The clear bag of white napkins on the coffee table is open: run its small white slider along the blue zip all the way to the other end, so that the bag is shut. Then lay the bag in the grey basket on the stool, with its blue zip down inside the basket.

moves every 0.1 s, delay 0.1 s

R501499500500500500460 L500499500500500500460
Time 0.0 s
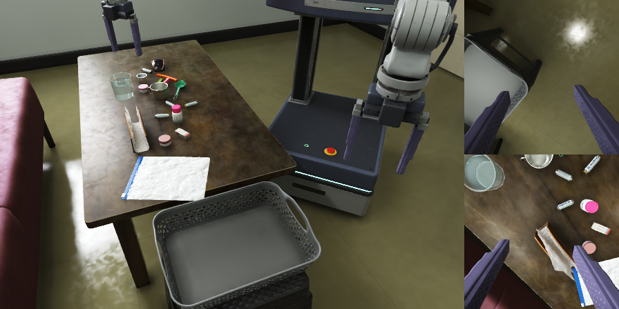C539 R418600497500600500591500459080e441537508 L563600363500600500591500459080e574537386

R501499496499506501460 L493499502500497502500
R503498490497515502460 L480499505499491504500
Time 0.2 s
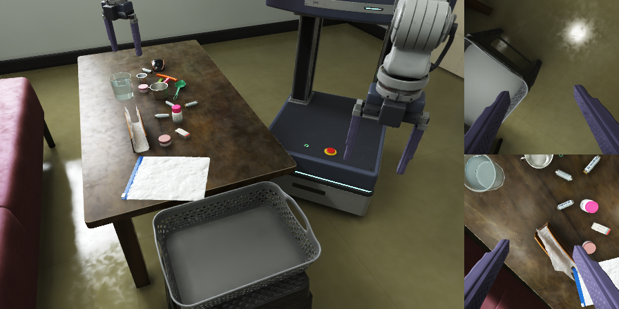C539 R418600497500600500591500458080e441537508 L563600363500600500591500459080e573537386

R505498482494527504500 L465498510499485507500
R506497476491536505460 L453498514499480510500
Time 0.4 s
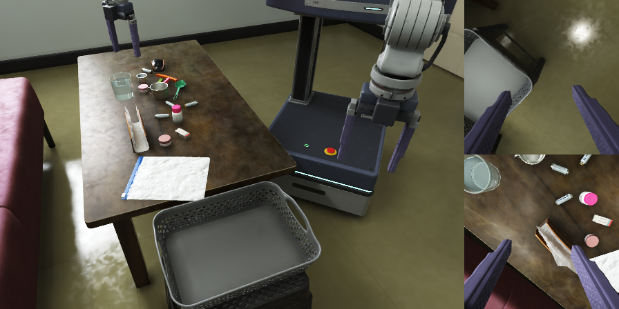C539 R419600494498600498585501447070e442537507 L558600364497600499594503466072e572537387

R507496473489542504460 L446497517500477512500
R508495472487544502460 L445495518501475513500
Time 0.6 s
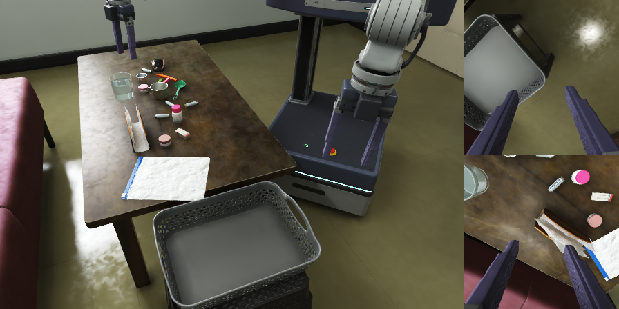C539 R420600489493599493568500427052e445537506 L548600367490599498597509479054e568537390

R508494472486544501460 L445494520503475513500
R509493473485544500461 L446493521504475513500
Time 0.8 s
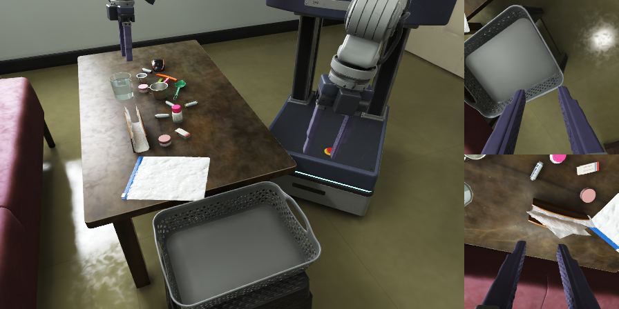C539 R421599484489598487544493410034e449537505 L538599371482598496598518496040e562537394

R509493473484542498500 L447492522505476513500
R510492474483542496500 L448491524507476513500
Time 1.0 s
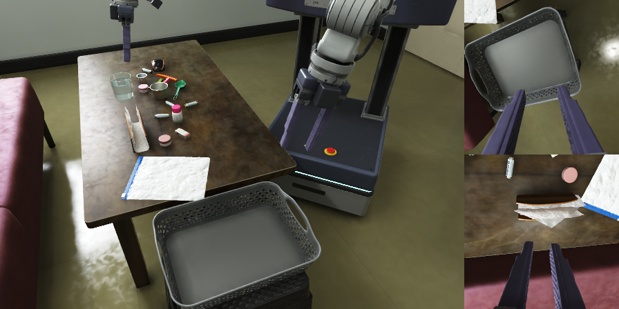C539 R423598478484597481516484403016e453537504 L527598375475597496596526513040e557537398

R510491473482542495500 L450490525508476513500
R511490474481542494500 L451490526510476513500
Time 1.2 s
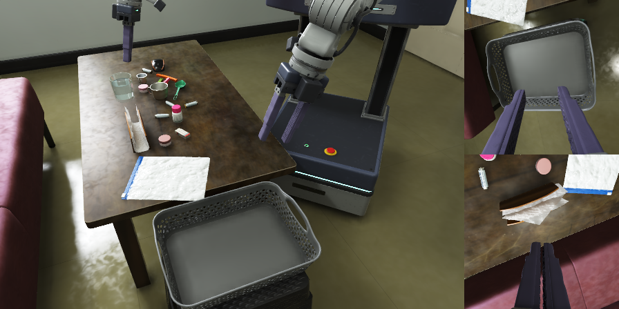C539 R424597473480595475488472405000e457537503 L517597380467594496590532530040e553537402

R511489475480541492500 L452489527511477513500
R511488476479540490500 L453488528512477513500
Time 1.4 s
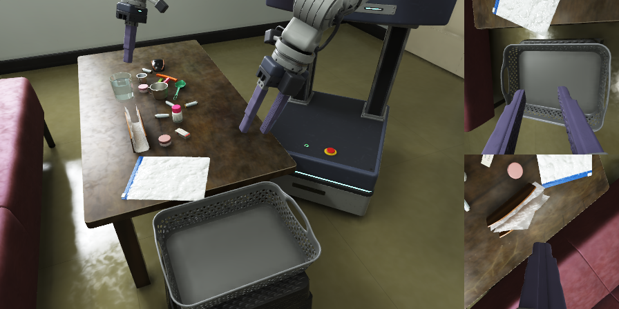C539 R426595468476592469461462416000e461537501 L507595385460592496581537546040e548537407

R511488477479538489500 L454487529513477513500
R512487478478538488500 L456486530514478513500
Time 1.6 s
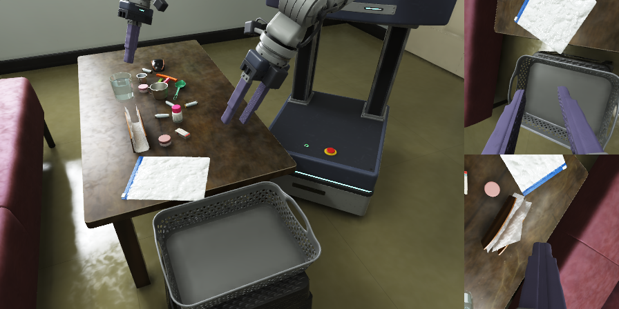C539 R428593463473589463438454436000e465537501 L498593391453588497569539561040e544537411

R513486478477538486500 L457485531516478512500
R513486479477537485500 L459485531517479512500
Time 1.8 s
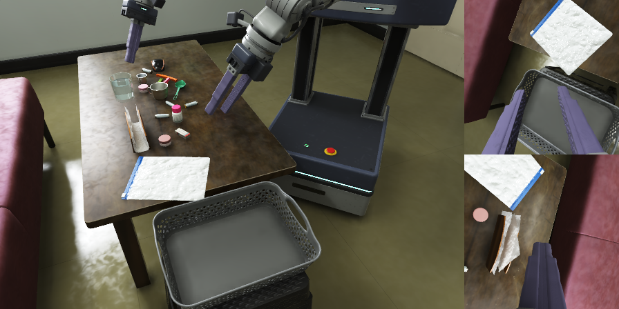C539 R431591459470585457421453461000e469537500 L489590397446584498555537574040e540537416

R513485480477535484500 L460485532518479511500
R514484480476535483500 L461484532519480511500
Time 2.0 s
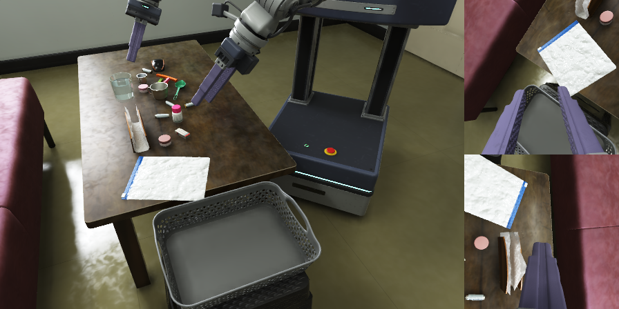C539 R433589455467581452410457489000e473537500 L481588403440580499541531585040e536537420

R514484482475534482500 L463483533520480511500
R514484482475532481500 L466483532520481511500
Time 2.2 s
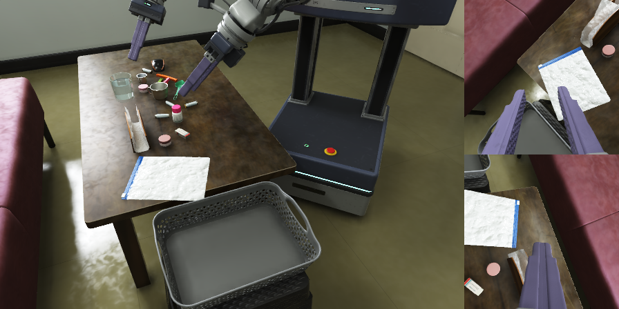C539 R436586451464577447407469517000e477537500 L473585409435576501527522594040e533537425

R512485485478527483500 L471485529518484509500
R509488490484519487500 L479488521514489506500
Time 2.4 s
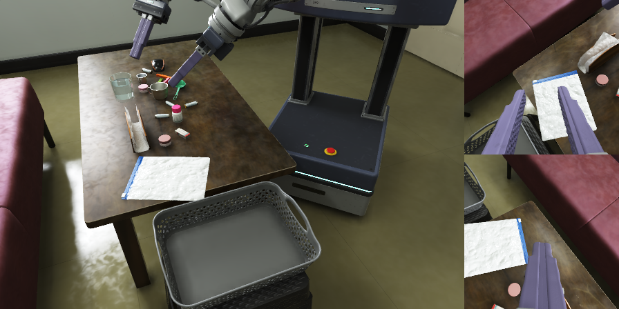C539 R438583447462572442410486541000e480537500 L466582416430571502513510599040e530537430

R506493494490511492500 L488492512508493504500
R503496497495505496500 L495496505504497502500
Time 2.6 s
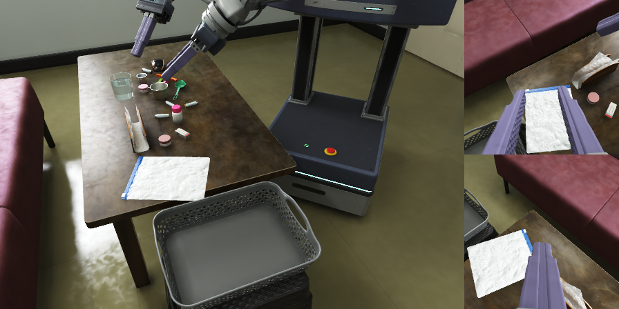C539 R440581446461570440415497552000e483537500 L463580420427568503506502600040e527537434

hold
hold
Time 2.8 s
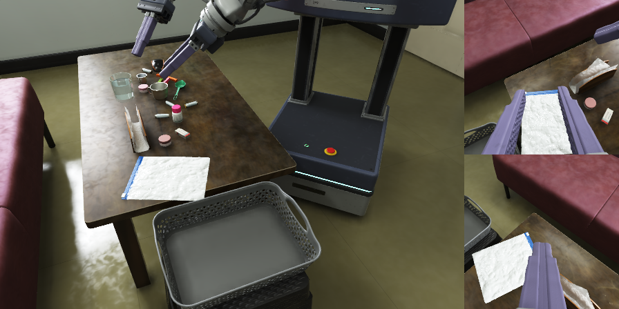C539 R440581445461569439416500554000e484537500 L462580420426568503504500600040e527537435

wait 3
L501498500
L502498500
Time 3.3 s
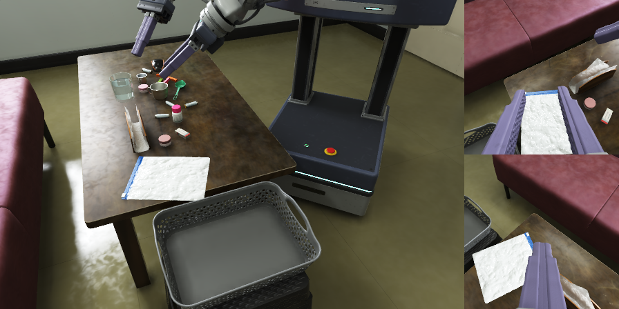C539 R440581445461569439416500554000e484537500 L462580420426568504505500600040e527537434

hold
hold
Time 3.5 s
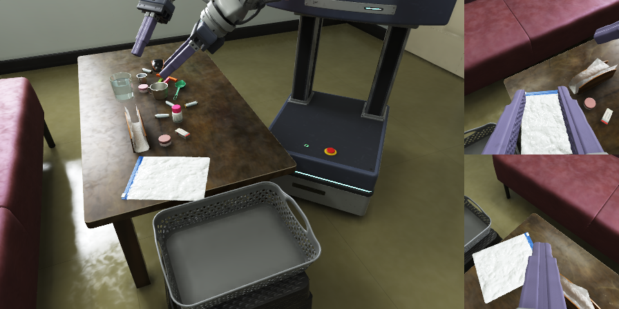C539 R440581445461569439416500554000e484537500 L462580420426567504505500600040e527537434

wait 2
R501501500 L500501500
R501505500e501507500 L500505500e500507500
R501510500e501512500 L500510500e500512501
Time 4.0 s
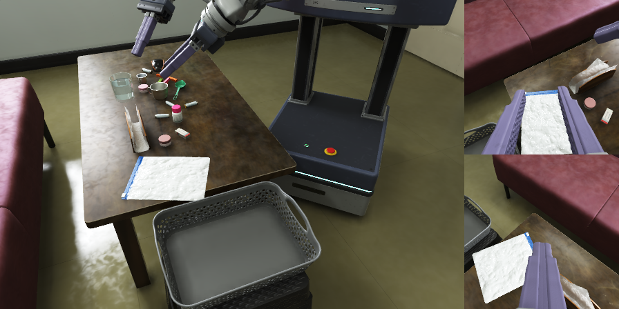C539 R440581445461569439416500554000e484538500 L462580420426567504505500600040e527538434

R501515500e501516500 L501515501e500516501
R501519500e500520500 L501519501e500520501
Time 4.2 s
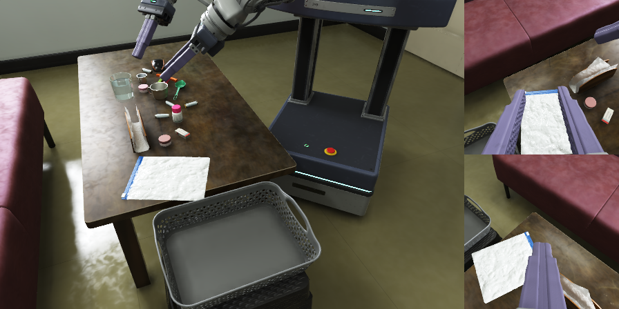C539 R440583445461569439416500554000e484540500 L462582420426567504505500600040e527540434

R501523500e500522499 L501523500e499522500
R500527500e499524498 L501527500e498524500
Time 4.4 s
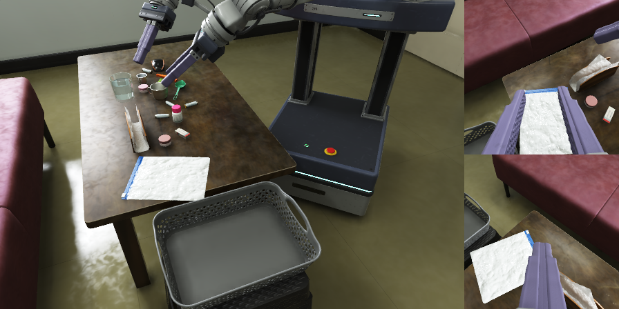C539 R440587445461569439416500554000e484543500 L462586420426567504505500600040e527543435

R500529500e498525497 L501529500e497525500
R500528500e499524498 L500528500e498524500
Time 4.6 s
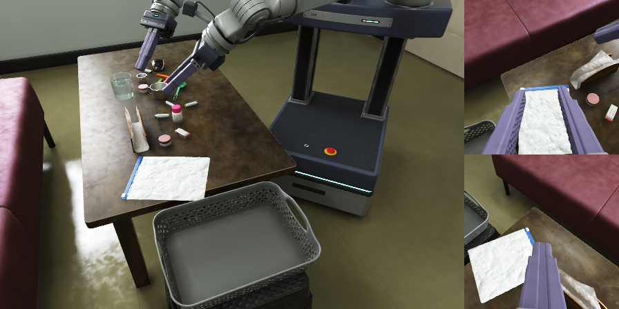C539 R440592445461569439416500554000e484548500 L462591420427568504505500600040e527548434

R501528501e500525499 L500527500e498525500
R501528501e500524499 L500528500e499524500
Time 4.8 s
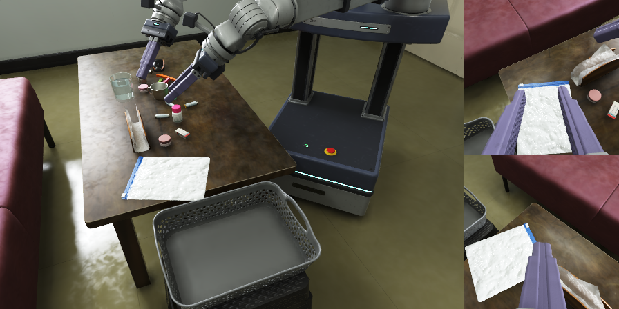C539 R440597445461570440416500554000e483553499 L462596420427569503505500600040e527553434

R501527500e500524499 L501527500e499524500
R500526500e500524499 L501526500e500524500
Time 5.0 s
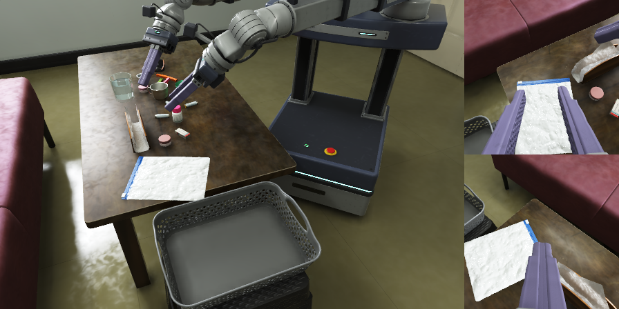C539 R440603445462570440416500554000e483558499 L462602420428569503505500600040e526558434

R500526500e500524500 L501526500e500524500
R500526500e500524500 L501526500e500524500
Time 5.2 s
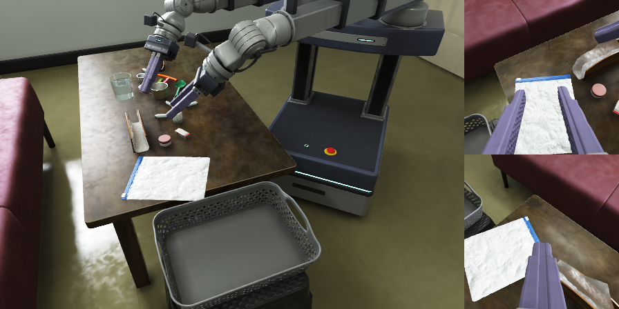C539 R440608445462570440416500554000e483563499 L462607420428569504505500600040e526563434

R501527500e500525499 L500527500e500525500
R501527500e500524499 L501526500e500524500
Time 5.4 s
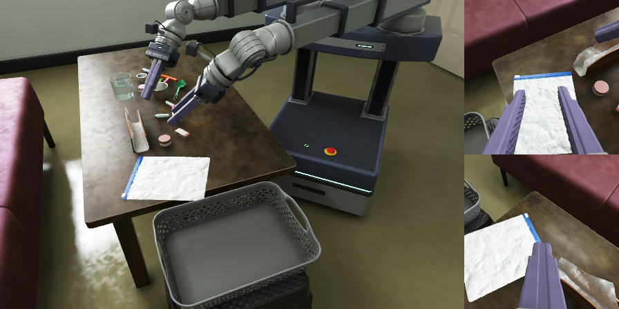C539 R440612445462570440416500554000e483568499 L462612420428569503505500600040e526568434

R501527500e500525499 L500527500e499525500
R501526500e500524499 L501526500e500524500
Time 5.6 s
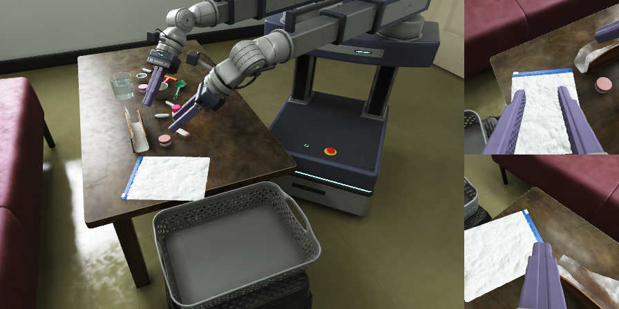C539 R440618445462570440416500554000e483573499 L462617420428569504505500600040e526573434

R501526500e500524500 L500526500e500524500
R500526500e500524500 L501526501e500524501
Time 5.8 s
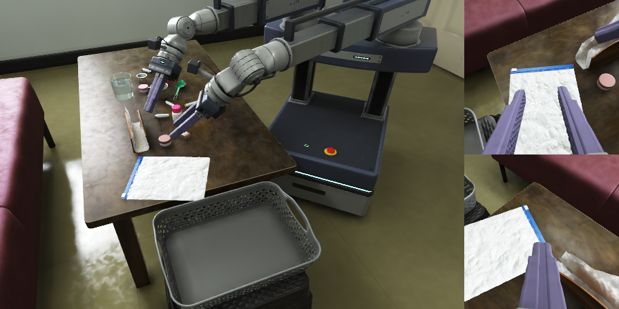C539 R440622445462570440416500554000e483578499 L462622420428569504505500600040e526578434

R500527500e499524499 L501527500e499524500
R500526500e500524500 L501526500e500524500
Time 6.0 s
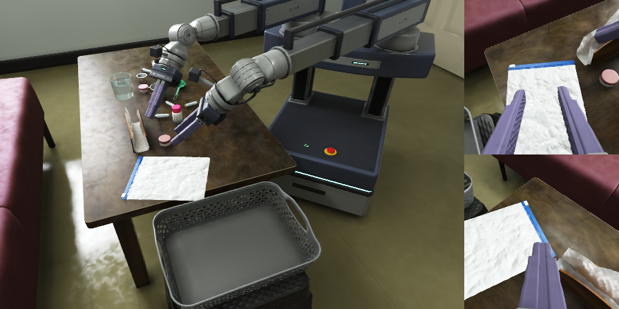C539 R440627445462570440416500554000e483583499 L462627420427569504505500600040e526583434

R501526500e500524500 L500526500e499524500
R501526500e500525500 L500526500e500525500
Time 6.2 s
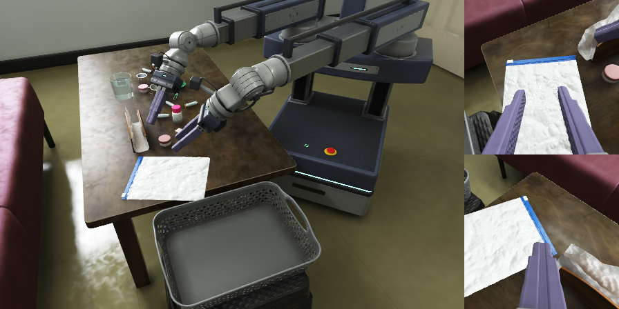C539 R440632445462570440416500554000e483588499 L462632420428569503505500600040e527588434

R501527500e500525499 L500527500e499525500
R500527500e500524499 L501526500e500524500
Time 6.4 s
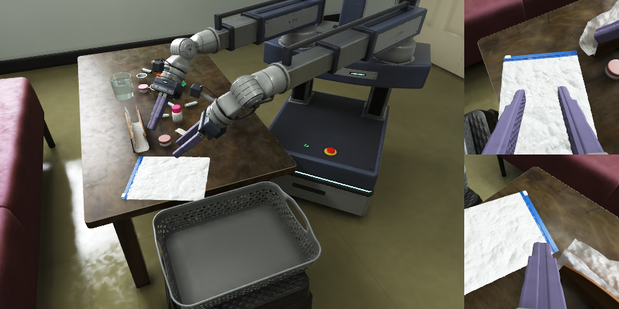C539 R440637445462570440416500554000e483593499 L462637420427569504505500600040e526593434

R500526501e500524500 L501526500e500524500
R500525501e500524500 L501525500e500524500
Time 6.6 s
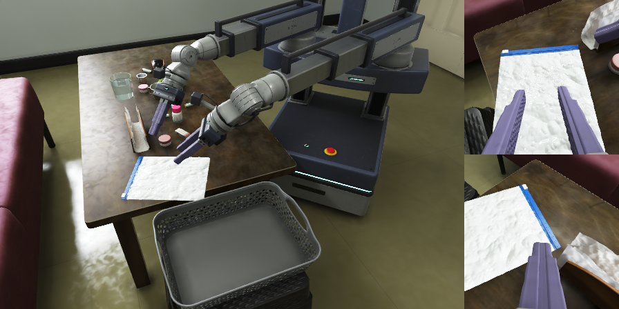C539 R440643445462570440416500554000e483598499 L462642420427569504505500600040e526598434

R501524500e501525501 L500524500e501525500
R501520500e502524502 L500519500e503524500
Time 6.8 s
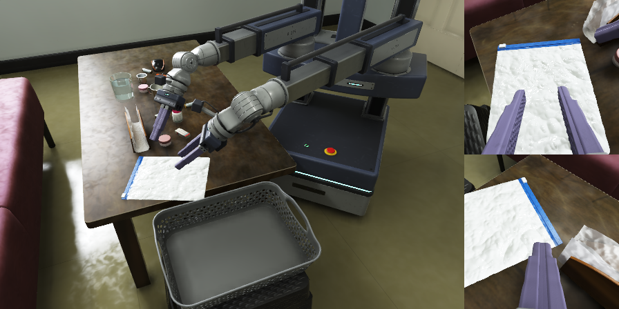C539 R440647445461570440416500554000e483603499 L462647420427569504505500600040e527603434

R501514500e502518502 L500514500e502518500
R500509500e501511501 L501509500e501511500
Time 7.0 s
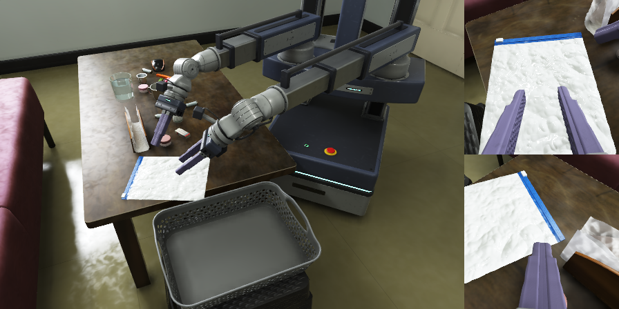C539 R440652445461569439416500554000e484608500 L462651420427568504505500600040e527608434

R500503500
hold
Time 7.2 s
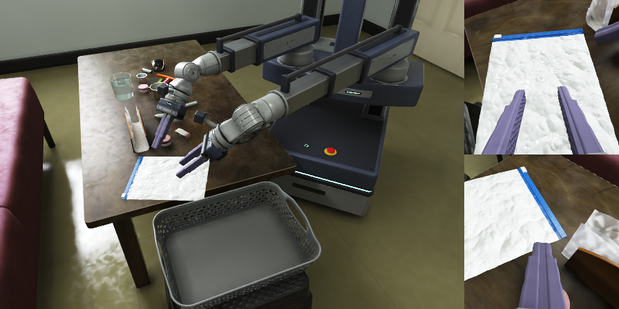C539 R440654445461569439416500554000e484611500 L462653420426567504505500600040e527611434

hold
L500500500
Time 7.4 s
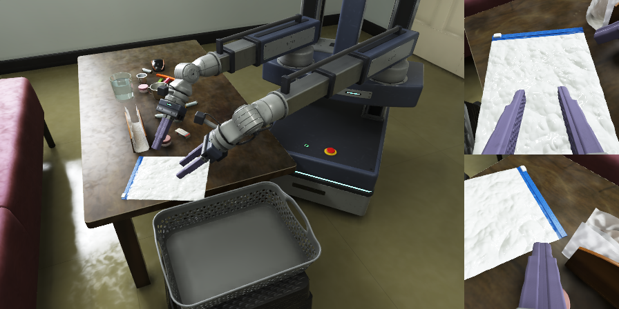C539 R440654445461569439416500554000e484611500 L462653420426567504505500600040e527611434

L499502500500500498500
L498504500499500497500
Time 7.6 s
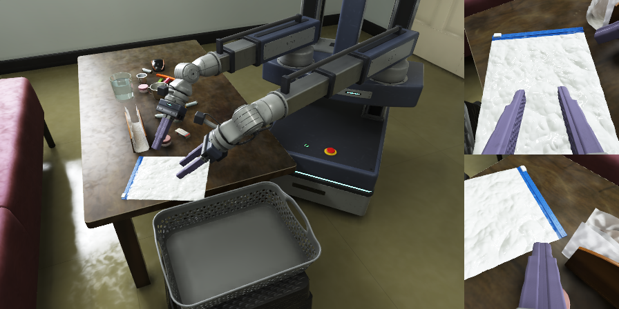C539 R440654445461569439416500554000e484611500 L462654420427568504505500600040e527611434

L498505499499500497500
L498505499500500496500
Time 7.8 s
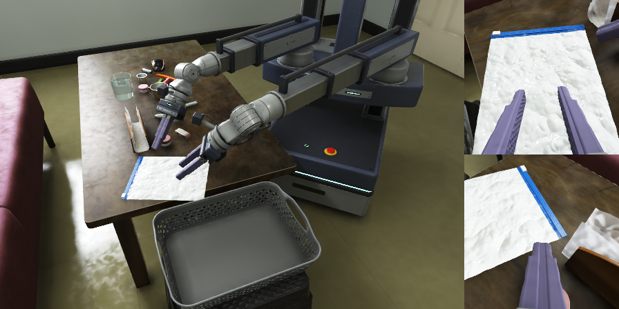C539 R440654445461569439416500554000e484611500 L462655420428569503505500600040e526611434

L499505499500499496500
L500504500500499497500
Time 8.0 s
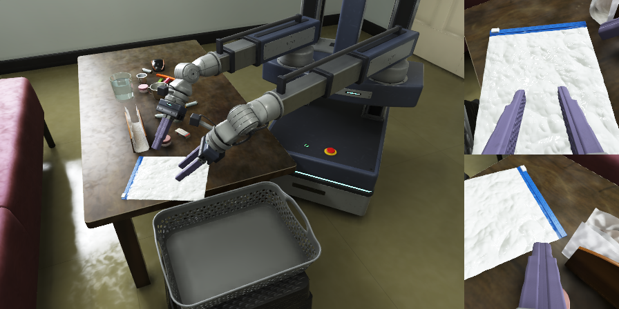C539 R440654445461569439416500554000e484611500 L461656420430571503505500600040e524611434

L501504500500500497500
L500503500500500497500
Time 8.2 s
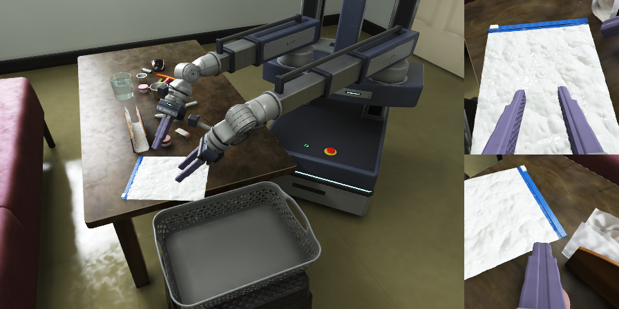C539 R440654445461569439416500554000e484611500 L461657420432573502504500600040e523611435

L500503500500500497500
L500503500500500497500
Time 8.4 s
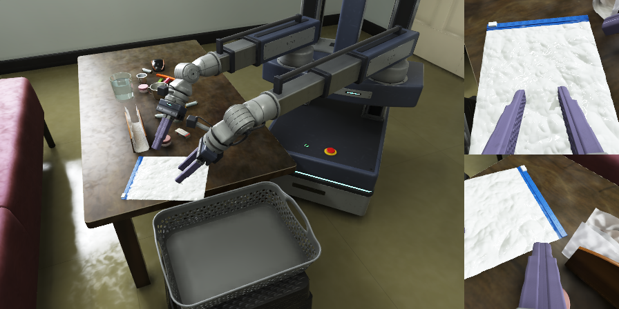C539 R440654445461569439416500554000e484611500 L461658420433574502504500600040e522611434

L500498500500500501500
hold
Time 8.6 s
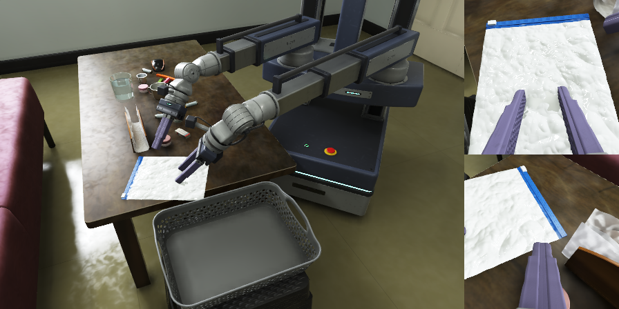C539 R440654445461569439416500554000e484611500 L461658420434575503504500600040e522611434

hold
hold
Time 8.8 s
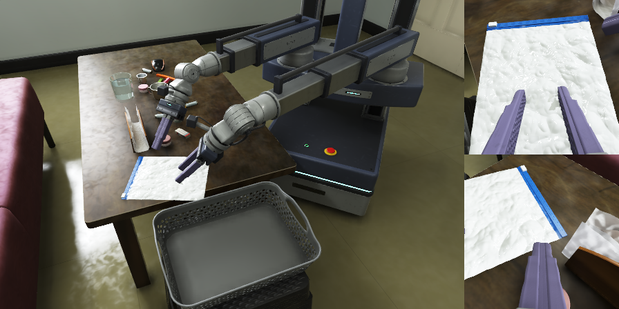C539 R440654445461569439416500554000e484611500 L461658420433574502504500600040e522611434

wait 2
L504499501
L509499502
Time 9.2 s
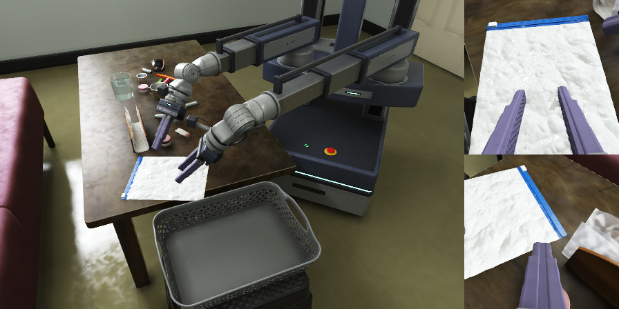C539 R440654445461569439416500554000e484611500 L461658420433574502504500600040e522611434

L516499504500499500500
L521499505
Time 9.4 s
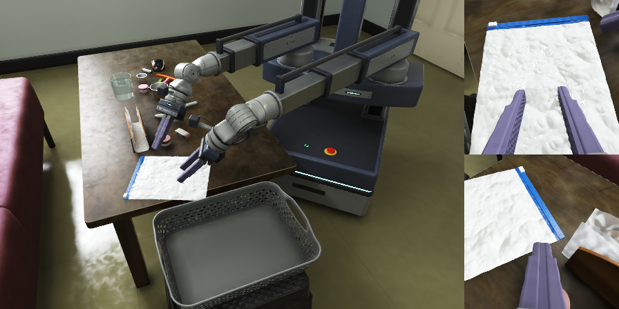C539 R440654445461569439416500554000e484611500 L463657420433574502504500600040e524611435

L523499506500499500500
L523500506500499500500
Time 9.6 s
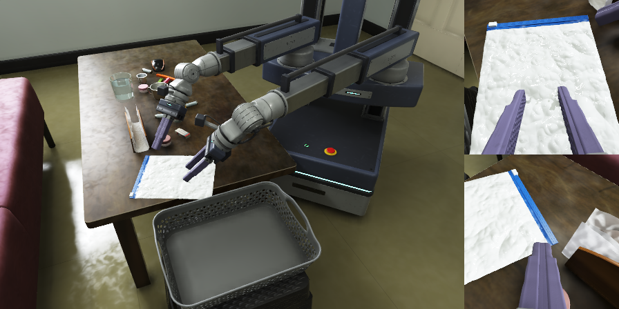C539 R440654445461569439416500554000e484611500 L467657421433574502503500600040e527611436

L518500506
L513499504500499500500
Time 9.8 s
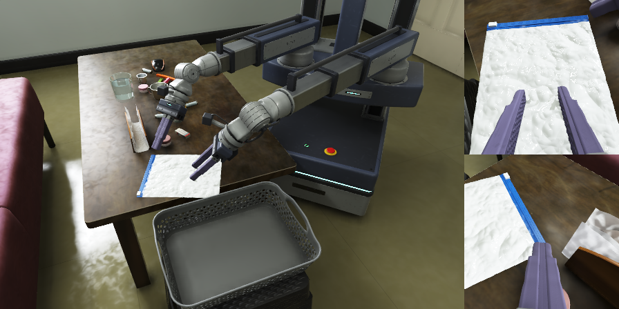C539 R440654445461569439416500554000e484611500 L472658423433574501502500600040e532611438

L507496502500499502500
L501492499500499505500
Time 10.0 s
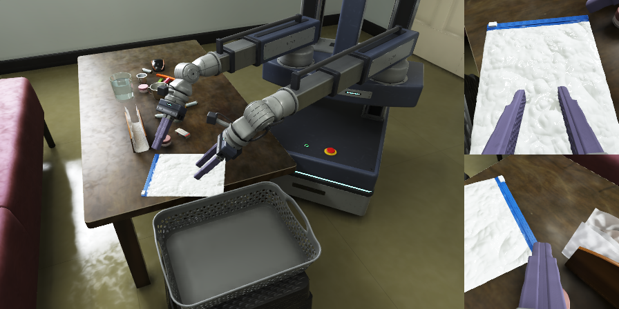C539 R440654445461569439416500554000e484611500 L474657423433574501502500600040e534611439

L486491491500500505500
L471492483500500504485
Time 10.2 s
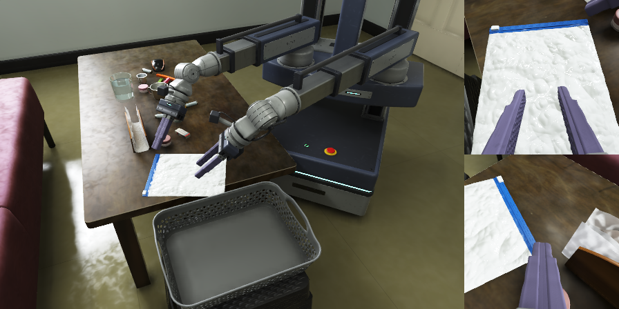C539 R440654445461569439416500554000e484611500 L473656423430571500501500600040e536611440

L461494478500500503500
L459494477500500503500
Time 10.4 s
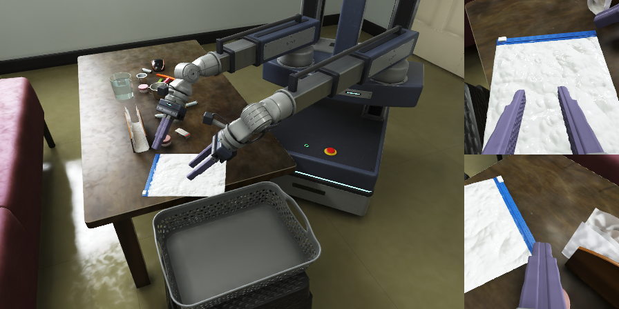C539 R440654445461569439416500554000e484611500 L467655419428570501501500600040e532611437

L459495477
L459497477
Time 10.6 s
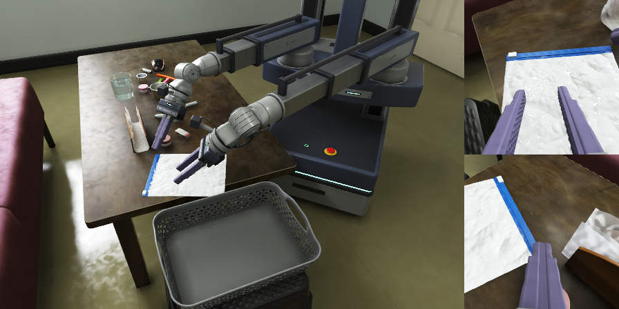C539 R440654445461569439416500554000e484611500 L459654415427568501501500600037e525611432

L459499478
L461500479500500499500
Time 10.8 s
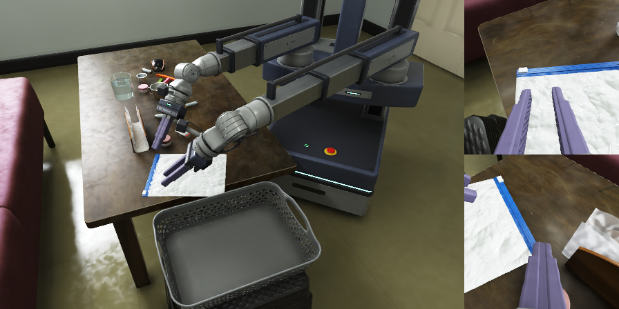C539 R440654445461569439416500554000e484611500 L450654410427568501501500600025e517611427

L470500483
L480499488
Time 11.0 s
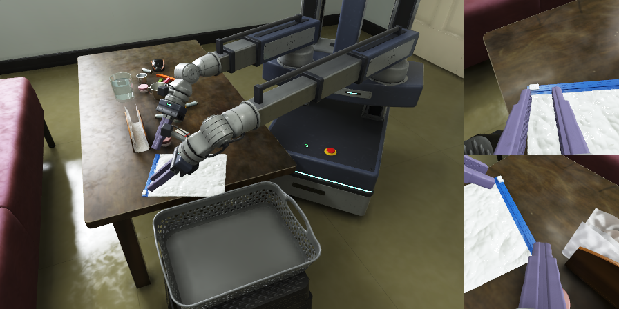C539 R440654445461569439416500554000e484611500 L443654406428569501502500600025e509611423

L490499494
hold
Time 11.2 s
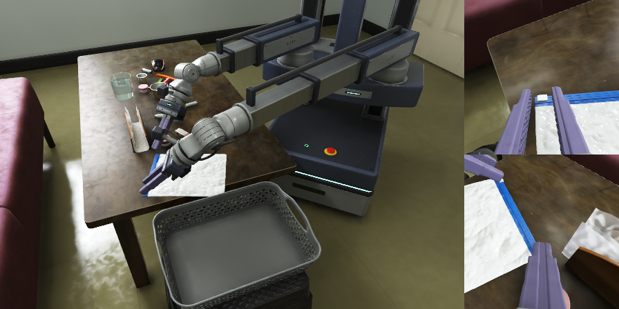C539 R440654445461569439416500554000e484611500 L439654404428569501502500600025e504611420

hold
hold
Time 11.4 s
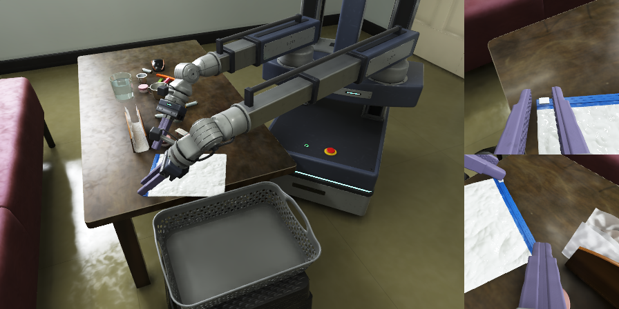C539 R440654445461569439416500554000e484611500 L439655404428569501501500600025e503611419

R501499499 L500499500500500500500
R501500498501500500500 L500501501500500498500
R501501497502500499500 L500503501500500497500
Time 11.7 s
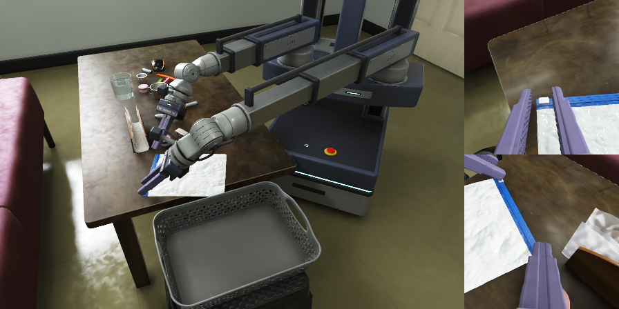C539 R440654445461569439416500554000e484611500 L439655404428569501501500600025e503611419

R500502497502501499500 L500504502500500496500
R500501497 L499504501500501496500
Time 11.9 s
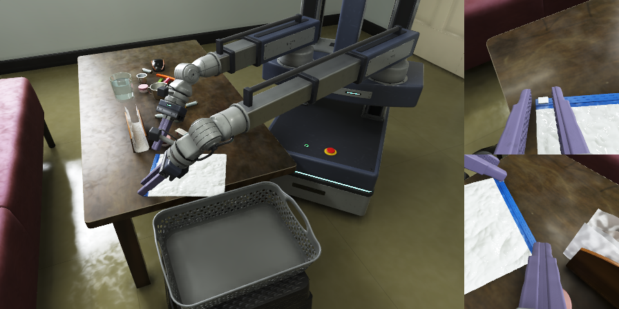C539 R440655445461570440416500554000e484611499 L439655404429571501501500600025e503611420

L499504501500501497500
L500504500500500497500
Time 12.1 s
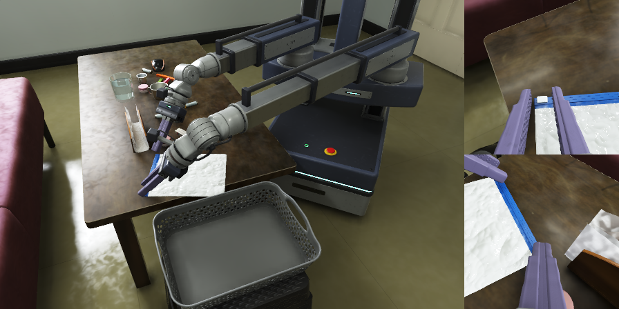C539 R440655444461571441416500555000e483611498 L439657405431572501502500600025e501611420

L501503501500500497500
L501503500500500497500
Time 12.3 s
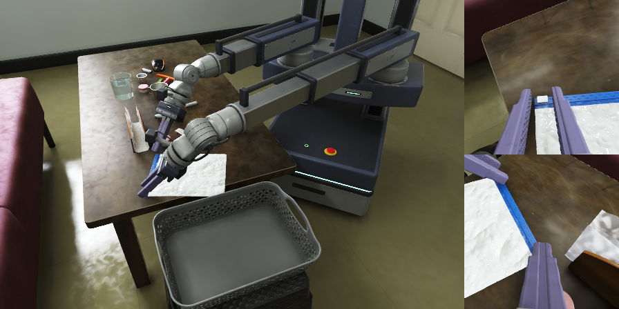C539 R440655444461571441416500555000e483611497 L438658405433574501502500600025e500611419

L500503500500500497500
L500498500500500500500
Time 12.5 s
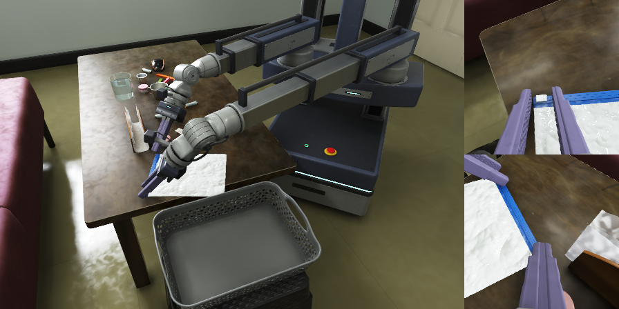C539 R440655444461571441416500555000e483611497 L438658405434575501502500600025e499611419

hold
hold
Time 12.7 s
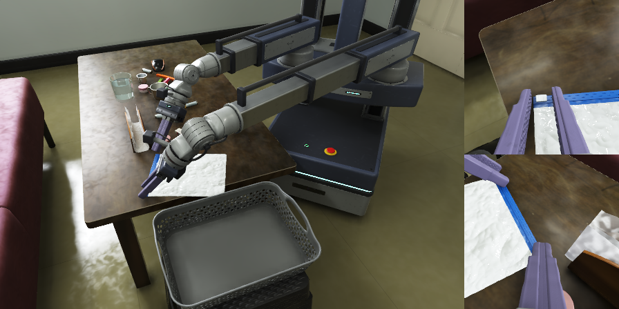C539 R440655444461571441416500555000e483611497 L438658405435576502502500600025e499611419

hold
hold
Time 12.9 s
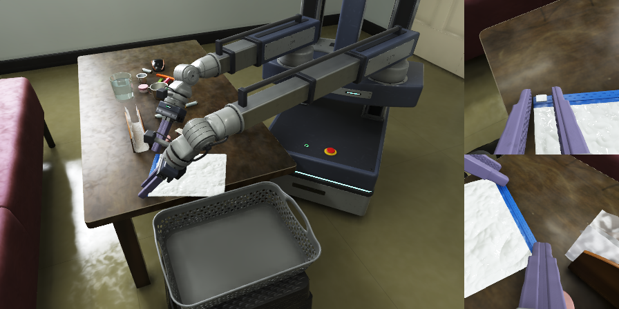C539 R440655444461571441416500555000e483611497 L438658405434575502502500600025e499611419

hold
R501503500502500499500
R501506500504500497500 L501497500500500501500
R500507499505500497500
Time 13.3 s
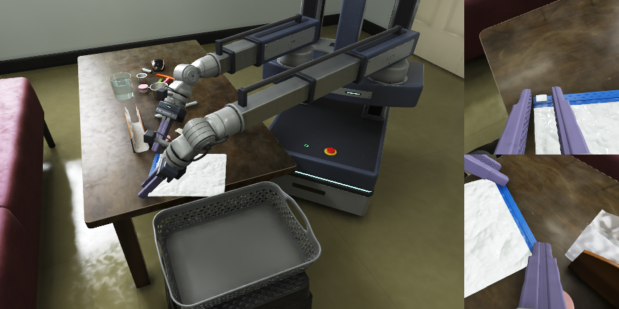C539 R440656444461571441416500555000e483611497 L438658405434575502502500600025e499611419

R500505500504500498500
L500499503
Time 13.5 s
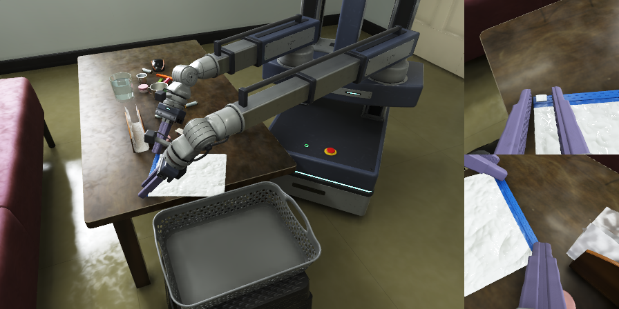C539 R440658444463574444416500555000e482611496 L439658405433574502502500600025e500611419

R501500500 L500499506
L500499511
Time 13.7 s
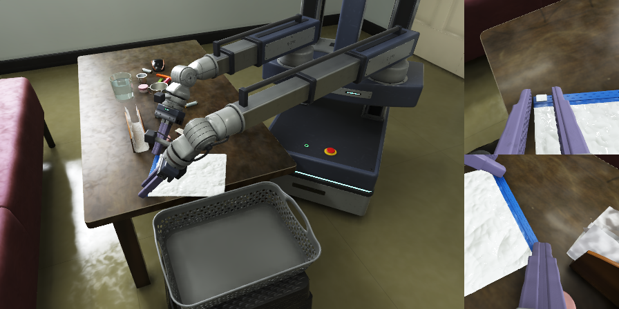C539 R440658444464575445416500555000e482611495 L439658405433574502502500600025e500611420

L501499515
L501499520
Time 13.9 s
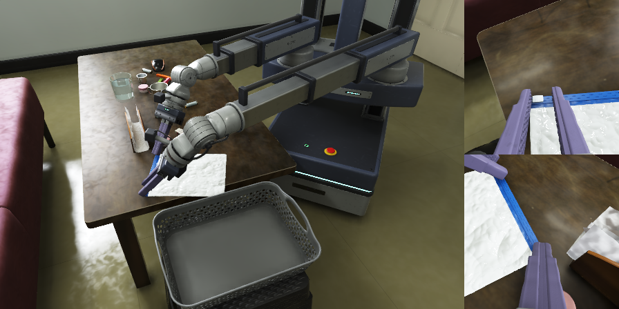C539 R440658444464575445416500555000e482611495 L438658407433574501502500600025e500611421

L501499522
L500499524500500500500
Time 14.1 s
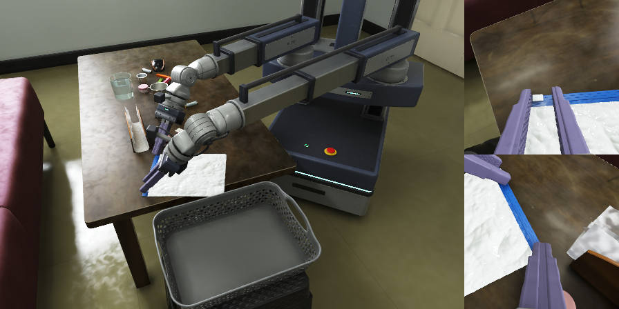C539 R440658444464575445416500555000e482611495 L439658410433574501502500600025e500611425

L500499524
L500499523
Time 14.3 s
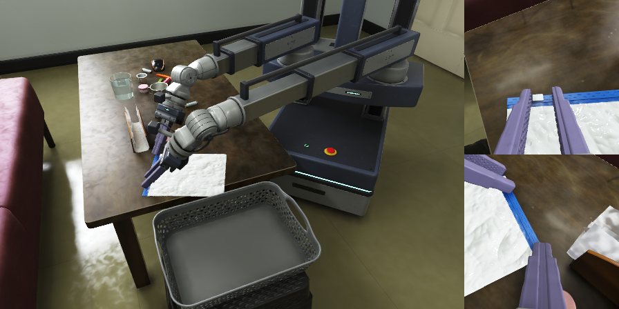C539 R440658444464575445416500555000e482611495 L439658415433574501502500600025e501611429

L501499523
L500499523
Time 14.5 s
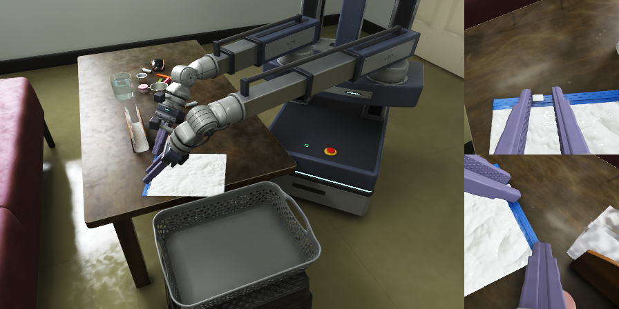C539 R440658444464575445416499555000e482611495 L439658419433574501502500600025e501611433

L500499523
L500499523
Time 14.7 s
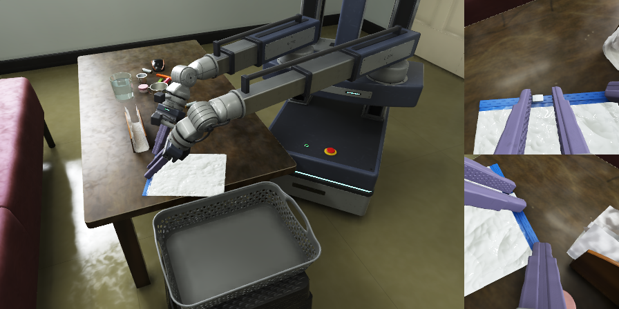C539 R440658444464575445416499555000e482611495 L439658424433574501502500600025e501611437

L501499522
L501499518
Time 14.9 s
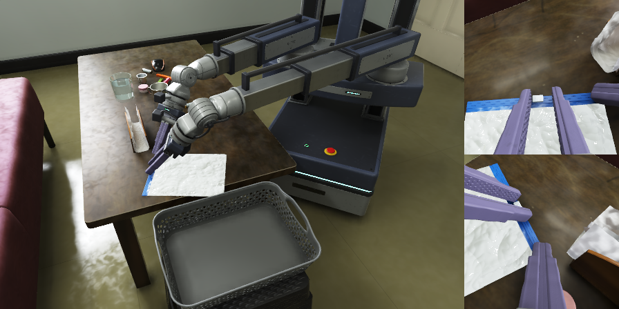C539 R440658444464575445416500555000e482611495 L439658428433574501502500600025e502611441

R501499500 L501499511
R500499500500500500510 L500499500
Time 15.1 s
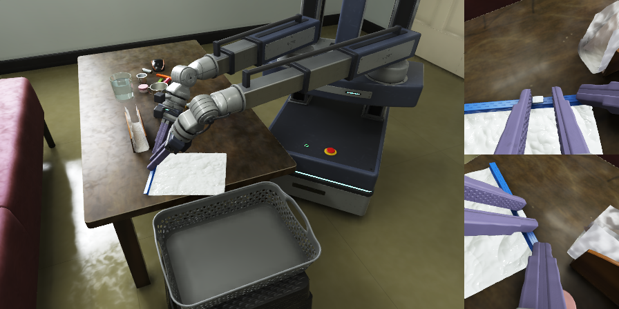C539 R440658444464575445416500555000e482611495 L439658432433574501502500600025e502611445

R500499499500500500505
hold
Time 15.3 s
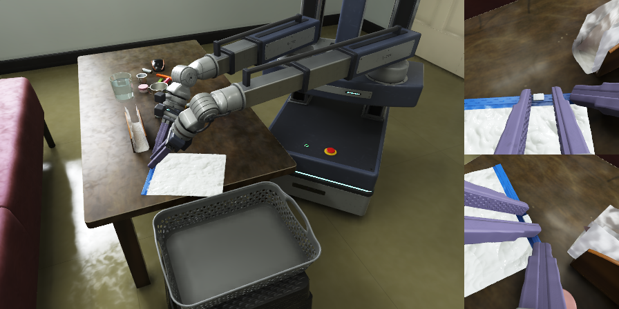C539 R440658444464575445416500555000e482611495 L439658433433575501502500600025e502611446

hold
hold
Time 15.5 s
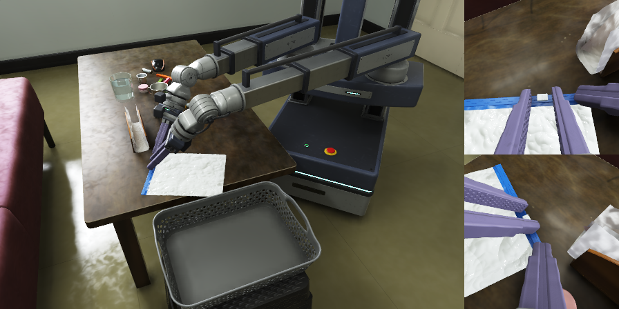C539 R440658444464575445416500555001e482611495 L439658432433574501502500600025e502611445

hold
R500498500
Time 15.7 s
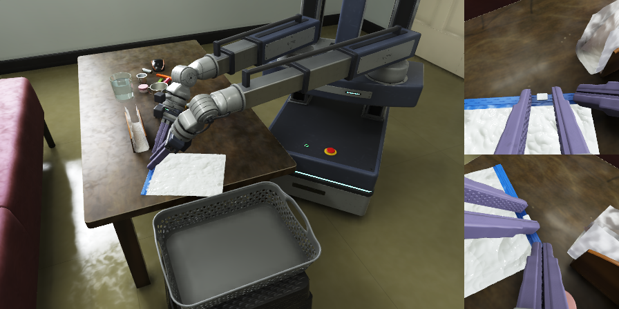C539 R440658444463575445416500555000e482611495 L439658432433574501502500600025e502611445

R500494500497500502500 L501496500500500502500
R501488502494500503500 L501494500500500503500
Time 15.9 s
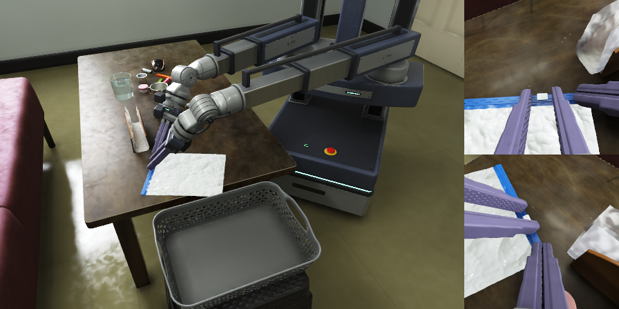C539 R440658444463575445416500555000e482611495 L439658432433574501502500600025e502611445

R502481511490500506500
R503475522488499507500 L500497500500500501540
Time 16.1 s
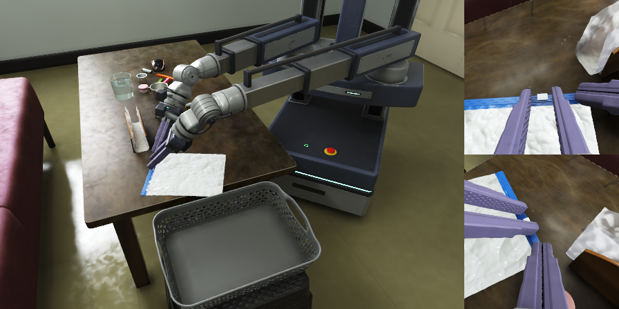C539 R440656444461571441416500555000e483611497 L439657432431573501502500600025e503611445

R504471532486498509500 L500498503500500501540
R506470537486497509500 L500498507499500500540
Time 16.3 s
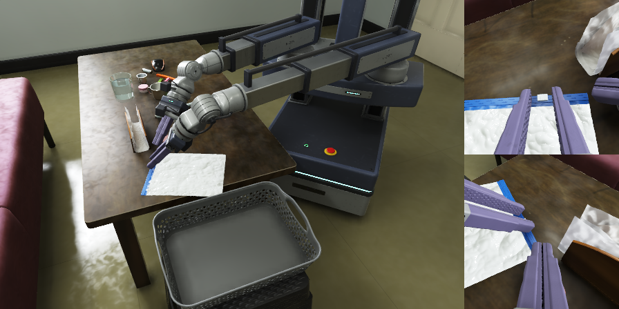C539 R441651449459564435416500554000e486611503 L439657432431573501502500600025e503611445

R507473539488498508500 L501499510499501500540
R508476539490498506500 L501498511499501500540
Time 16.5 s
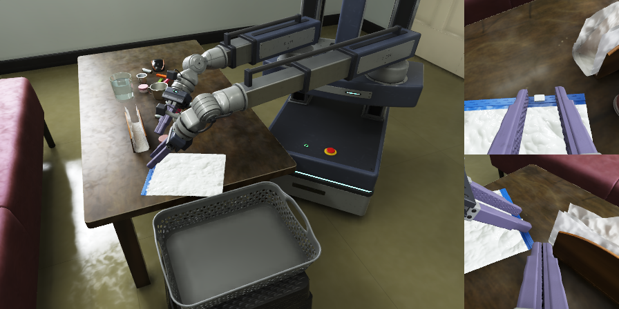C539 R442646457456555429415500552000e489611513 L439657434431573501502501600037e503611446

R507484532493498504500 L501499511499501500533
R505490523496498502500 L500499511499501500500
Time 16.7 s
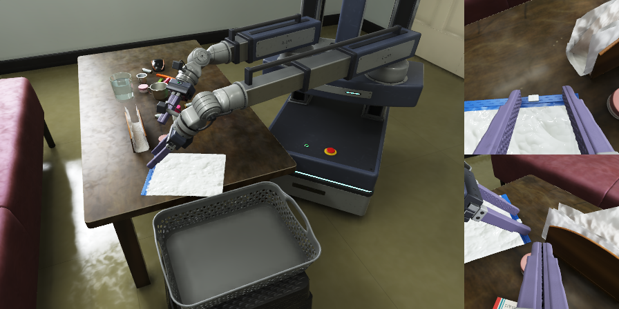C539 R444642464455549425414500551000e493611523 L439656436431572501503501600055e504611448

R503495511 L500499508499501500500
R501497504 L500499506
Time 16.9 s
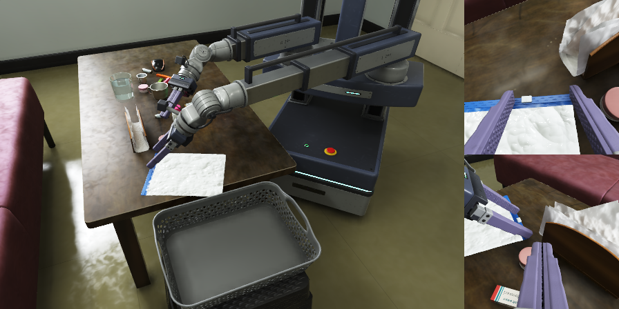C539 R445640468456546423414500550000e494611528 L439657438431573501504502600073e504611450

hold
hold
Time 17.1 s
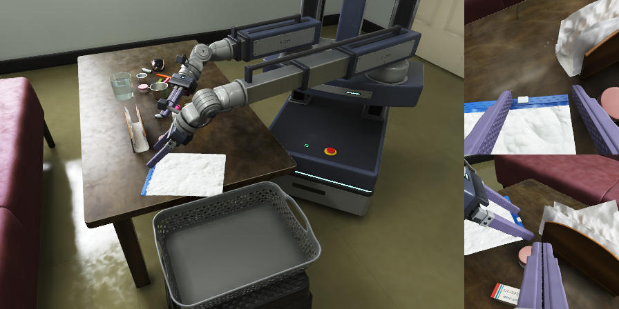C539 R445640469456546423414500550000e494611529 L439657439431573501504502600075e504611451

hold
L501500500499500499500
L501502500499500498500
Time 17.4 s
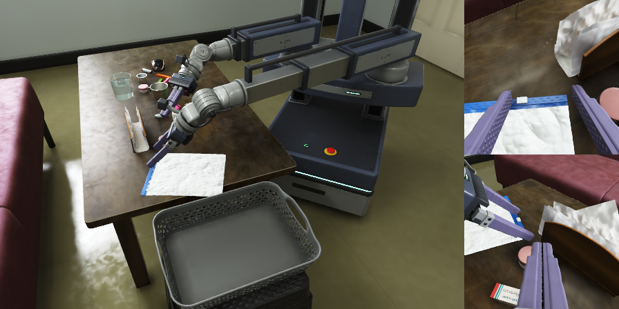C539 R445640469456546423414500550000e494611529 L439657439431573501504502600075e504611451

L500504500499500497500
L500503500499500497493
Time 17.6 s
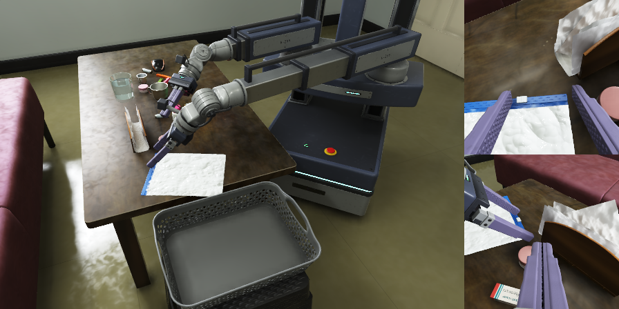C539 R445640469456546423414500550000e494611529 L439657439432573500504503600075e503611452

L500502501
L501500501500500499485
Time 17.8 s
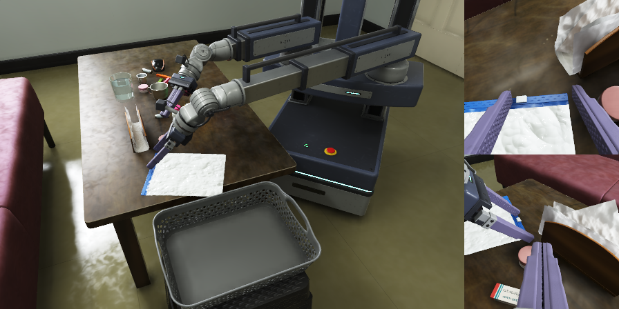C539 R445640469456546423414500550000e494611529 L439658439434575500504504600075e502611452

L500499502
L501499504500500500477
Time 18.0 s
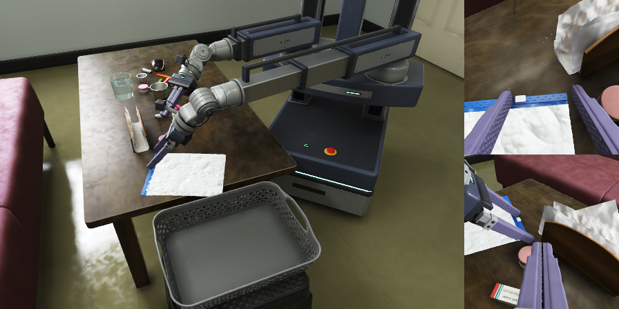C539 R445640469456546423414500550000e494611529 L439658439434575500504504600075e502611452

L500499505
L501499505499500500490
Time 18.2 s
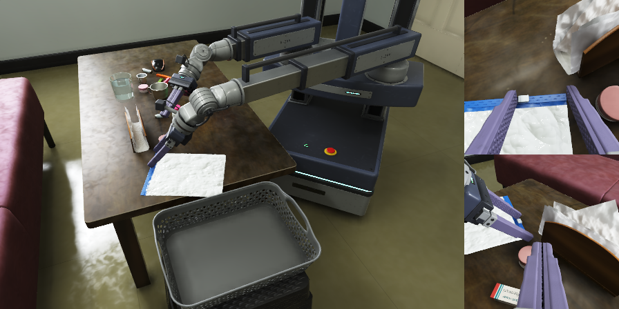C539 R445640469456546423414500550000e494611529 L439658440434576500504504600057e502611453

L500499504499500500492
L501499504499500500489
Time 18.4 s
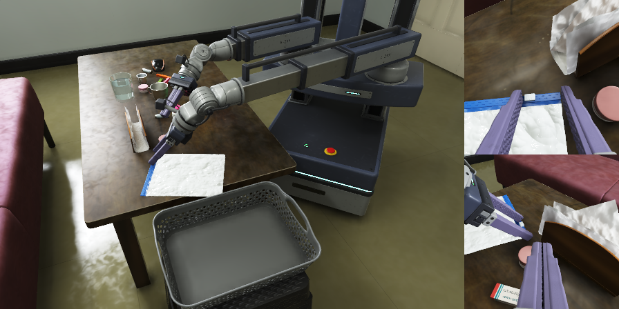C539 R445640469456546423414500550000e494611529 L439658441434576499504504600047e502611454

L500499504
L501498504499500501492
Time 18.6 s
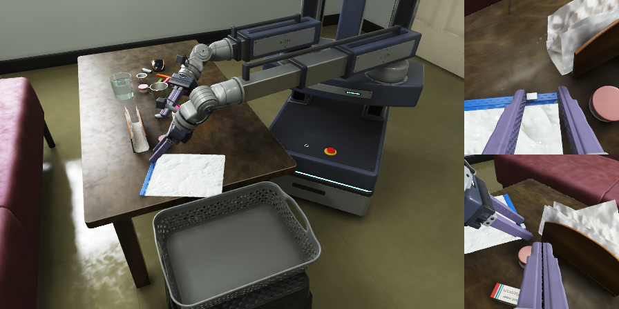C539 R445640469456546423414500550000e494611529 L439658442435576499504505600036e502611455

L501498505498500501500
L500499504498500500490
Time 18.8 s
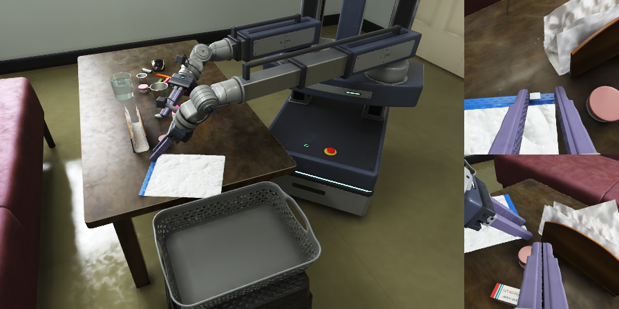C539 R445640469456546423414500550000e494611529 L439658443434575498504506600029e502611456

L500499505498500500500
L500499504498500500500
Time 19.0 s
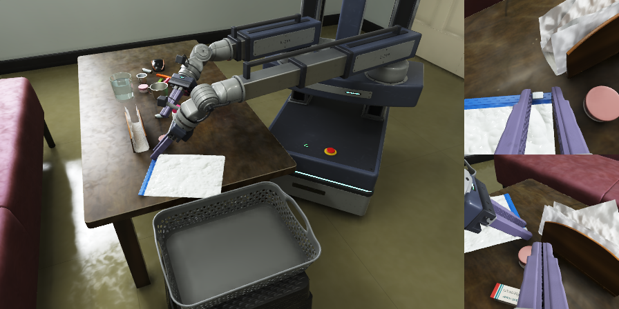C539 R445640469456546423414500550000e494611529 L439658444434575497504507600020e502611457

L500499505497500500500
L500499504
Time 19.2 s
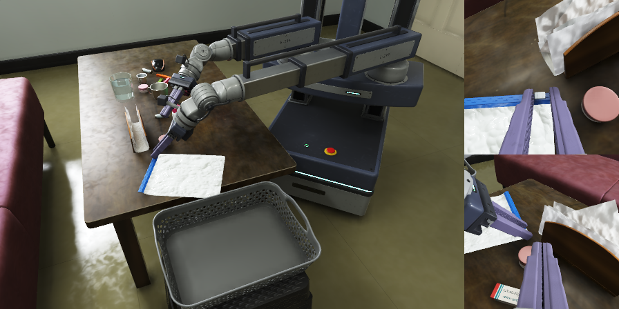C539 R445640469456546423414500550000e494611529 L439658444434575496504509600019e502611458

hold
L501500501499500500500
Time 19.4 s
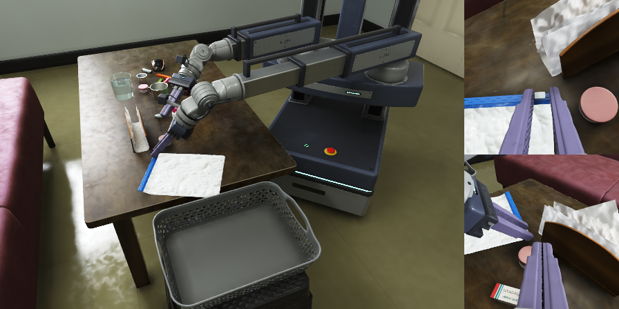C539 R445640469456546423414500550000e494611529 L439658445434575495504510599019e502611460

hold
hold
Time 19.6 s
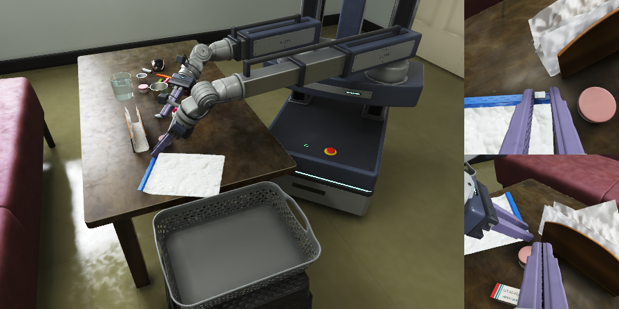C539 R445640469456546423414500550000e494611529 L439658445434575494504511599019e502611460

L500499500
hold
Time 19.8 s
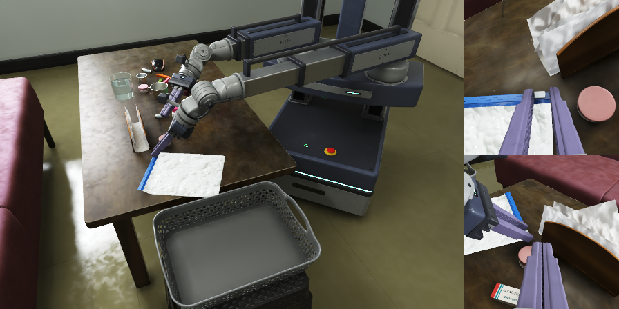C539 R445640469456546423414500550000e494611529 L439658445435575494504511599019e503611461

L500498500501501501513
L500495501501502503500
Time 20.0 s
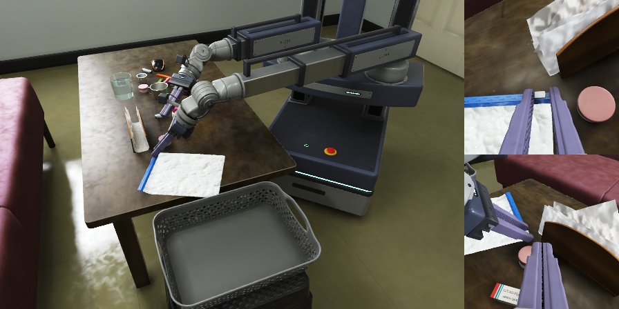C539 R445640469456546423414500550000e494611529 L439658445434575494504511599019e503611461

L500494501502502504500
L499495501503501503500
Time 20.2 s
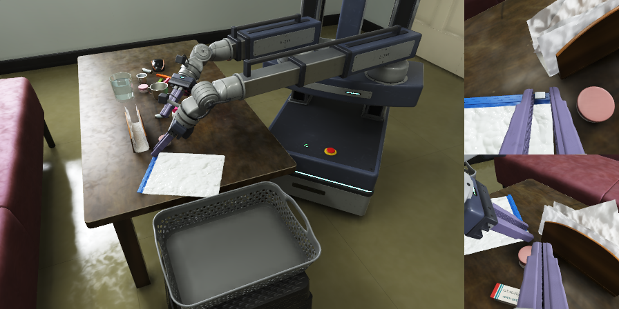C539 R445640469456546423414500550000e494611529 L439658446433574495505511599019e503611460

L498497499504501502500
L498498499504500501500
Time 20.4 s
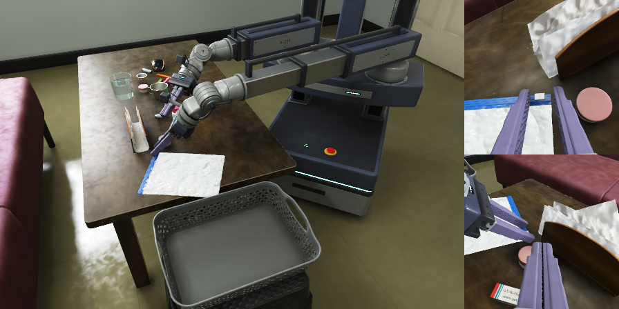C539 R445640469456546423414500550000e494611529 L439657446432573497506509599032e504611459

hold
hold
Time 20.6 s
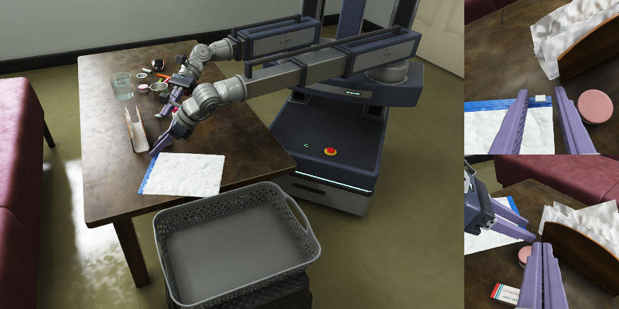C539 R445640469456546423414500550000e494611529 L439657446431573500506506600032e504611458

hold
L501500500498502499500
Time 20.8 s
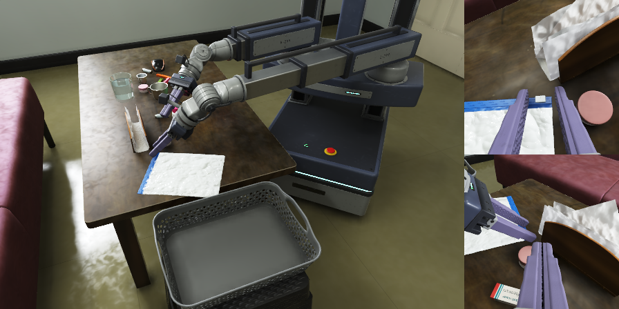C539 R445640469456546423414500550000e494611529 L438657446431573500506505600032e503611458

L501502501497503498500
L501503501497502497500
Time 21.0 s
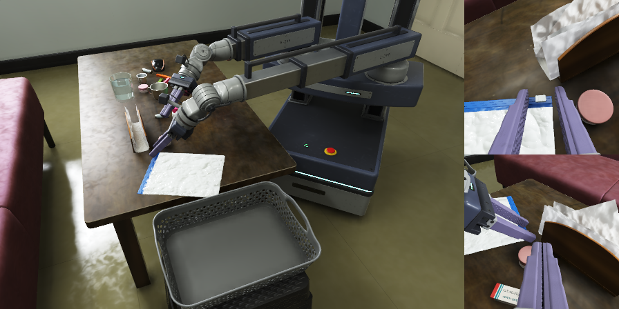C539 R445640469456546423414500550000e494611529 L439657446432573500507507600032e503611458

L500503501498501497494
L500502501
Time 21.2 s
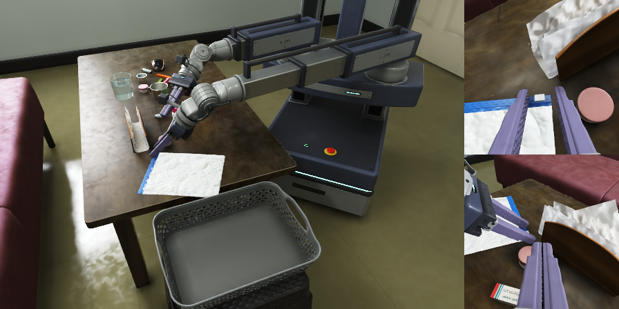C539 R445640469456546423414500550000e494611529 L439658446433575499508508599032e503611458

L500500501499500499488
L501499501499500500500
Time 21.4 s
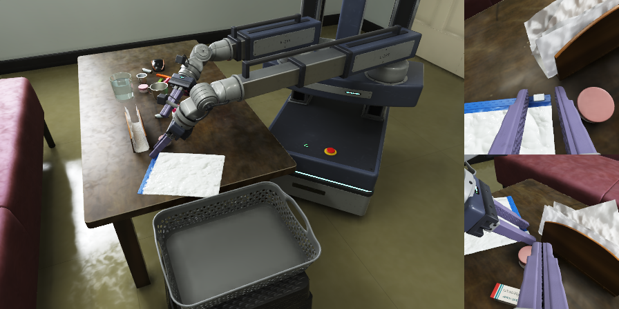C539 R445640469456546423414500550000e494611529 L439658446434575499509509599032e502611458

L501499501498500500500
L501499501498500500500
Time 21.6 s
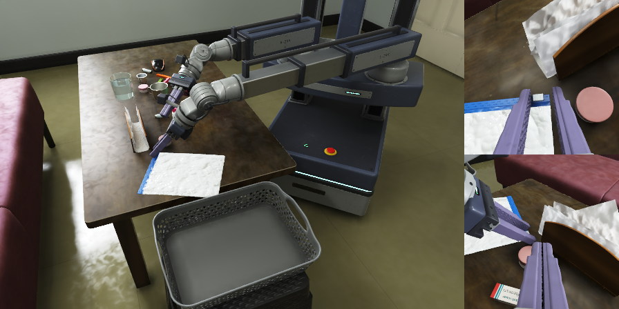C539 R445640469456546423414500550000e494611529 L439658446434575498509510599021e502611459

L500499501498500500500
hold
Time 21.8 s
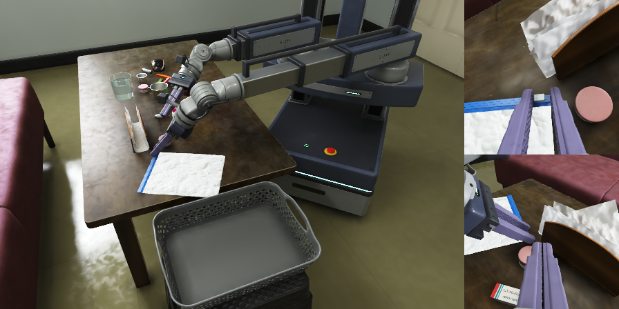C539 R445640469456546423414500550000e494611529 L439658446434575497509511599021e502611460

hold
L501499500
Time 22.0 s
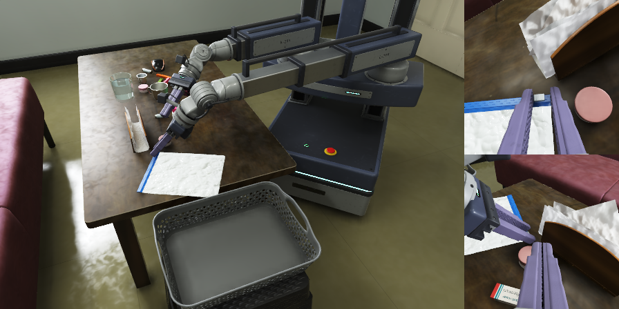C539 R445640469456546423414500550000e494611529 L439658447434575497509512599021e502611460

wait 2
L500499500500500500494
hold
L500498500500500501500
L501496500501500502500
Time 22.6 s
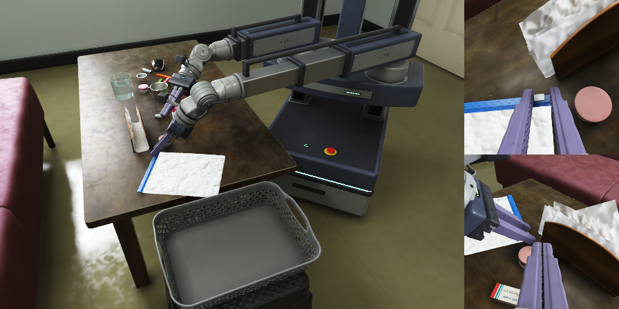C539 R445640469456546423414500550000e494611529 L439658447434575497509512599021e502611460

L501494500502500503500
L501495499501500503500
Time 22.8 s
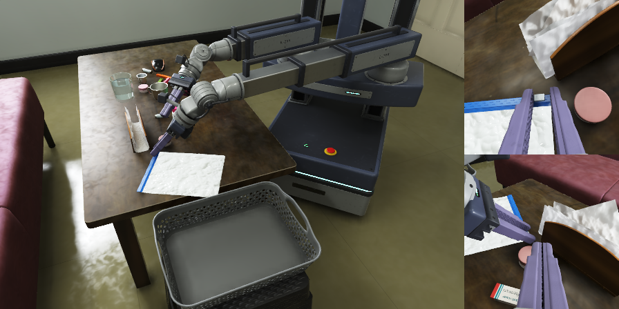C539 R445640469456546423414500550000e494611529 L439658447434575497509512599020e502611460

hold
hold
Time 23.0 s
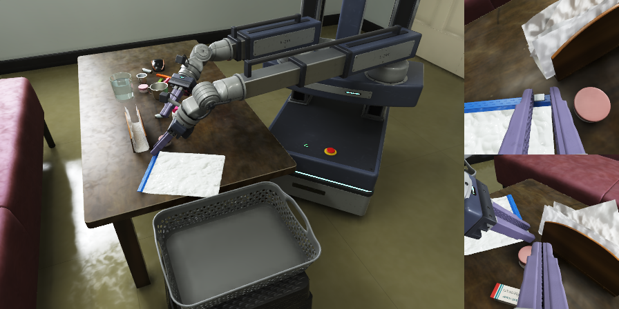C539 R445640469456546423414500550000e494611529 L439657447432573498508511599020e503611460

hold
L500498500
R501494500e500496500 L500495500e500496500
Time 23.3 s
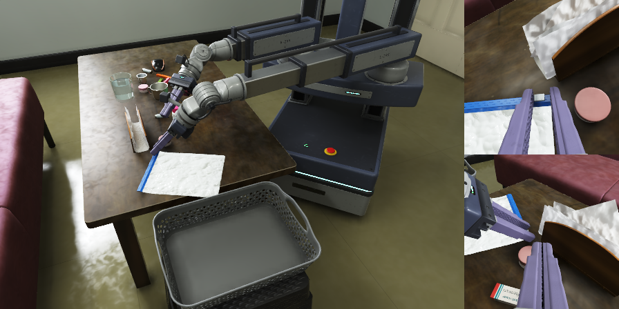C539 R445640469456546423414500550000e494611529 L439657446432573498508511599020e504611460

R501489500e500491500 L500490500e500491500
R501483500e500485500 L501483500e500485500
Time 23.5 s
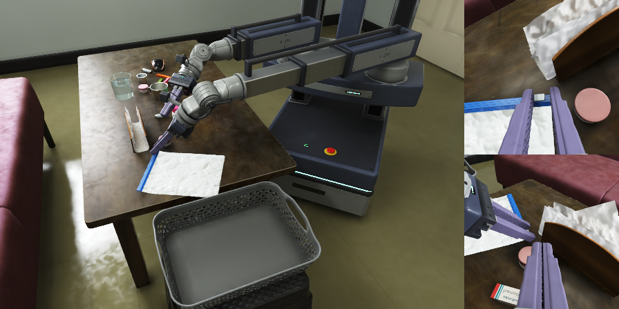C539 R445639469456546423414500550000e494611529 L439656446432573498508511599020e504611460

R500479500e500480500 L501479501e500480500
R500473500e500477500 L501474500e501477500
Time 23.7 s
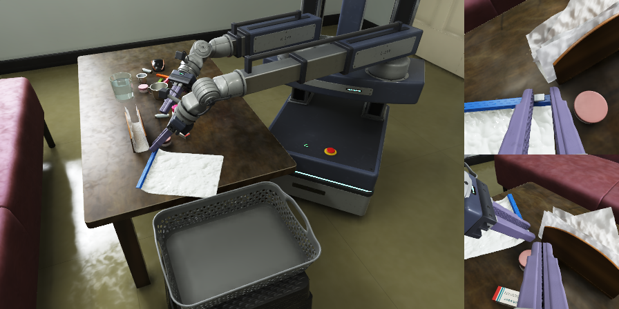C539 R445636469456546423414500550000e494608529 L439653447432573498508511599020e503608460

R500469500e501476501 L500470500e502476500
R501467500e502476502 L500467500e504476500
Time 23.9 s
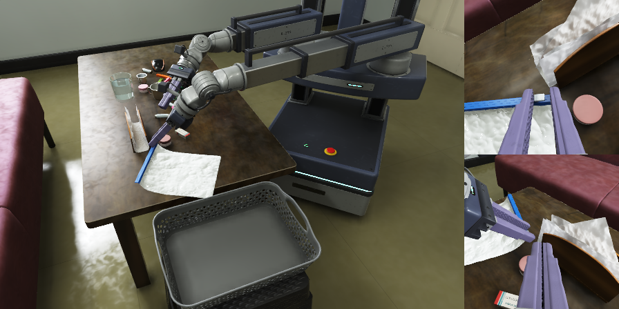C539 R445631469455546423414500550000e494603529 L439648447432573498508511599020e504603460

R501470500501500500500e501476501 L500470500e502476500
R501471500e501476500 L501470500e501476500
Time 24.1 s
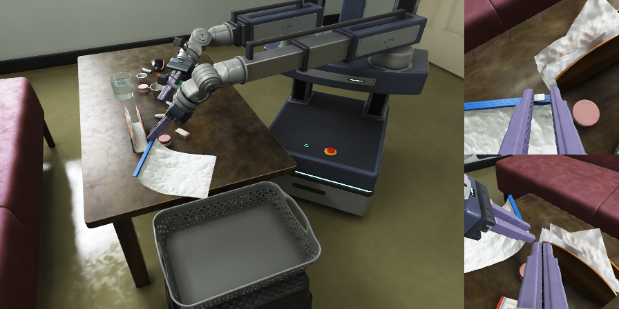C539 R445625469455545423414500550000e495598529 L439642447431572498508511599020e504598460

R500472499e500476500 L501472500e500476500
R500470499e500475500 L501470500e501475500
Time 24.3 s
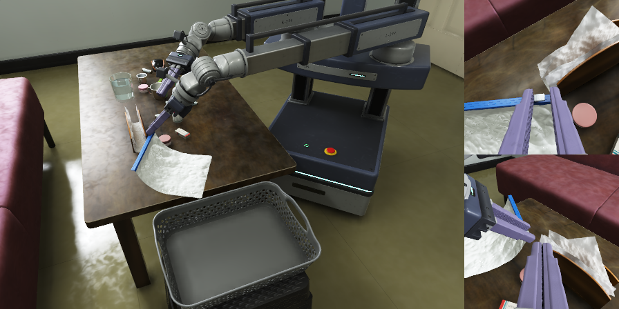C539 R445620469455545423414500550000e495593529 L439637447431572498508511599020e504593460

R500471500e500476501 L500471500e501476500
R501471500e501476501 L500470500e501476500
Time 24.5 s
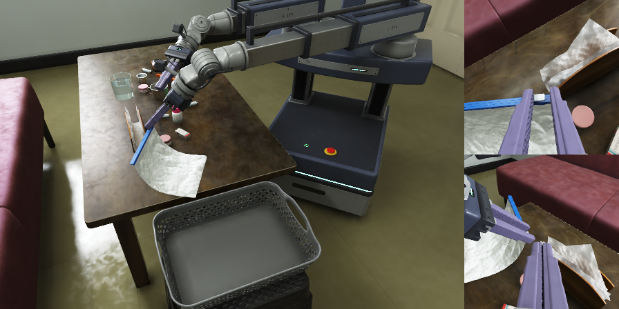C539 R445615469455545423414500550000e495588529 L439632447430572498508511599020e504588460

R501472500e500476501 L500471500e500476500
R501472500e500476500 L501471500e500476500
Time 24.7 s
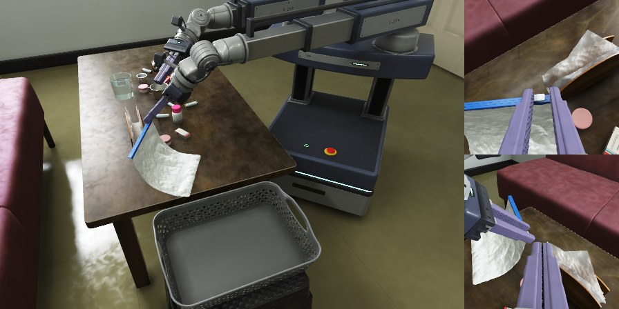C539 R445610469455545423414500550000e495583529 L439627447430572498508511599020e504583460

R501472500e500475500 L501472500e500475500
R501471500e500476501 L501471500e501476500
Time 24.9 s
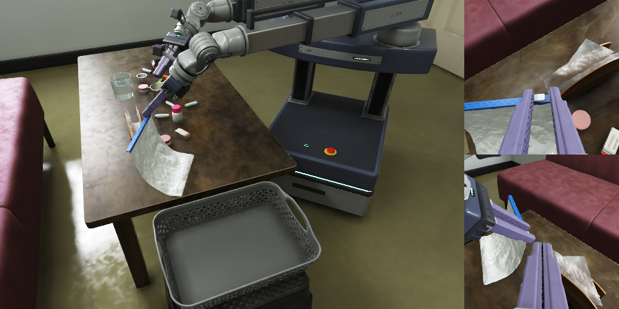C539 R445605469455545423414500550000e495578529 L439622447430572498508511599020e504578460

R500472500e500476500 L500472500e500476500
R500471500e500476500 L500471500e500476500
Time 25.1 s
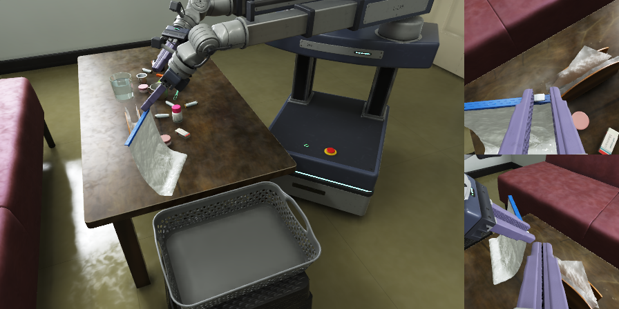C539 R445600469455545423414500550000e495573529 L439617447431572498508511599020e504573460

R500472500e500475500 L501471500e500475500
R501472500e500476500 L501471500e501476500
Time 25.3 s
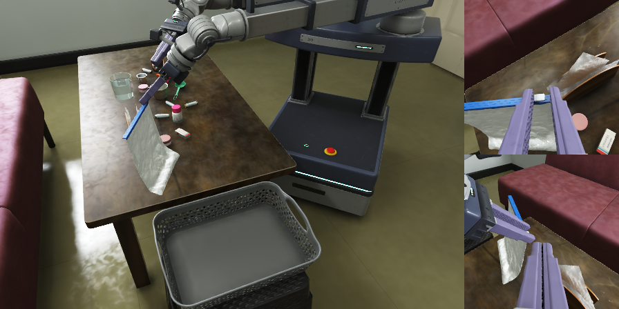C539 R444595469455545423414500550000e495568529 L439612447431572498508511599020e504568460

R501471500e500475500 L501471500e501475500
R501471500e501476500 L500471499e500476499
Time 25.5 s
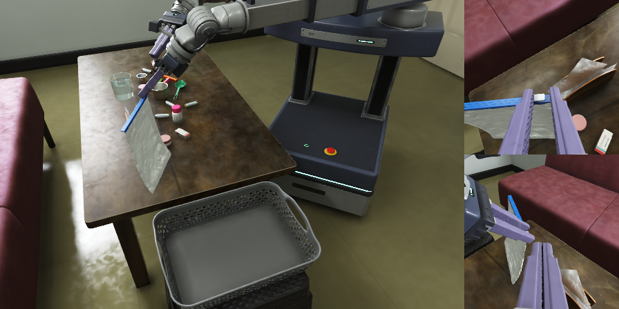C539 R445590469455545423414500550000e495563529 L439607447431572498508511599020e504563460

R501473499e500475500 L500473500e499475499
R501477499e499476498 L501477500e497476499
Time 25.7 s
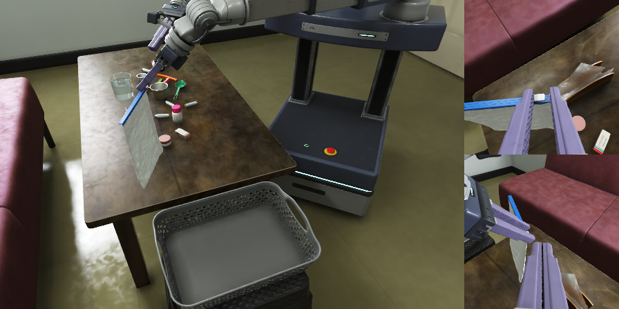C539 R445585469455545423414500550000e495558529 L439602447431572498508511599020e504558460

R501483500e499481499 L501482500e497481500
R501489500e499489500 L501489500e499489500
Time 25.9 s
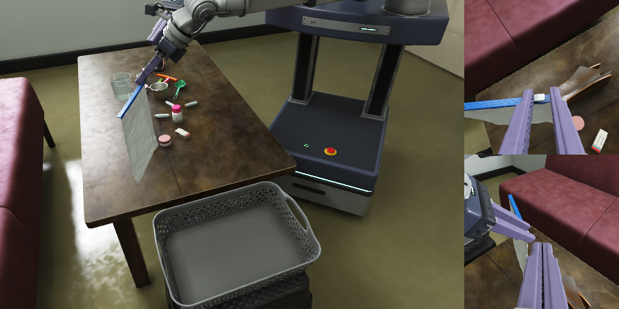C539 R445581469455546423414500550000e495553529 L439598447432573498508511599020e504553460

hold
hold
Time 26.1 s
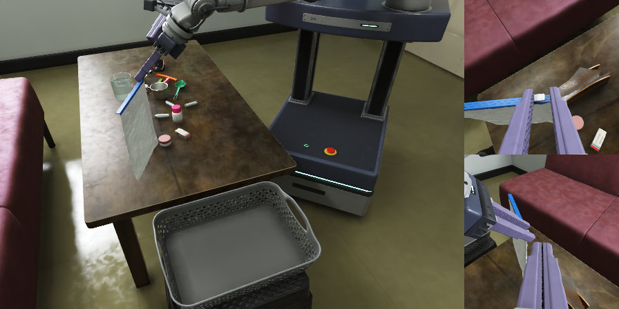C539 R445580469455546423414500550000e494550529 L439596447432573498508511599020e504550460

hold
hold
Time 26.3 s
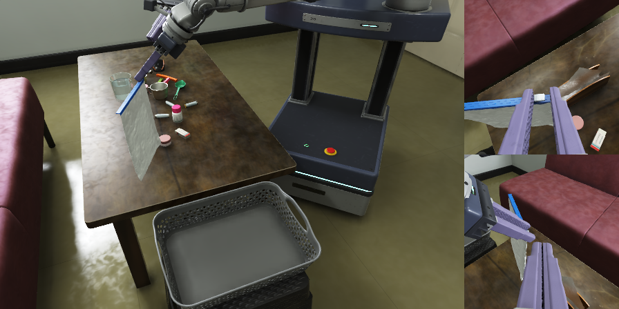C539 R445580469455546423414500550000e494550529 L439597447432573498508511599020e504550460

hold
L505498491500498500500
L510498482500497501500
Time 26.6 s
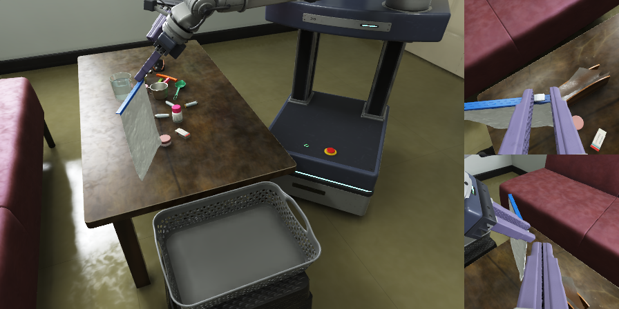C539 R445580469455546423414500550000e495550529 L439597447432573498508511599020e504550460

L518497468501494501500
L524497459500491501500
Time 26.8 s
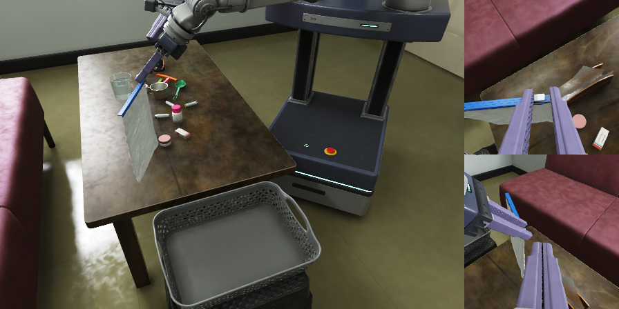C539 R445580469455546423414500550000e495550529 L440596444432573496506511599020e505550458

L529497453500490502500
L531496453500490502500
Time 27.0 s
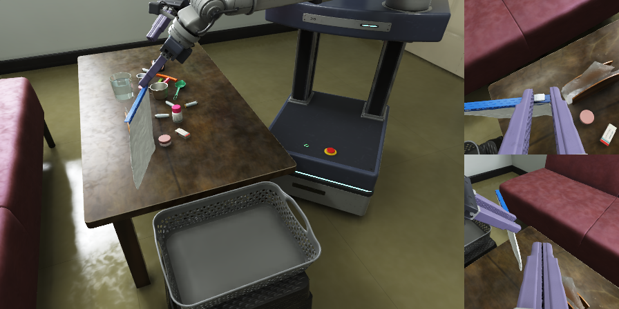C539 R445580469455546423414500550000e495550529 L445596436431572493501511599020e509550453

L532496454500489502500
L534497453499489501500
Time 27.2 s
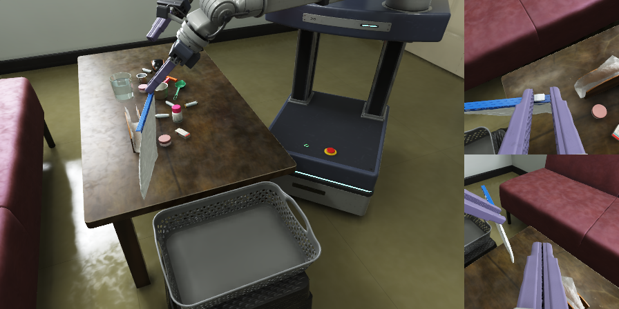C539 R445580469455546423414500550000e494550529 L450596427431572489494510599020e514550448

L535497455499489501500
L536497456499489501500
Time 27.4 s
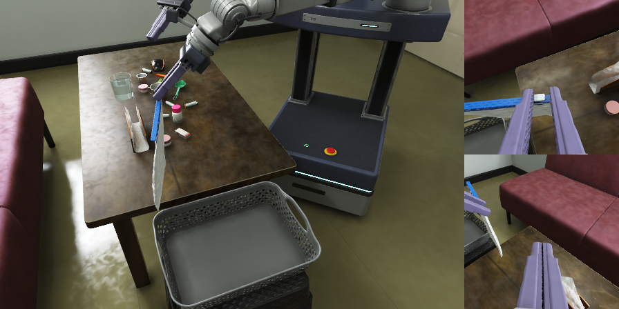C539 R445580469455546423414500550000e494550529 L457595417432571483486510599020e520550443

L537496457500489502500
L538496457500489502500
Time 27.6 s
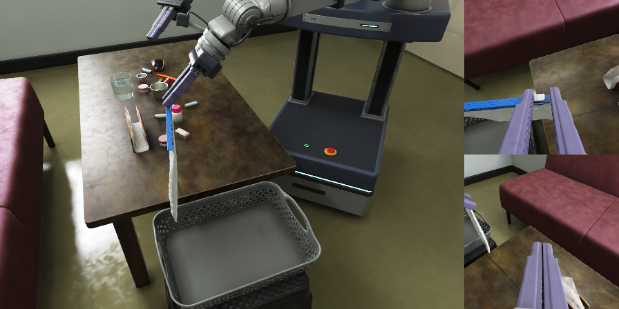C539 R445580469455546423414500550000e494550529 L464595409432570478479511597020e525550438

L540497458499489501500
L539497460499489501500
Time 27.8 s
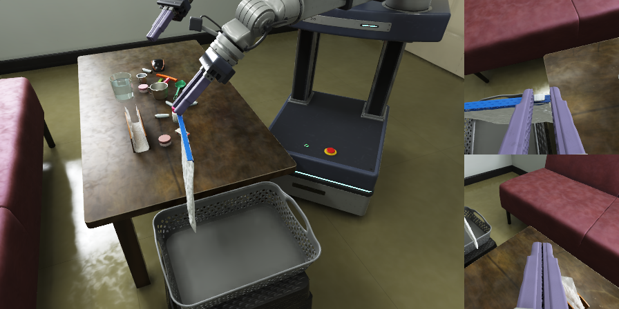C539 R445580469455546423414500550000e494550529 L471594400433569473472510595020e531550434

L536497465499490501500
L532497470499492501500
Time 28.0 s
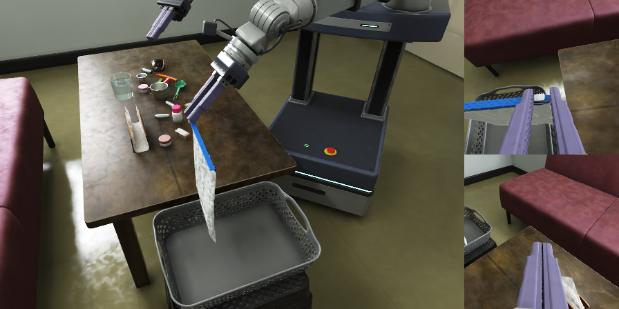C539 R445580469455546423414500550000e494550529 L478594392435569468465511593020e537550430

L525498479499494501500
L517498486500496501500
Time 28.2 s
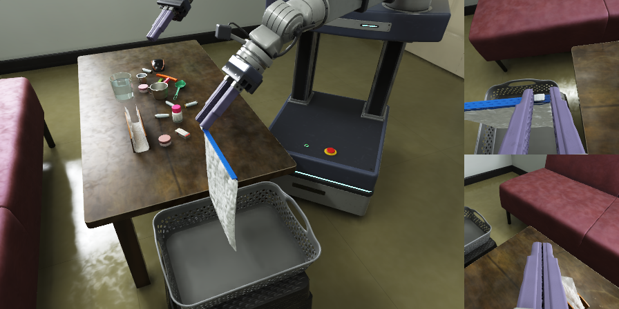C539 R445580469455546423414500550000e494550529 L485593386436568464460511591020e542550427

L509499493
L503499497500499500500
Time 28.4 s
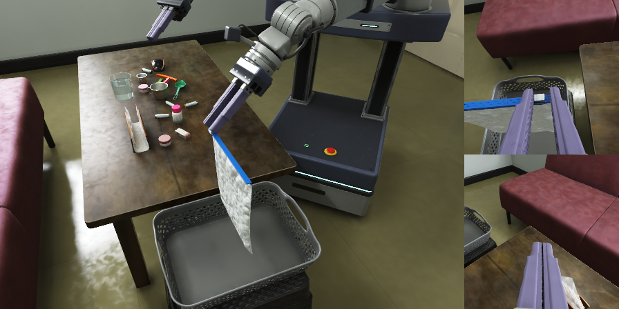C539 R445580469455546423414500550000e495550529 L488593383437568462457510590020e544550425

hold
hold
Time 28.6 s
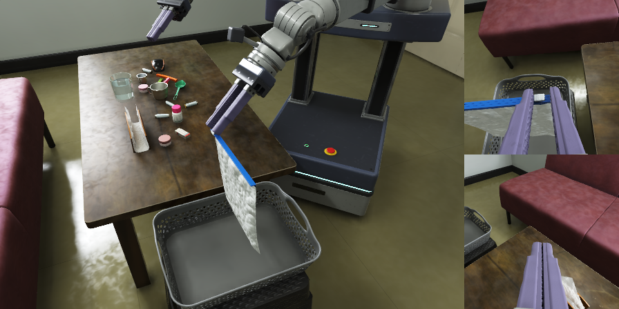C539 R445580469455546423414500550000e495550529 L489593382437568462456510589020e545550425

hold
hold
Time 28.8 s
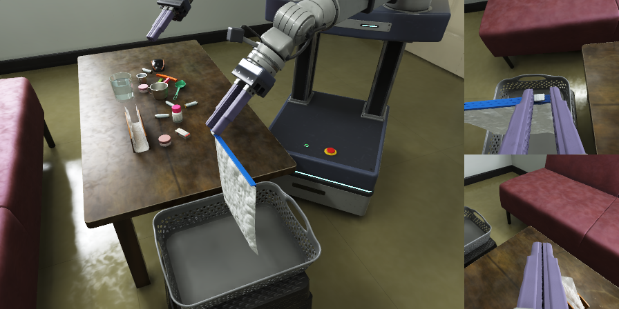C539 R445580469455546423414500550000e495550529 L489593382438568461456510589020e545550425

hold
hold
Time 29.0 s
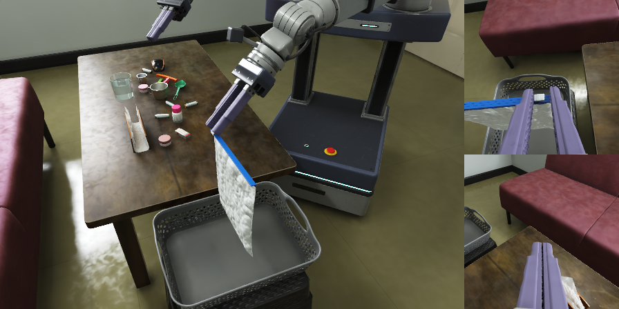C539 R445580469455546423414500550000e495550529 L489593382438568461456510589020e545550425

R500499500
R500501500 L501501500
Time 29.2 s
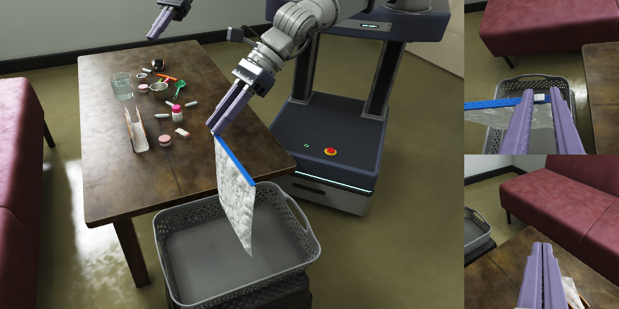C539 R445580469455546423414500550000e495550529 L489593382438568461456510589020e545550425

R500505500e500507500 L501505500e500507500
R501511500e500513500 L501511500e500513500
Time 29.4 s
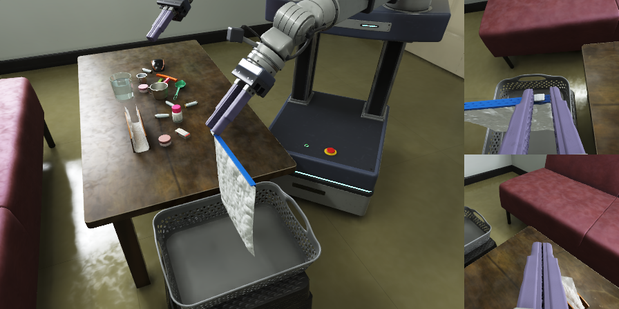C539 R445580469455546423414500550000e494551529 L489593382438568461456510589020e545551425

R501517500e500518500 L500517500e500518500
R501522500e500522500 L500522500e499522500
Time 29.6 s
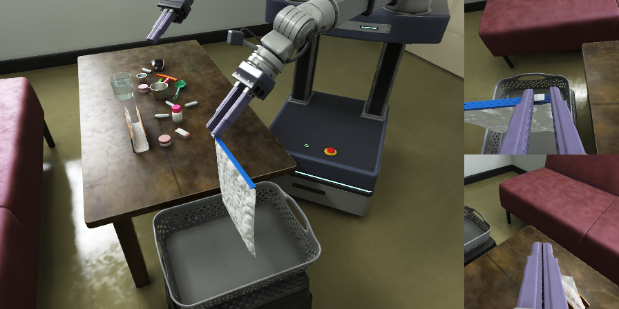C539 R445582469455546423414500550000e494553529 L489595382438568461456510589020e545553425

R500526500e499524499 L500527500e498524499
R500529500e499524499 L501529500e497524498
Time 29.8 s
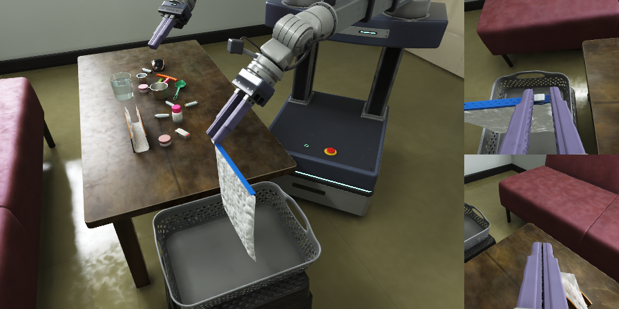C539 R445586469455546423414500550000e494557529 L489600382438568461456510589020e545557425

R500528500e499524499 L501529500e498524499
R501527500e499524499 L501528500e499524499
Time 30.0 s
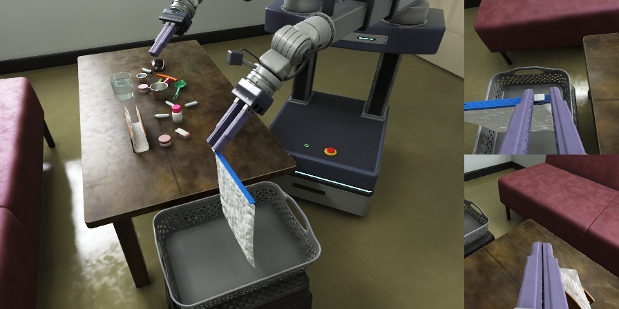C539 R445592469456547424414500550000e494562529 L489605382438569462456510589020e544562425

R501526500e500524500 L500526500e499524500
R501527500e500524499 L500527500e499524500
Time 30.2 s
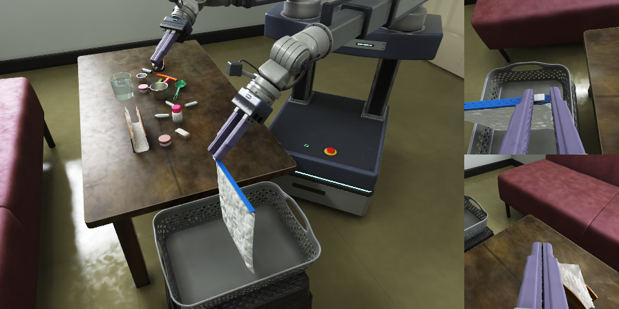C539 R445597469456548424414500550000e494567529 L489610382439569462456510589020e544567424

R500527500e500524500 L500527500e499524500
R500526500e500524500 L501527501e499524500
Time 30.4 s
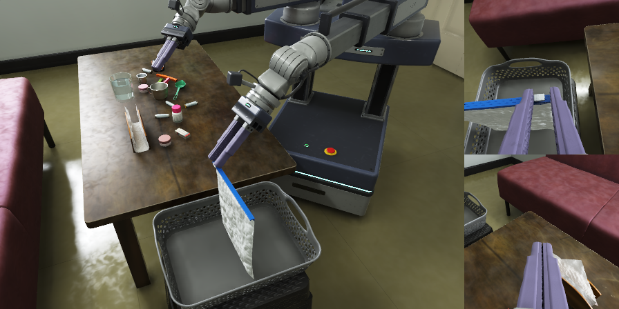C539 R445602469456548424414500550000e494572529 L489615382439569462456510589020e544572424

R500526500e500524500 L501527501e500524500
R501525500e500524500 L500526500e500524500
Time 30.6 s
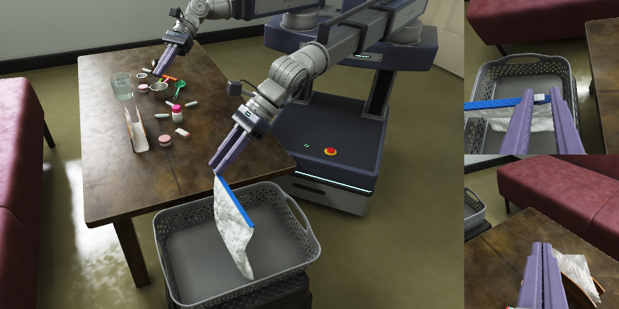C539 R445607469456548424414500550000e494577529 L489620382439569462456510589020e544577424

R501527500e500525500 L500527500e499525499
R501526500e500524500 L500527500e499524500
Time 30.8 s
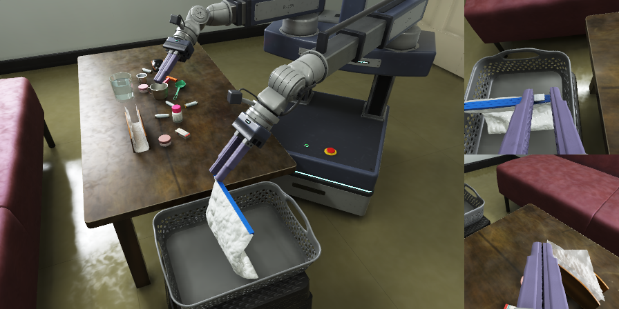C539 R445612469456548424414500550000e494582529 L489625382439569462456510589020e544582424

R500526500e500524500 L501527500e499524500
R500526500e500525500 L501527500e500525500
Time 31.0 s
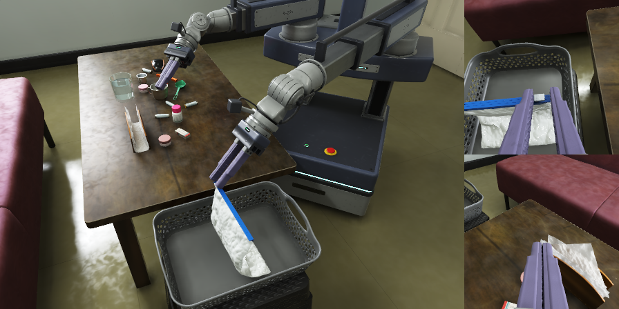C539 R445617469456548424414500550000e494587529 L489630382439569462456510589020e544587424

R500525500e500524500 L501526500e500524500
R501526500e500524500 L500527500e499524500
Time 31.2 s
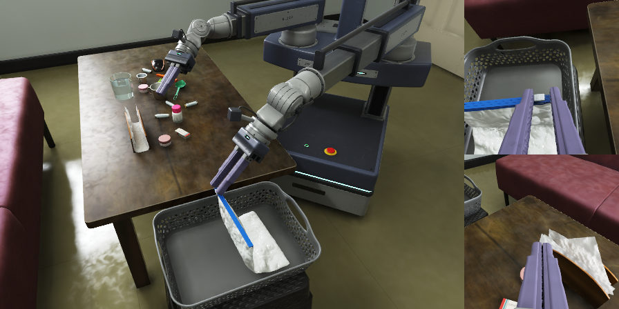C539 R445622469456548424414500550000e494592529 L489636382439569462456510589020e544592424

R501526500e500524500 L500526500e499524500
R501525500e500524500 L500525500e500524500
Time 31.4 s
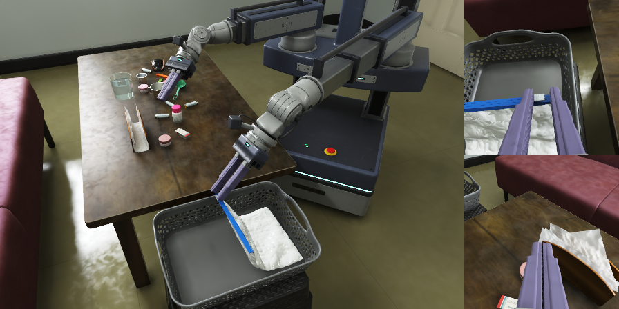C539 R445627469456548424414500550000e494597529 L489640382439569462456510589020e544597424

R500521500e501524501 L501522500e502524501
R500516500e501521502 L501517500e502521501
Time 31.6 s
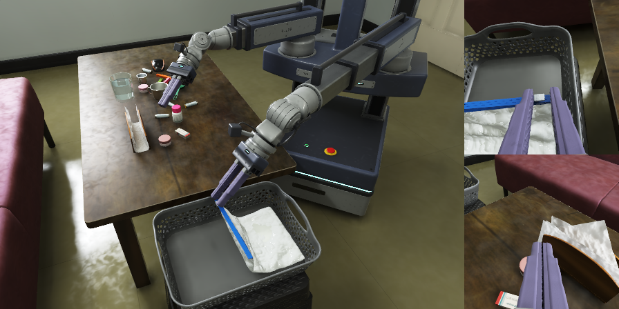C539 R445632469456548424414500550000e494602529 L489645382438569462456510589020e544602425

R500510500e500514501 L501511500e501514501
hold
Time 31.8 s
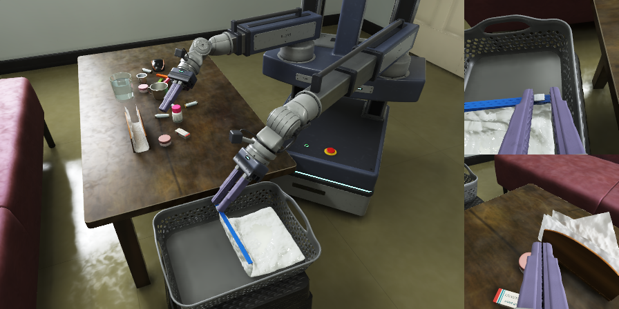C539 R445636469456546423414500550000e494607529 L489649382438568461456510589020e545607425

hold
hold
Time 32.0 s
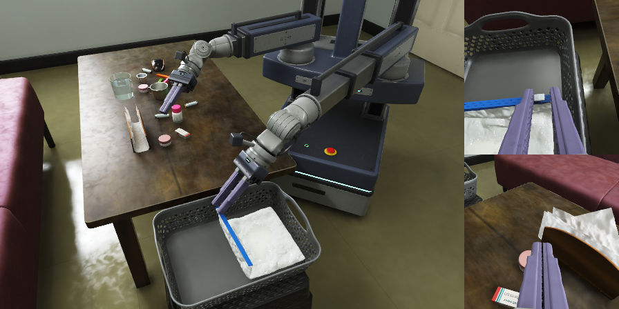C539 R445637469455546423414500550000e494608529 L489651382438568461456510589020e545608425

L500499500
hold
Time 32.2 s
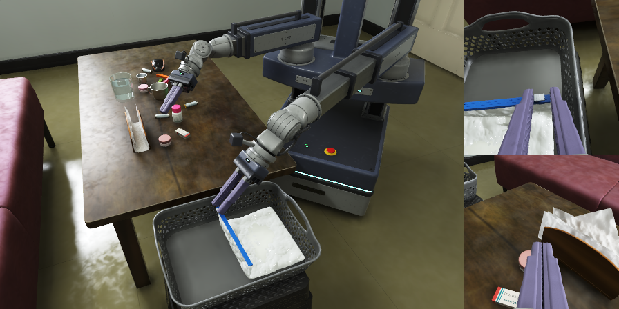C539 R445637469455546423414500550000e494608529 L489650382438568461456510589020e545608425

hold
hold
L495503497501500498500
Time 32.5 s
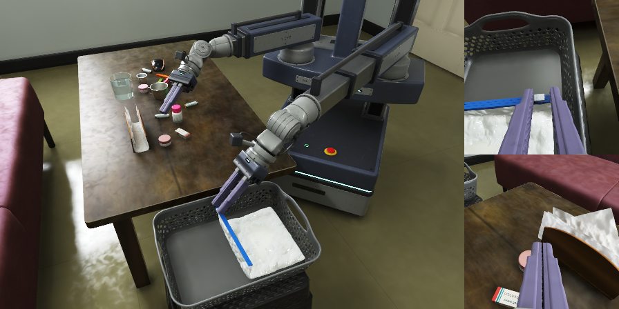C539 R445637469455546423414500550000e494608529 L489651382438568461456510589020e545608425

L488508494502501495500
L481513491503502492500
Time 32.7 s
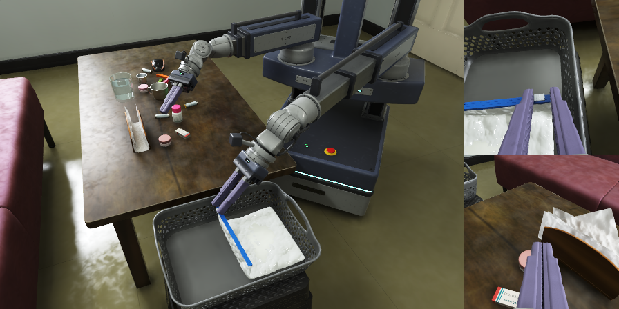C539 R445637469455546423414500550000e494608529 L489651382438569462456510589020e544608424

L477515489504502490500
L475517488505502488500
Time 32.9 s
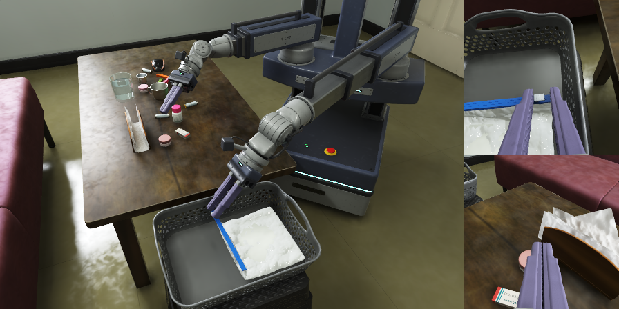C539 R445637469455546423414500550000e494608529 L485653380441572464458511590020e539608421

L475517488505501488500
L477516489505501488500
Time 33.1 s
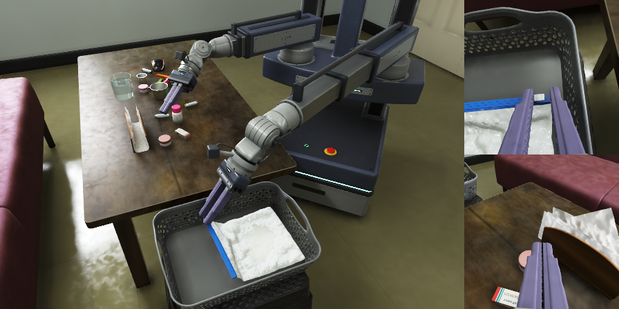C539 R445637469455546423414500550000e494608529 L480657378447578467460511591020e531608417

R501499501 L479514491505501488500
L485511492504501490500
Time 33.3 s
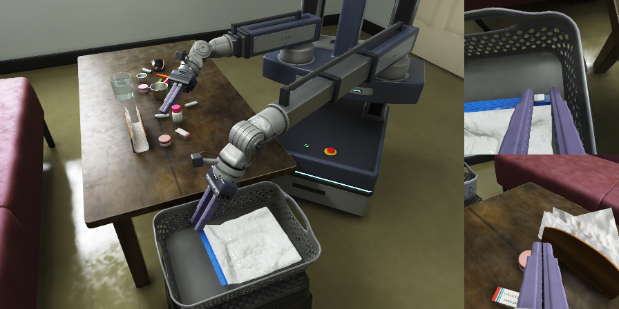C539 R445637469455546423414500550000e494608529 L475660376453583470462512592020e522608412

L490507495503501494500
L495503498502501497500
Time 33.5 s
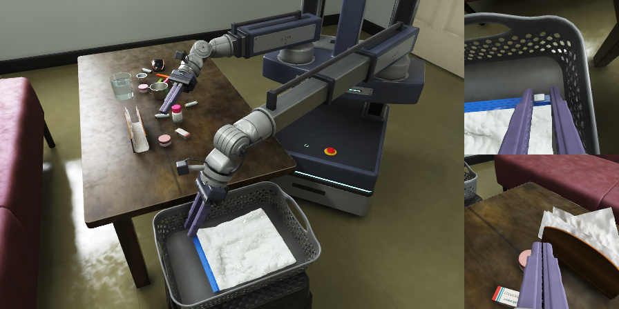C539 R445637469455546423414500550000e495608529 L472663374460587473463512592020e515608409

hold
L500499500
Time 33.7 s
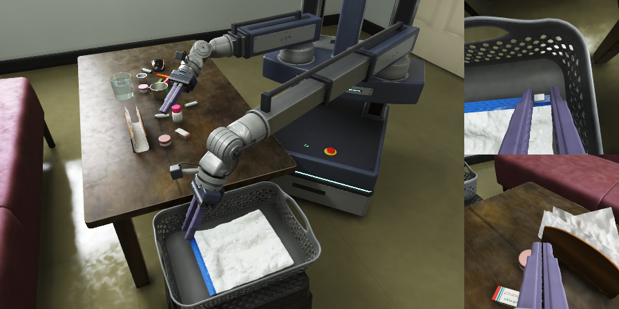C539 R445637469455546423414500550000e495608529 L470664373462589474464511593020e512608407

hold
hold
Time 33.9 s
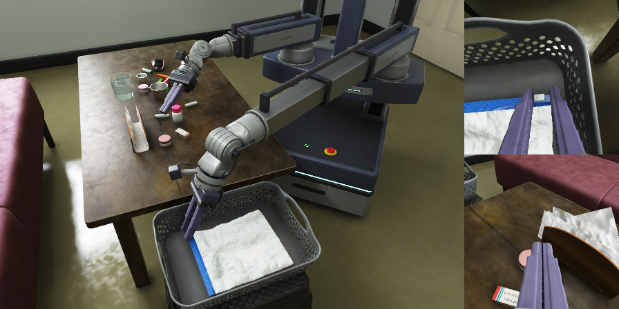C539 R445637469455546423414500550000e494608529 L470664373462589475464511593020e512608407

L500499500500500500510
L500499500500500500509
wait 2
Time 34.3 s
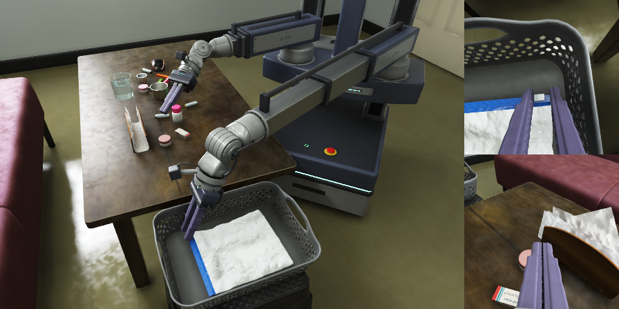C539 R445637469455546423414500550000e494608529 L470664373462589475464511593020e512608407

hold
hold
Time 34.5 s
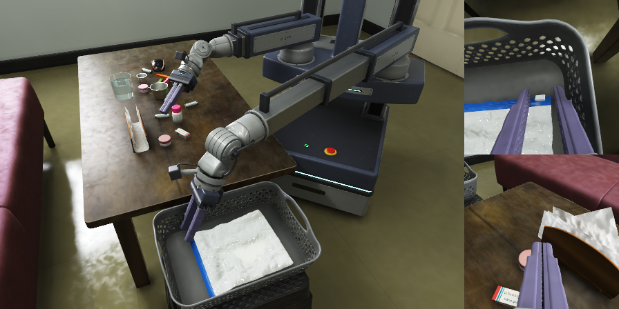C539 R445637469455546423414500550000e494608529 L470664373462589475464511593029e512608407

L501497500499500502500
L502495499498500504500
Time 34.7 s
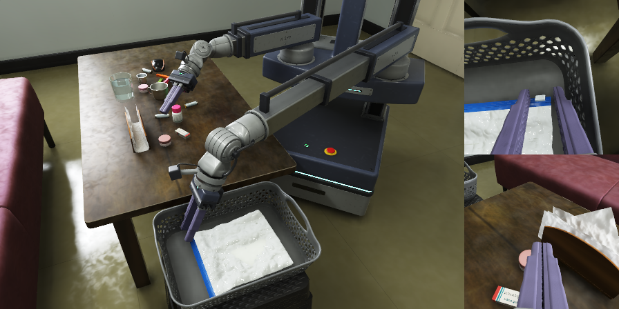C539 R445637469455546423414500550000e494608529 L470664373462589475464511593029e512608407

L504491498497501507500
L506486497496501511500
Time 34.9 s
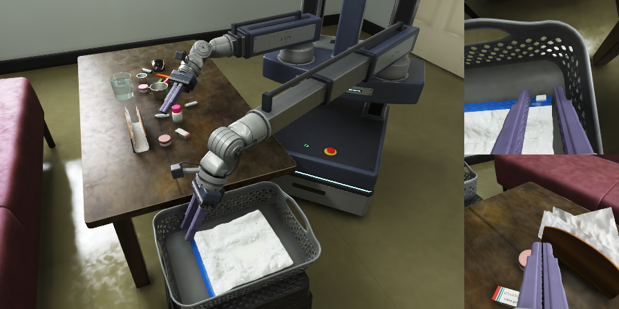C539 R445637469455546423414500550000e494608529 L471663373459587473464511593029e513608407

L508482497495501514500
L509479496494502515500
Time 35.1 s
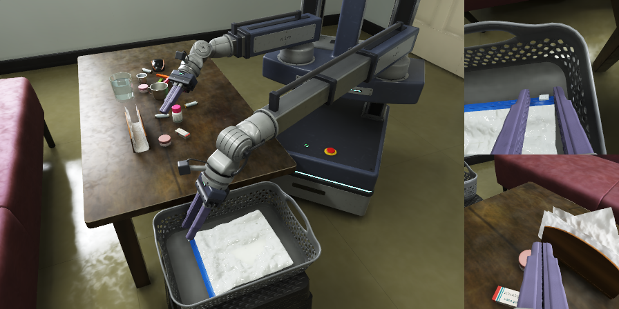C539 R445637469455546423414500550000e494608529 L472660373452583471464511593029e518608408

L507482497495502512500
L504489498
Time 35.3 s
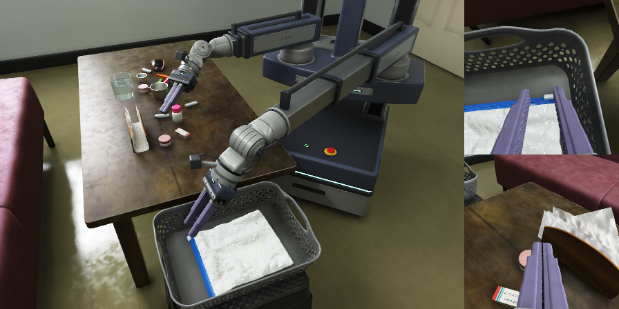C539 R445637469455546423414500550000e494608529 L473656372444577469464511593029e524608409

hold
hold
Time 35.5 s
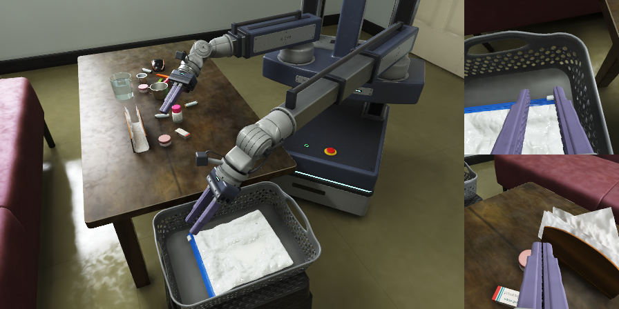C539 R445637469455546423414500550000e494608529 L474655372441575468464511593029e528608410

hold
hold
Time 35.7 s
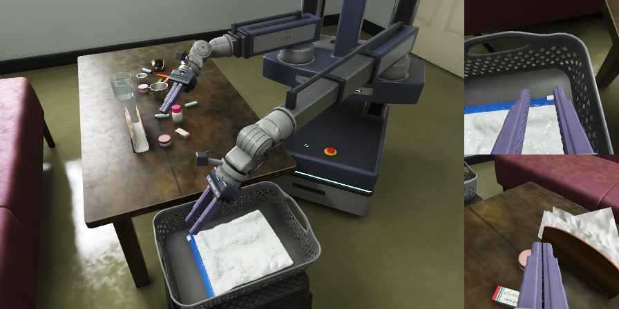C539 R445637469455546423414500550000e494608529 L474655372441575468464511593029e528608410

R500496500 L501497500
R500491500e500492500 L501491500e500492501
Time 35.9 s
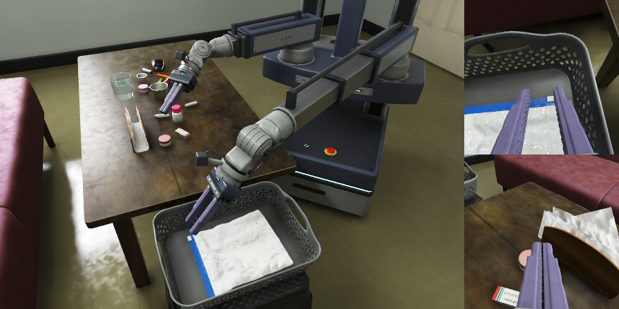C539 R445637469455546423414500550000e494608529 L474655372441575468464511593029e528608410

R500482500e500484500 L501482500e500484501
R501474500e500478500 L500474500e501478502
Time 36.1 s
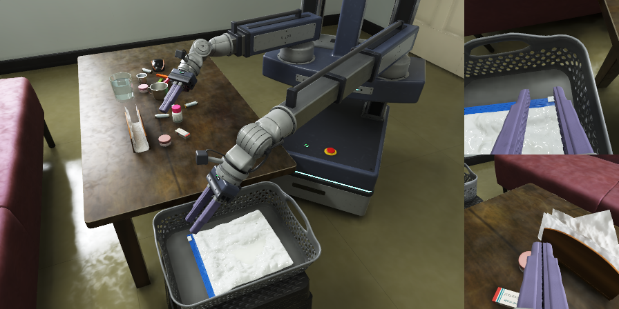C539 R445635469455546423414500550000e494607529 L474653372441575468464511593029e528607410

R501468500e501475501 L500468500e502475503
R501468500e501475501 L500468500e503475503
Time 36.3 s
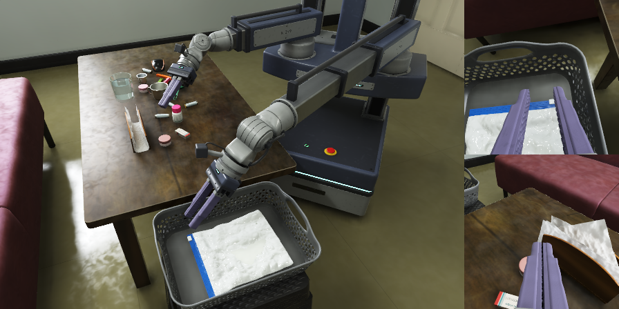C539 R445630469455546423414500550000e494602529 L474648372441574468464511593029e528602410

R500470500e500476501 L501469500e502476502
R500471500e500475500 L501470500e501475501
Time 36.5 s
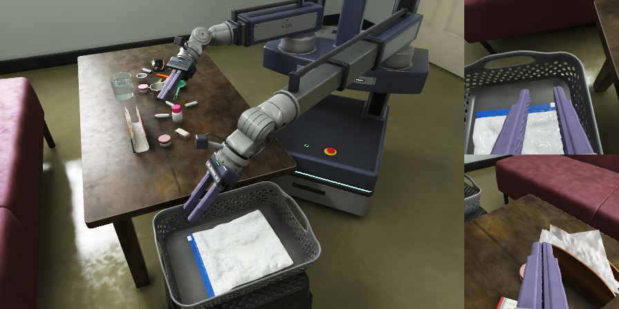C539 R445624469455545423414500550000e495597529 L474642372440573468464511593029e528597410

R500471500e500476500 L501471500e501476501
R500472500e500476500 L500472500e499476501
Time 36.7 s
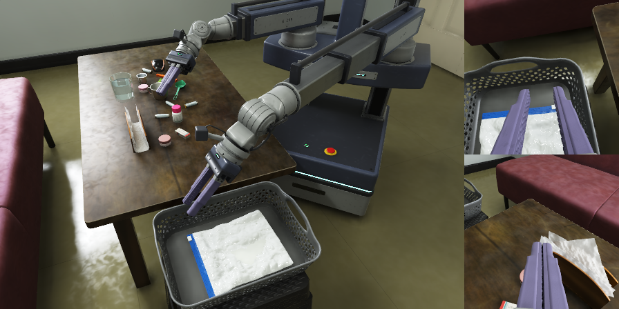C539 R445619469455545423414500550000e495592529 L474637372440573468464511593029e529592410

R500476500e499475499 L500476500e497475499
R501485500e499483499 L500484501e497483499
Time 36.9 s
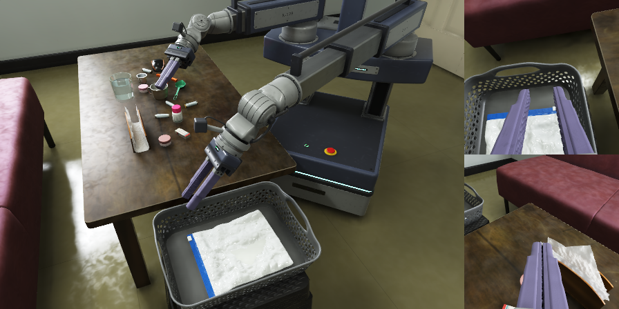C539 R445614469455545423414500550000e495587529 L474632372440574468464511593029e528587410

hold
hold
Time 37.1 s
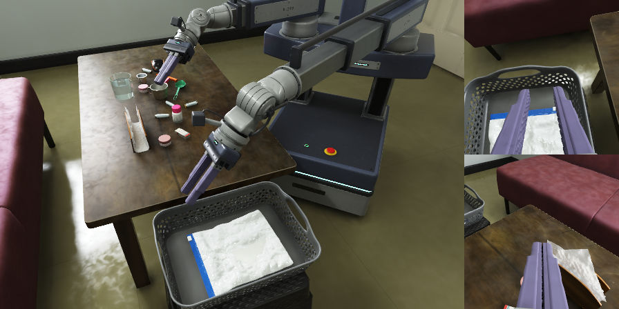C539 R445612469455546423414500550000e494583529 L474629372441575468464511593029e528583410

hold
hold
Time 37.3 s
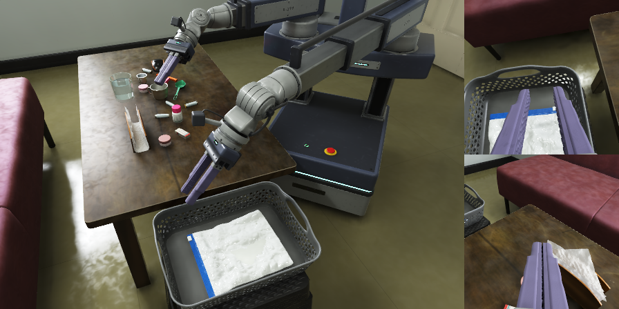C539 R445612469455546423414500550000e494583529 L474630372441575468464511593029e528583410

hold
hold
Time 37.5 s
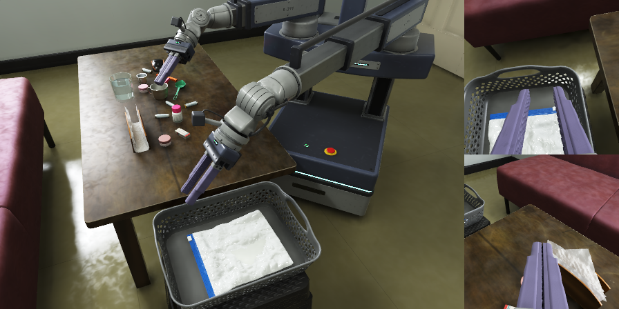C539 R445612469455546423414500550000e494583529 L474630372441575468464511593029e528583410

hold
hold
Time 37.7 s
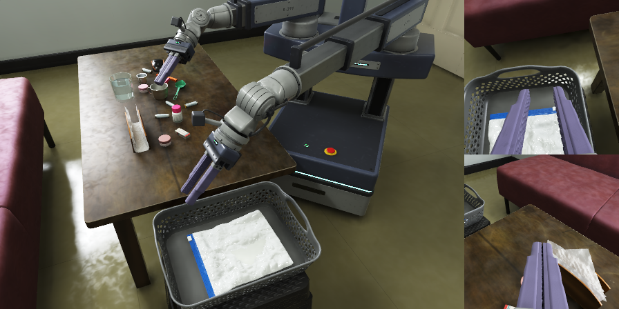C539 R445612469455546423414500550000e494583529 L474630372441575468464511593029e528583410

hold
hold
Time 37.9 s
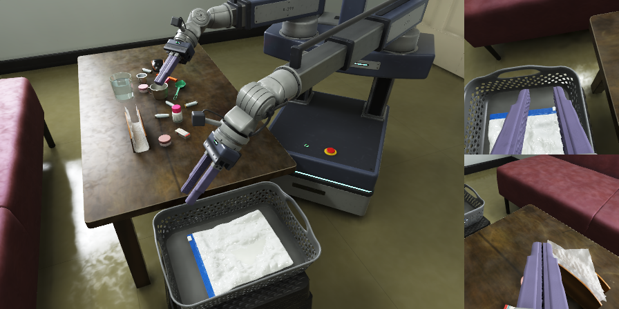C539 R445612469455546423414500550000e494583529 L474630372441575468464511593029e528583410

done
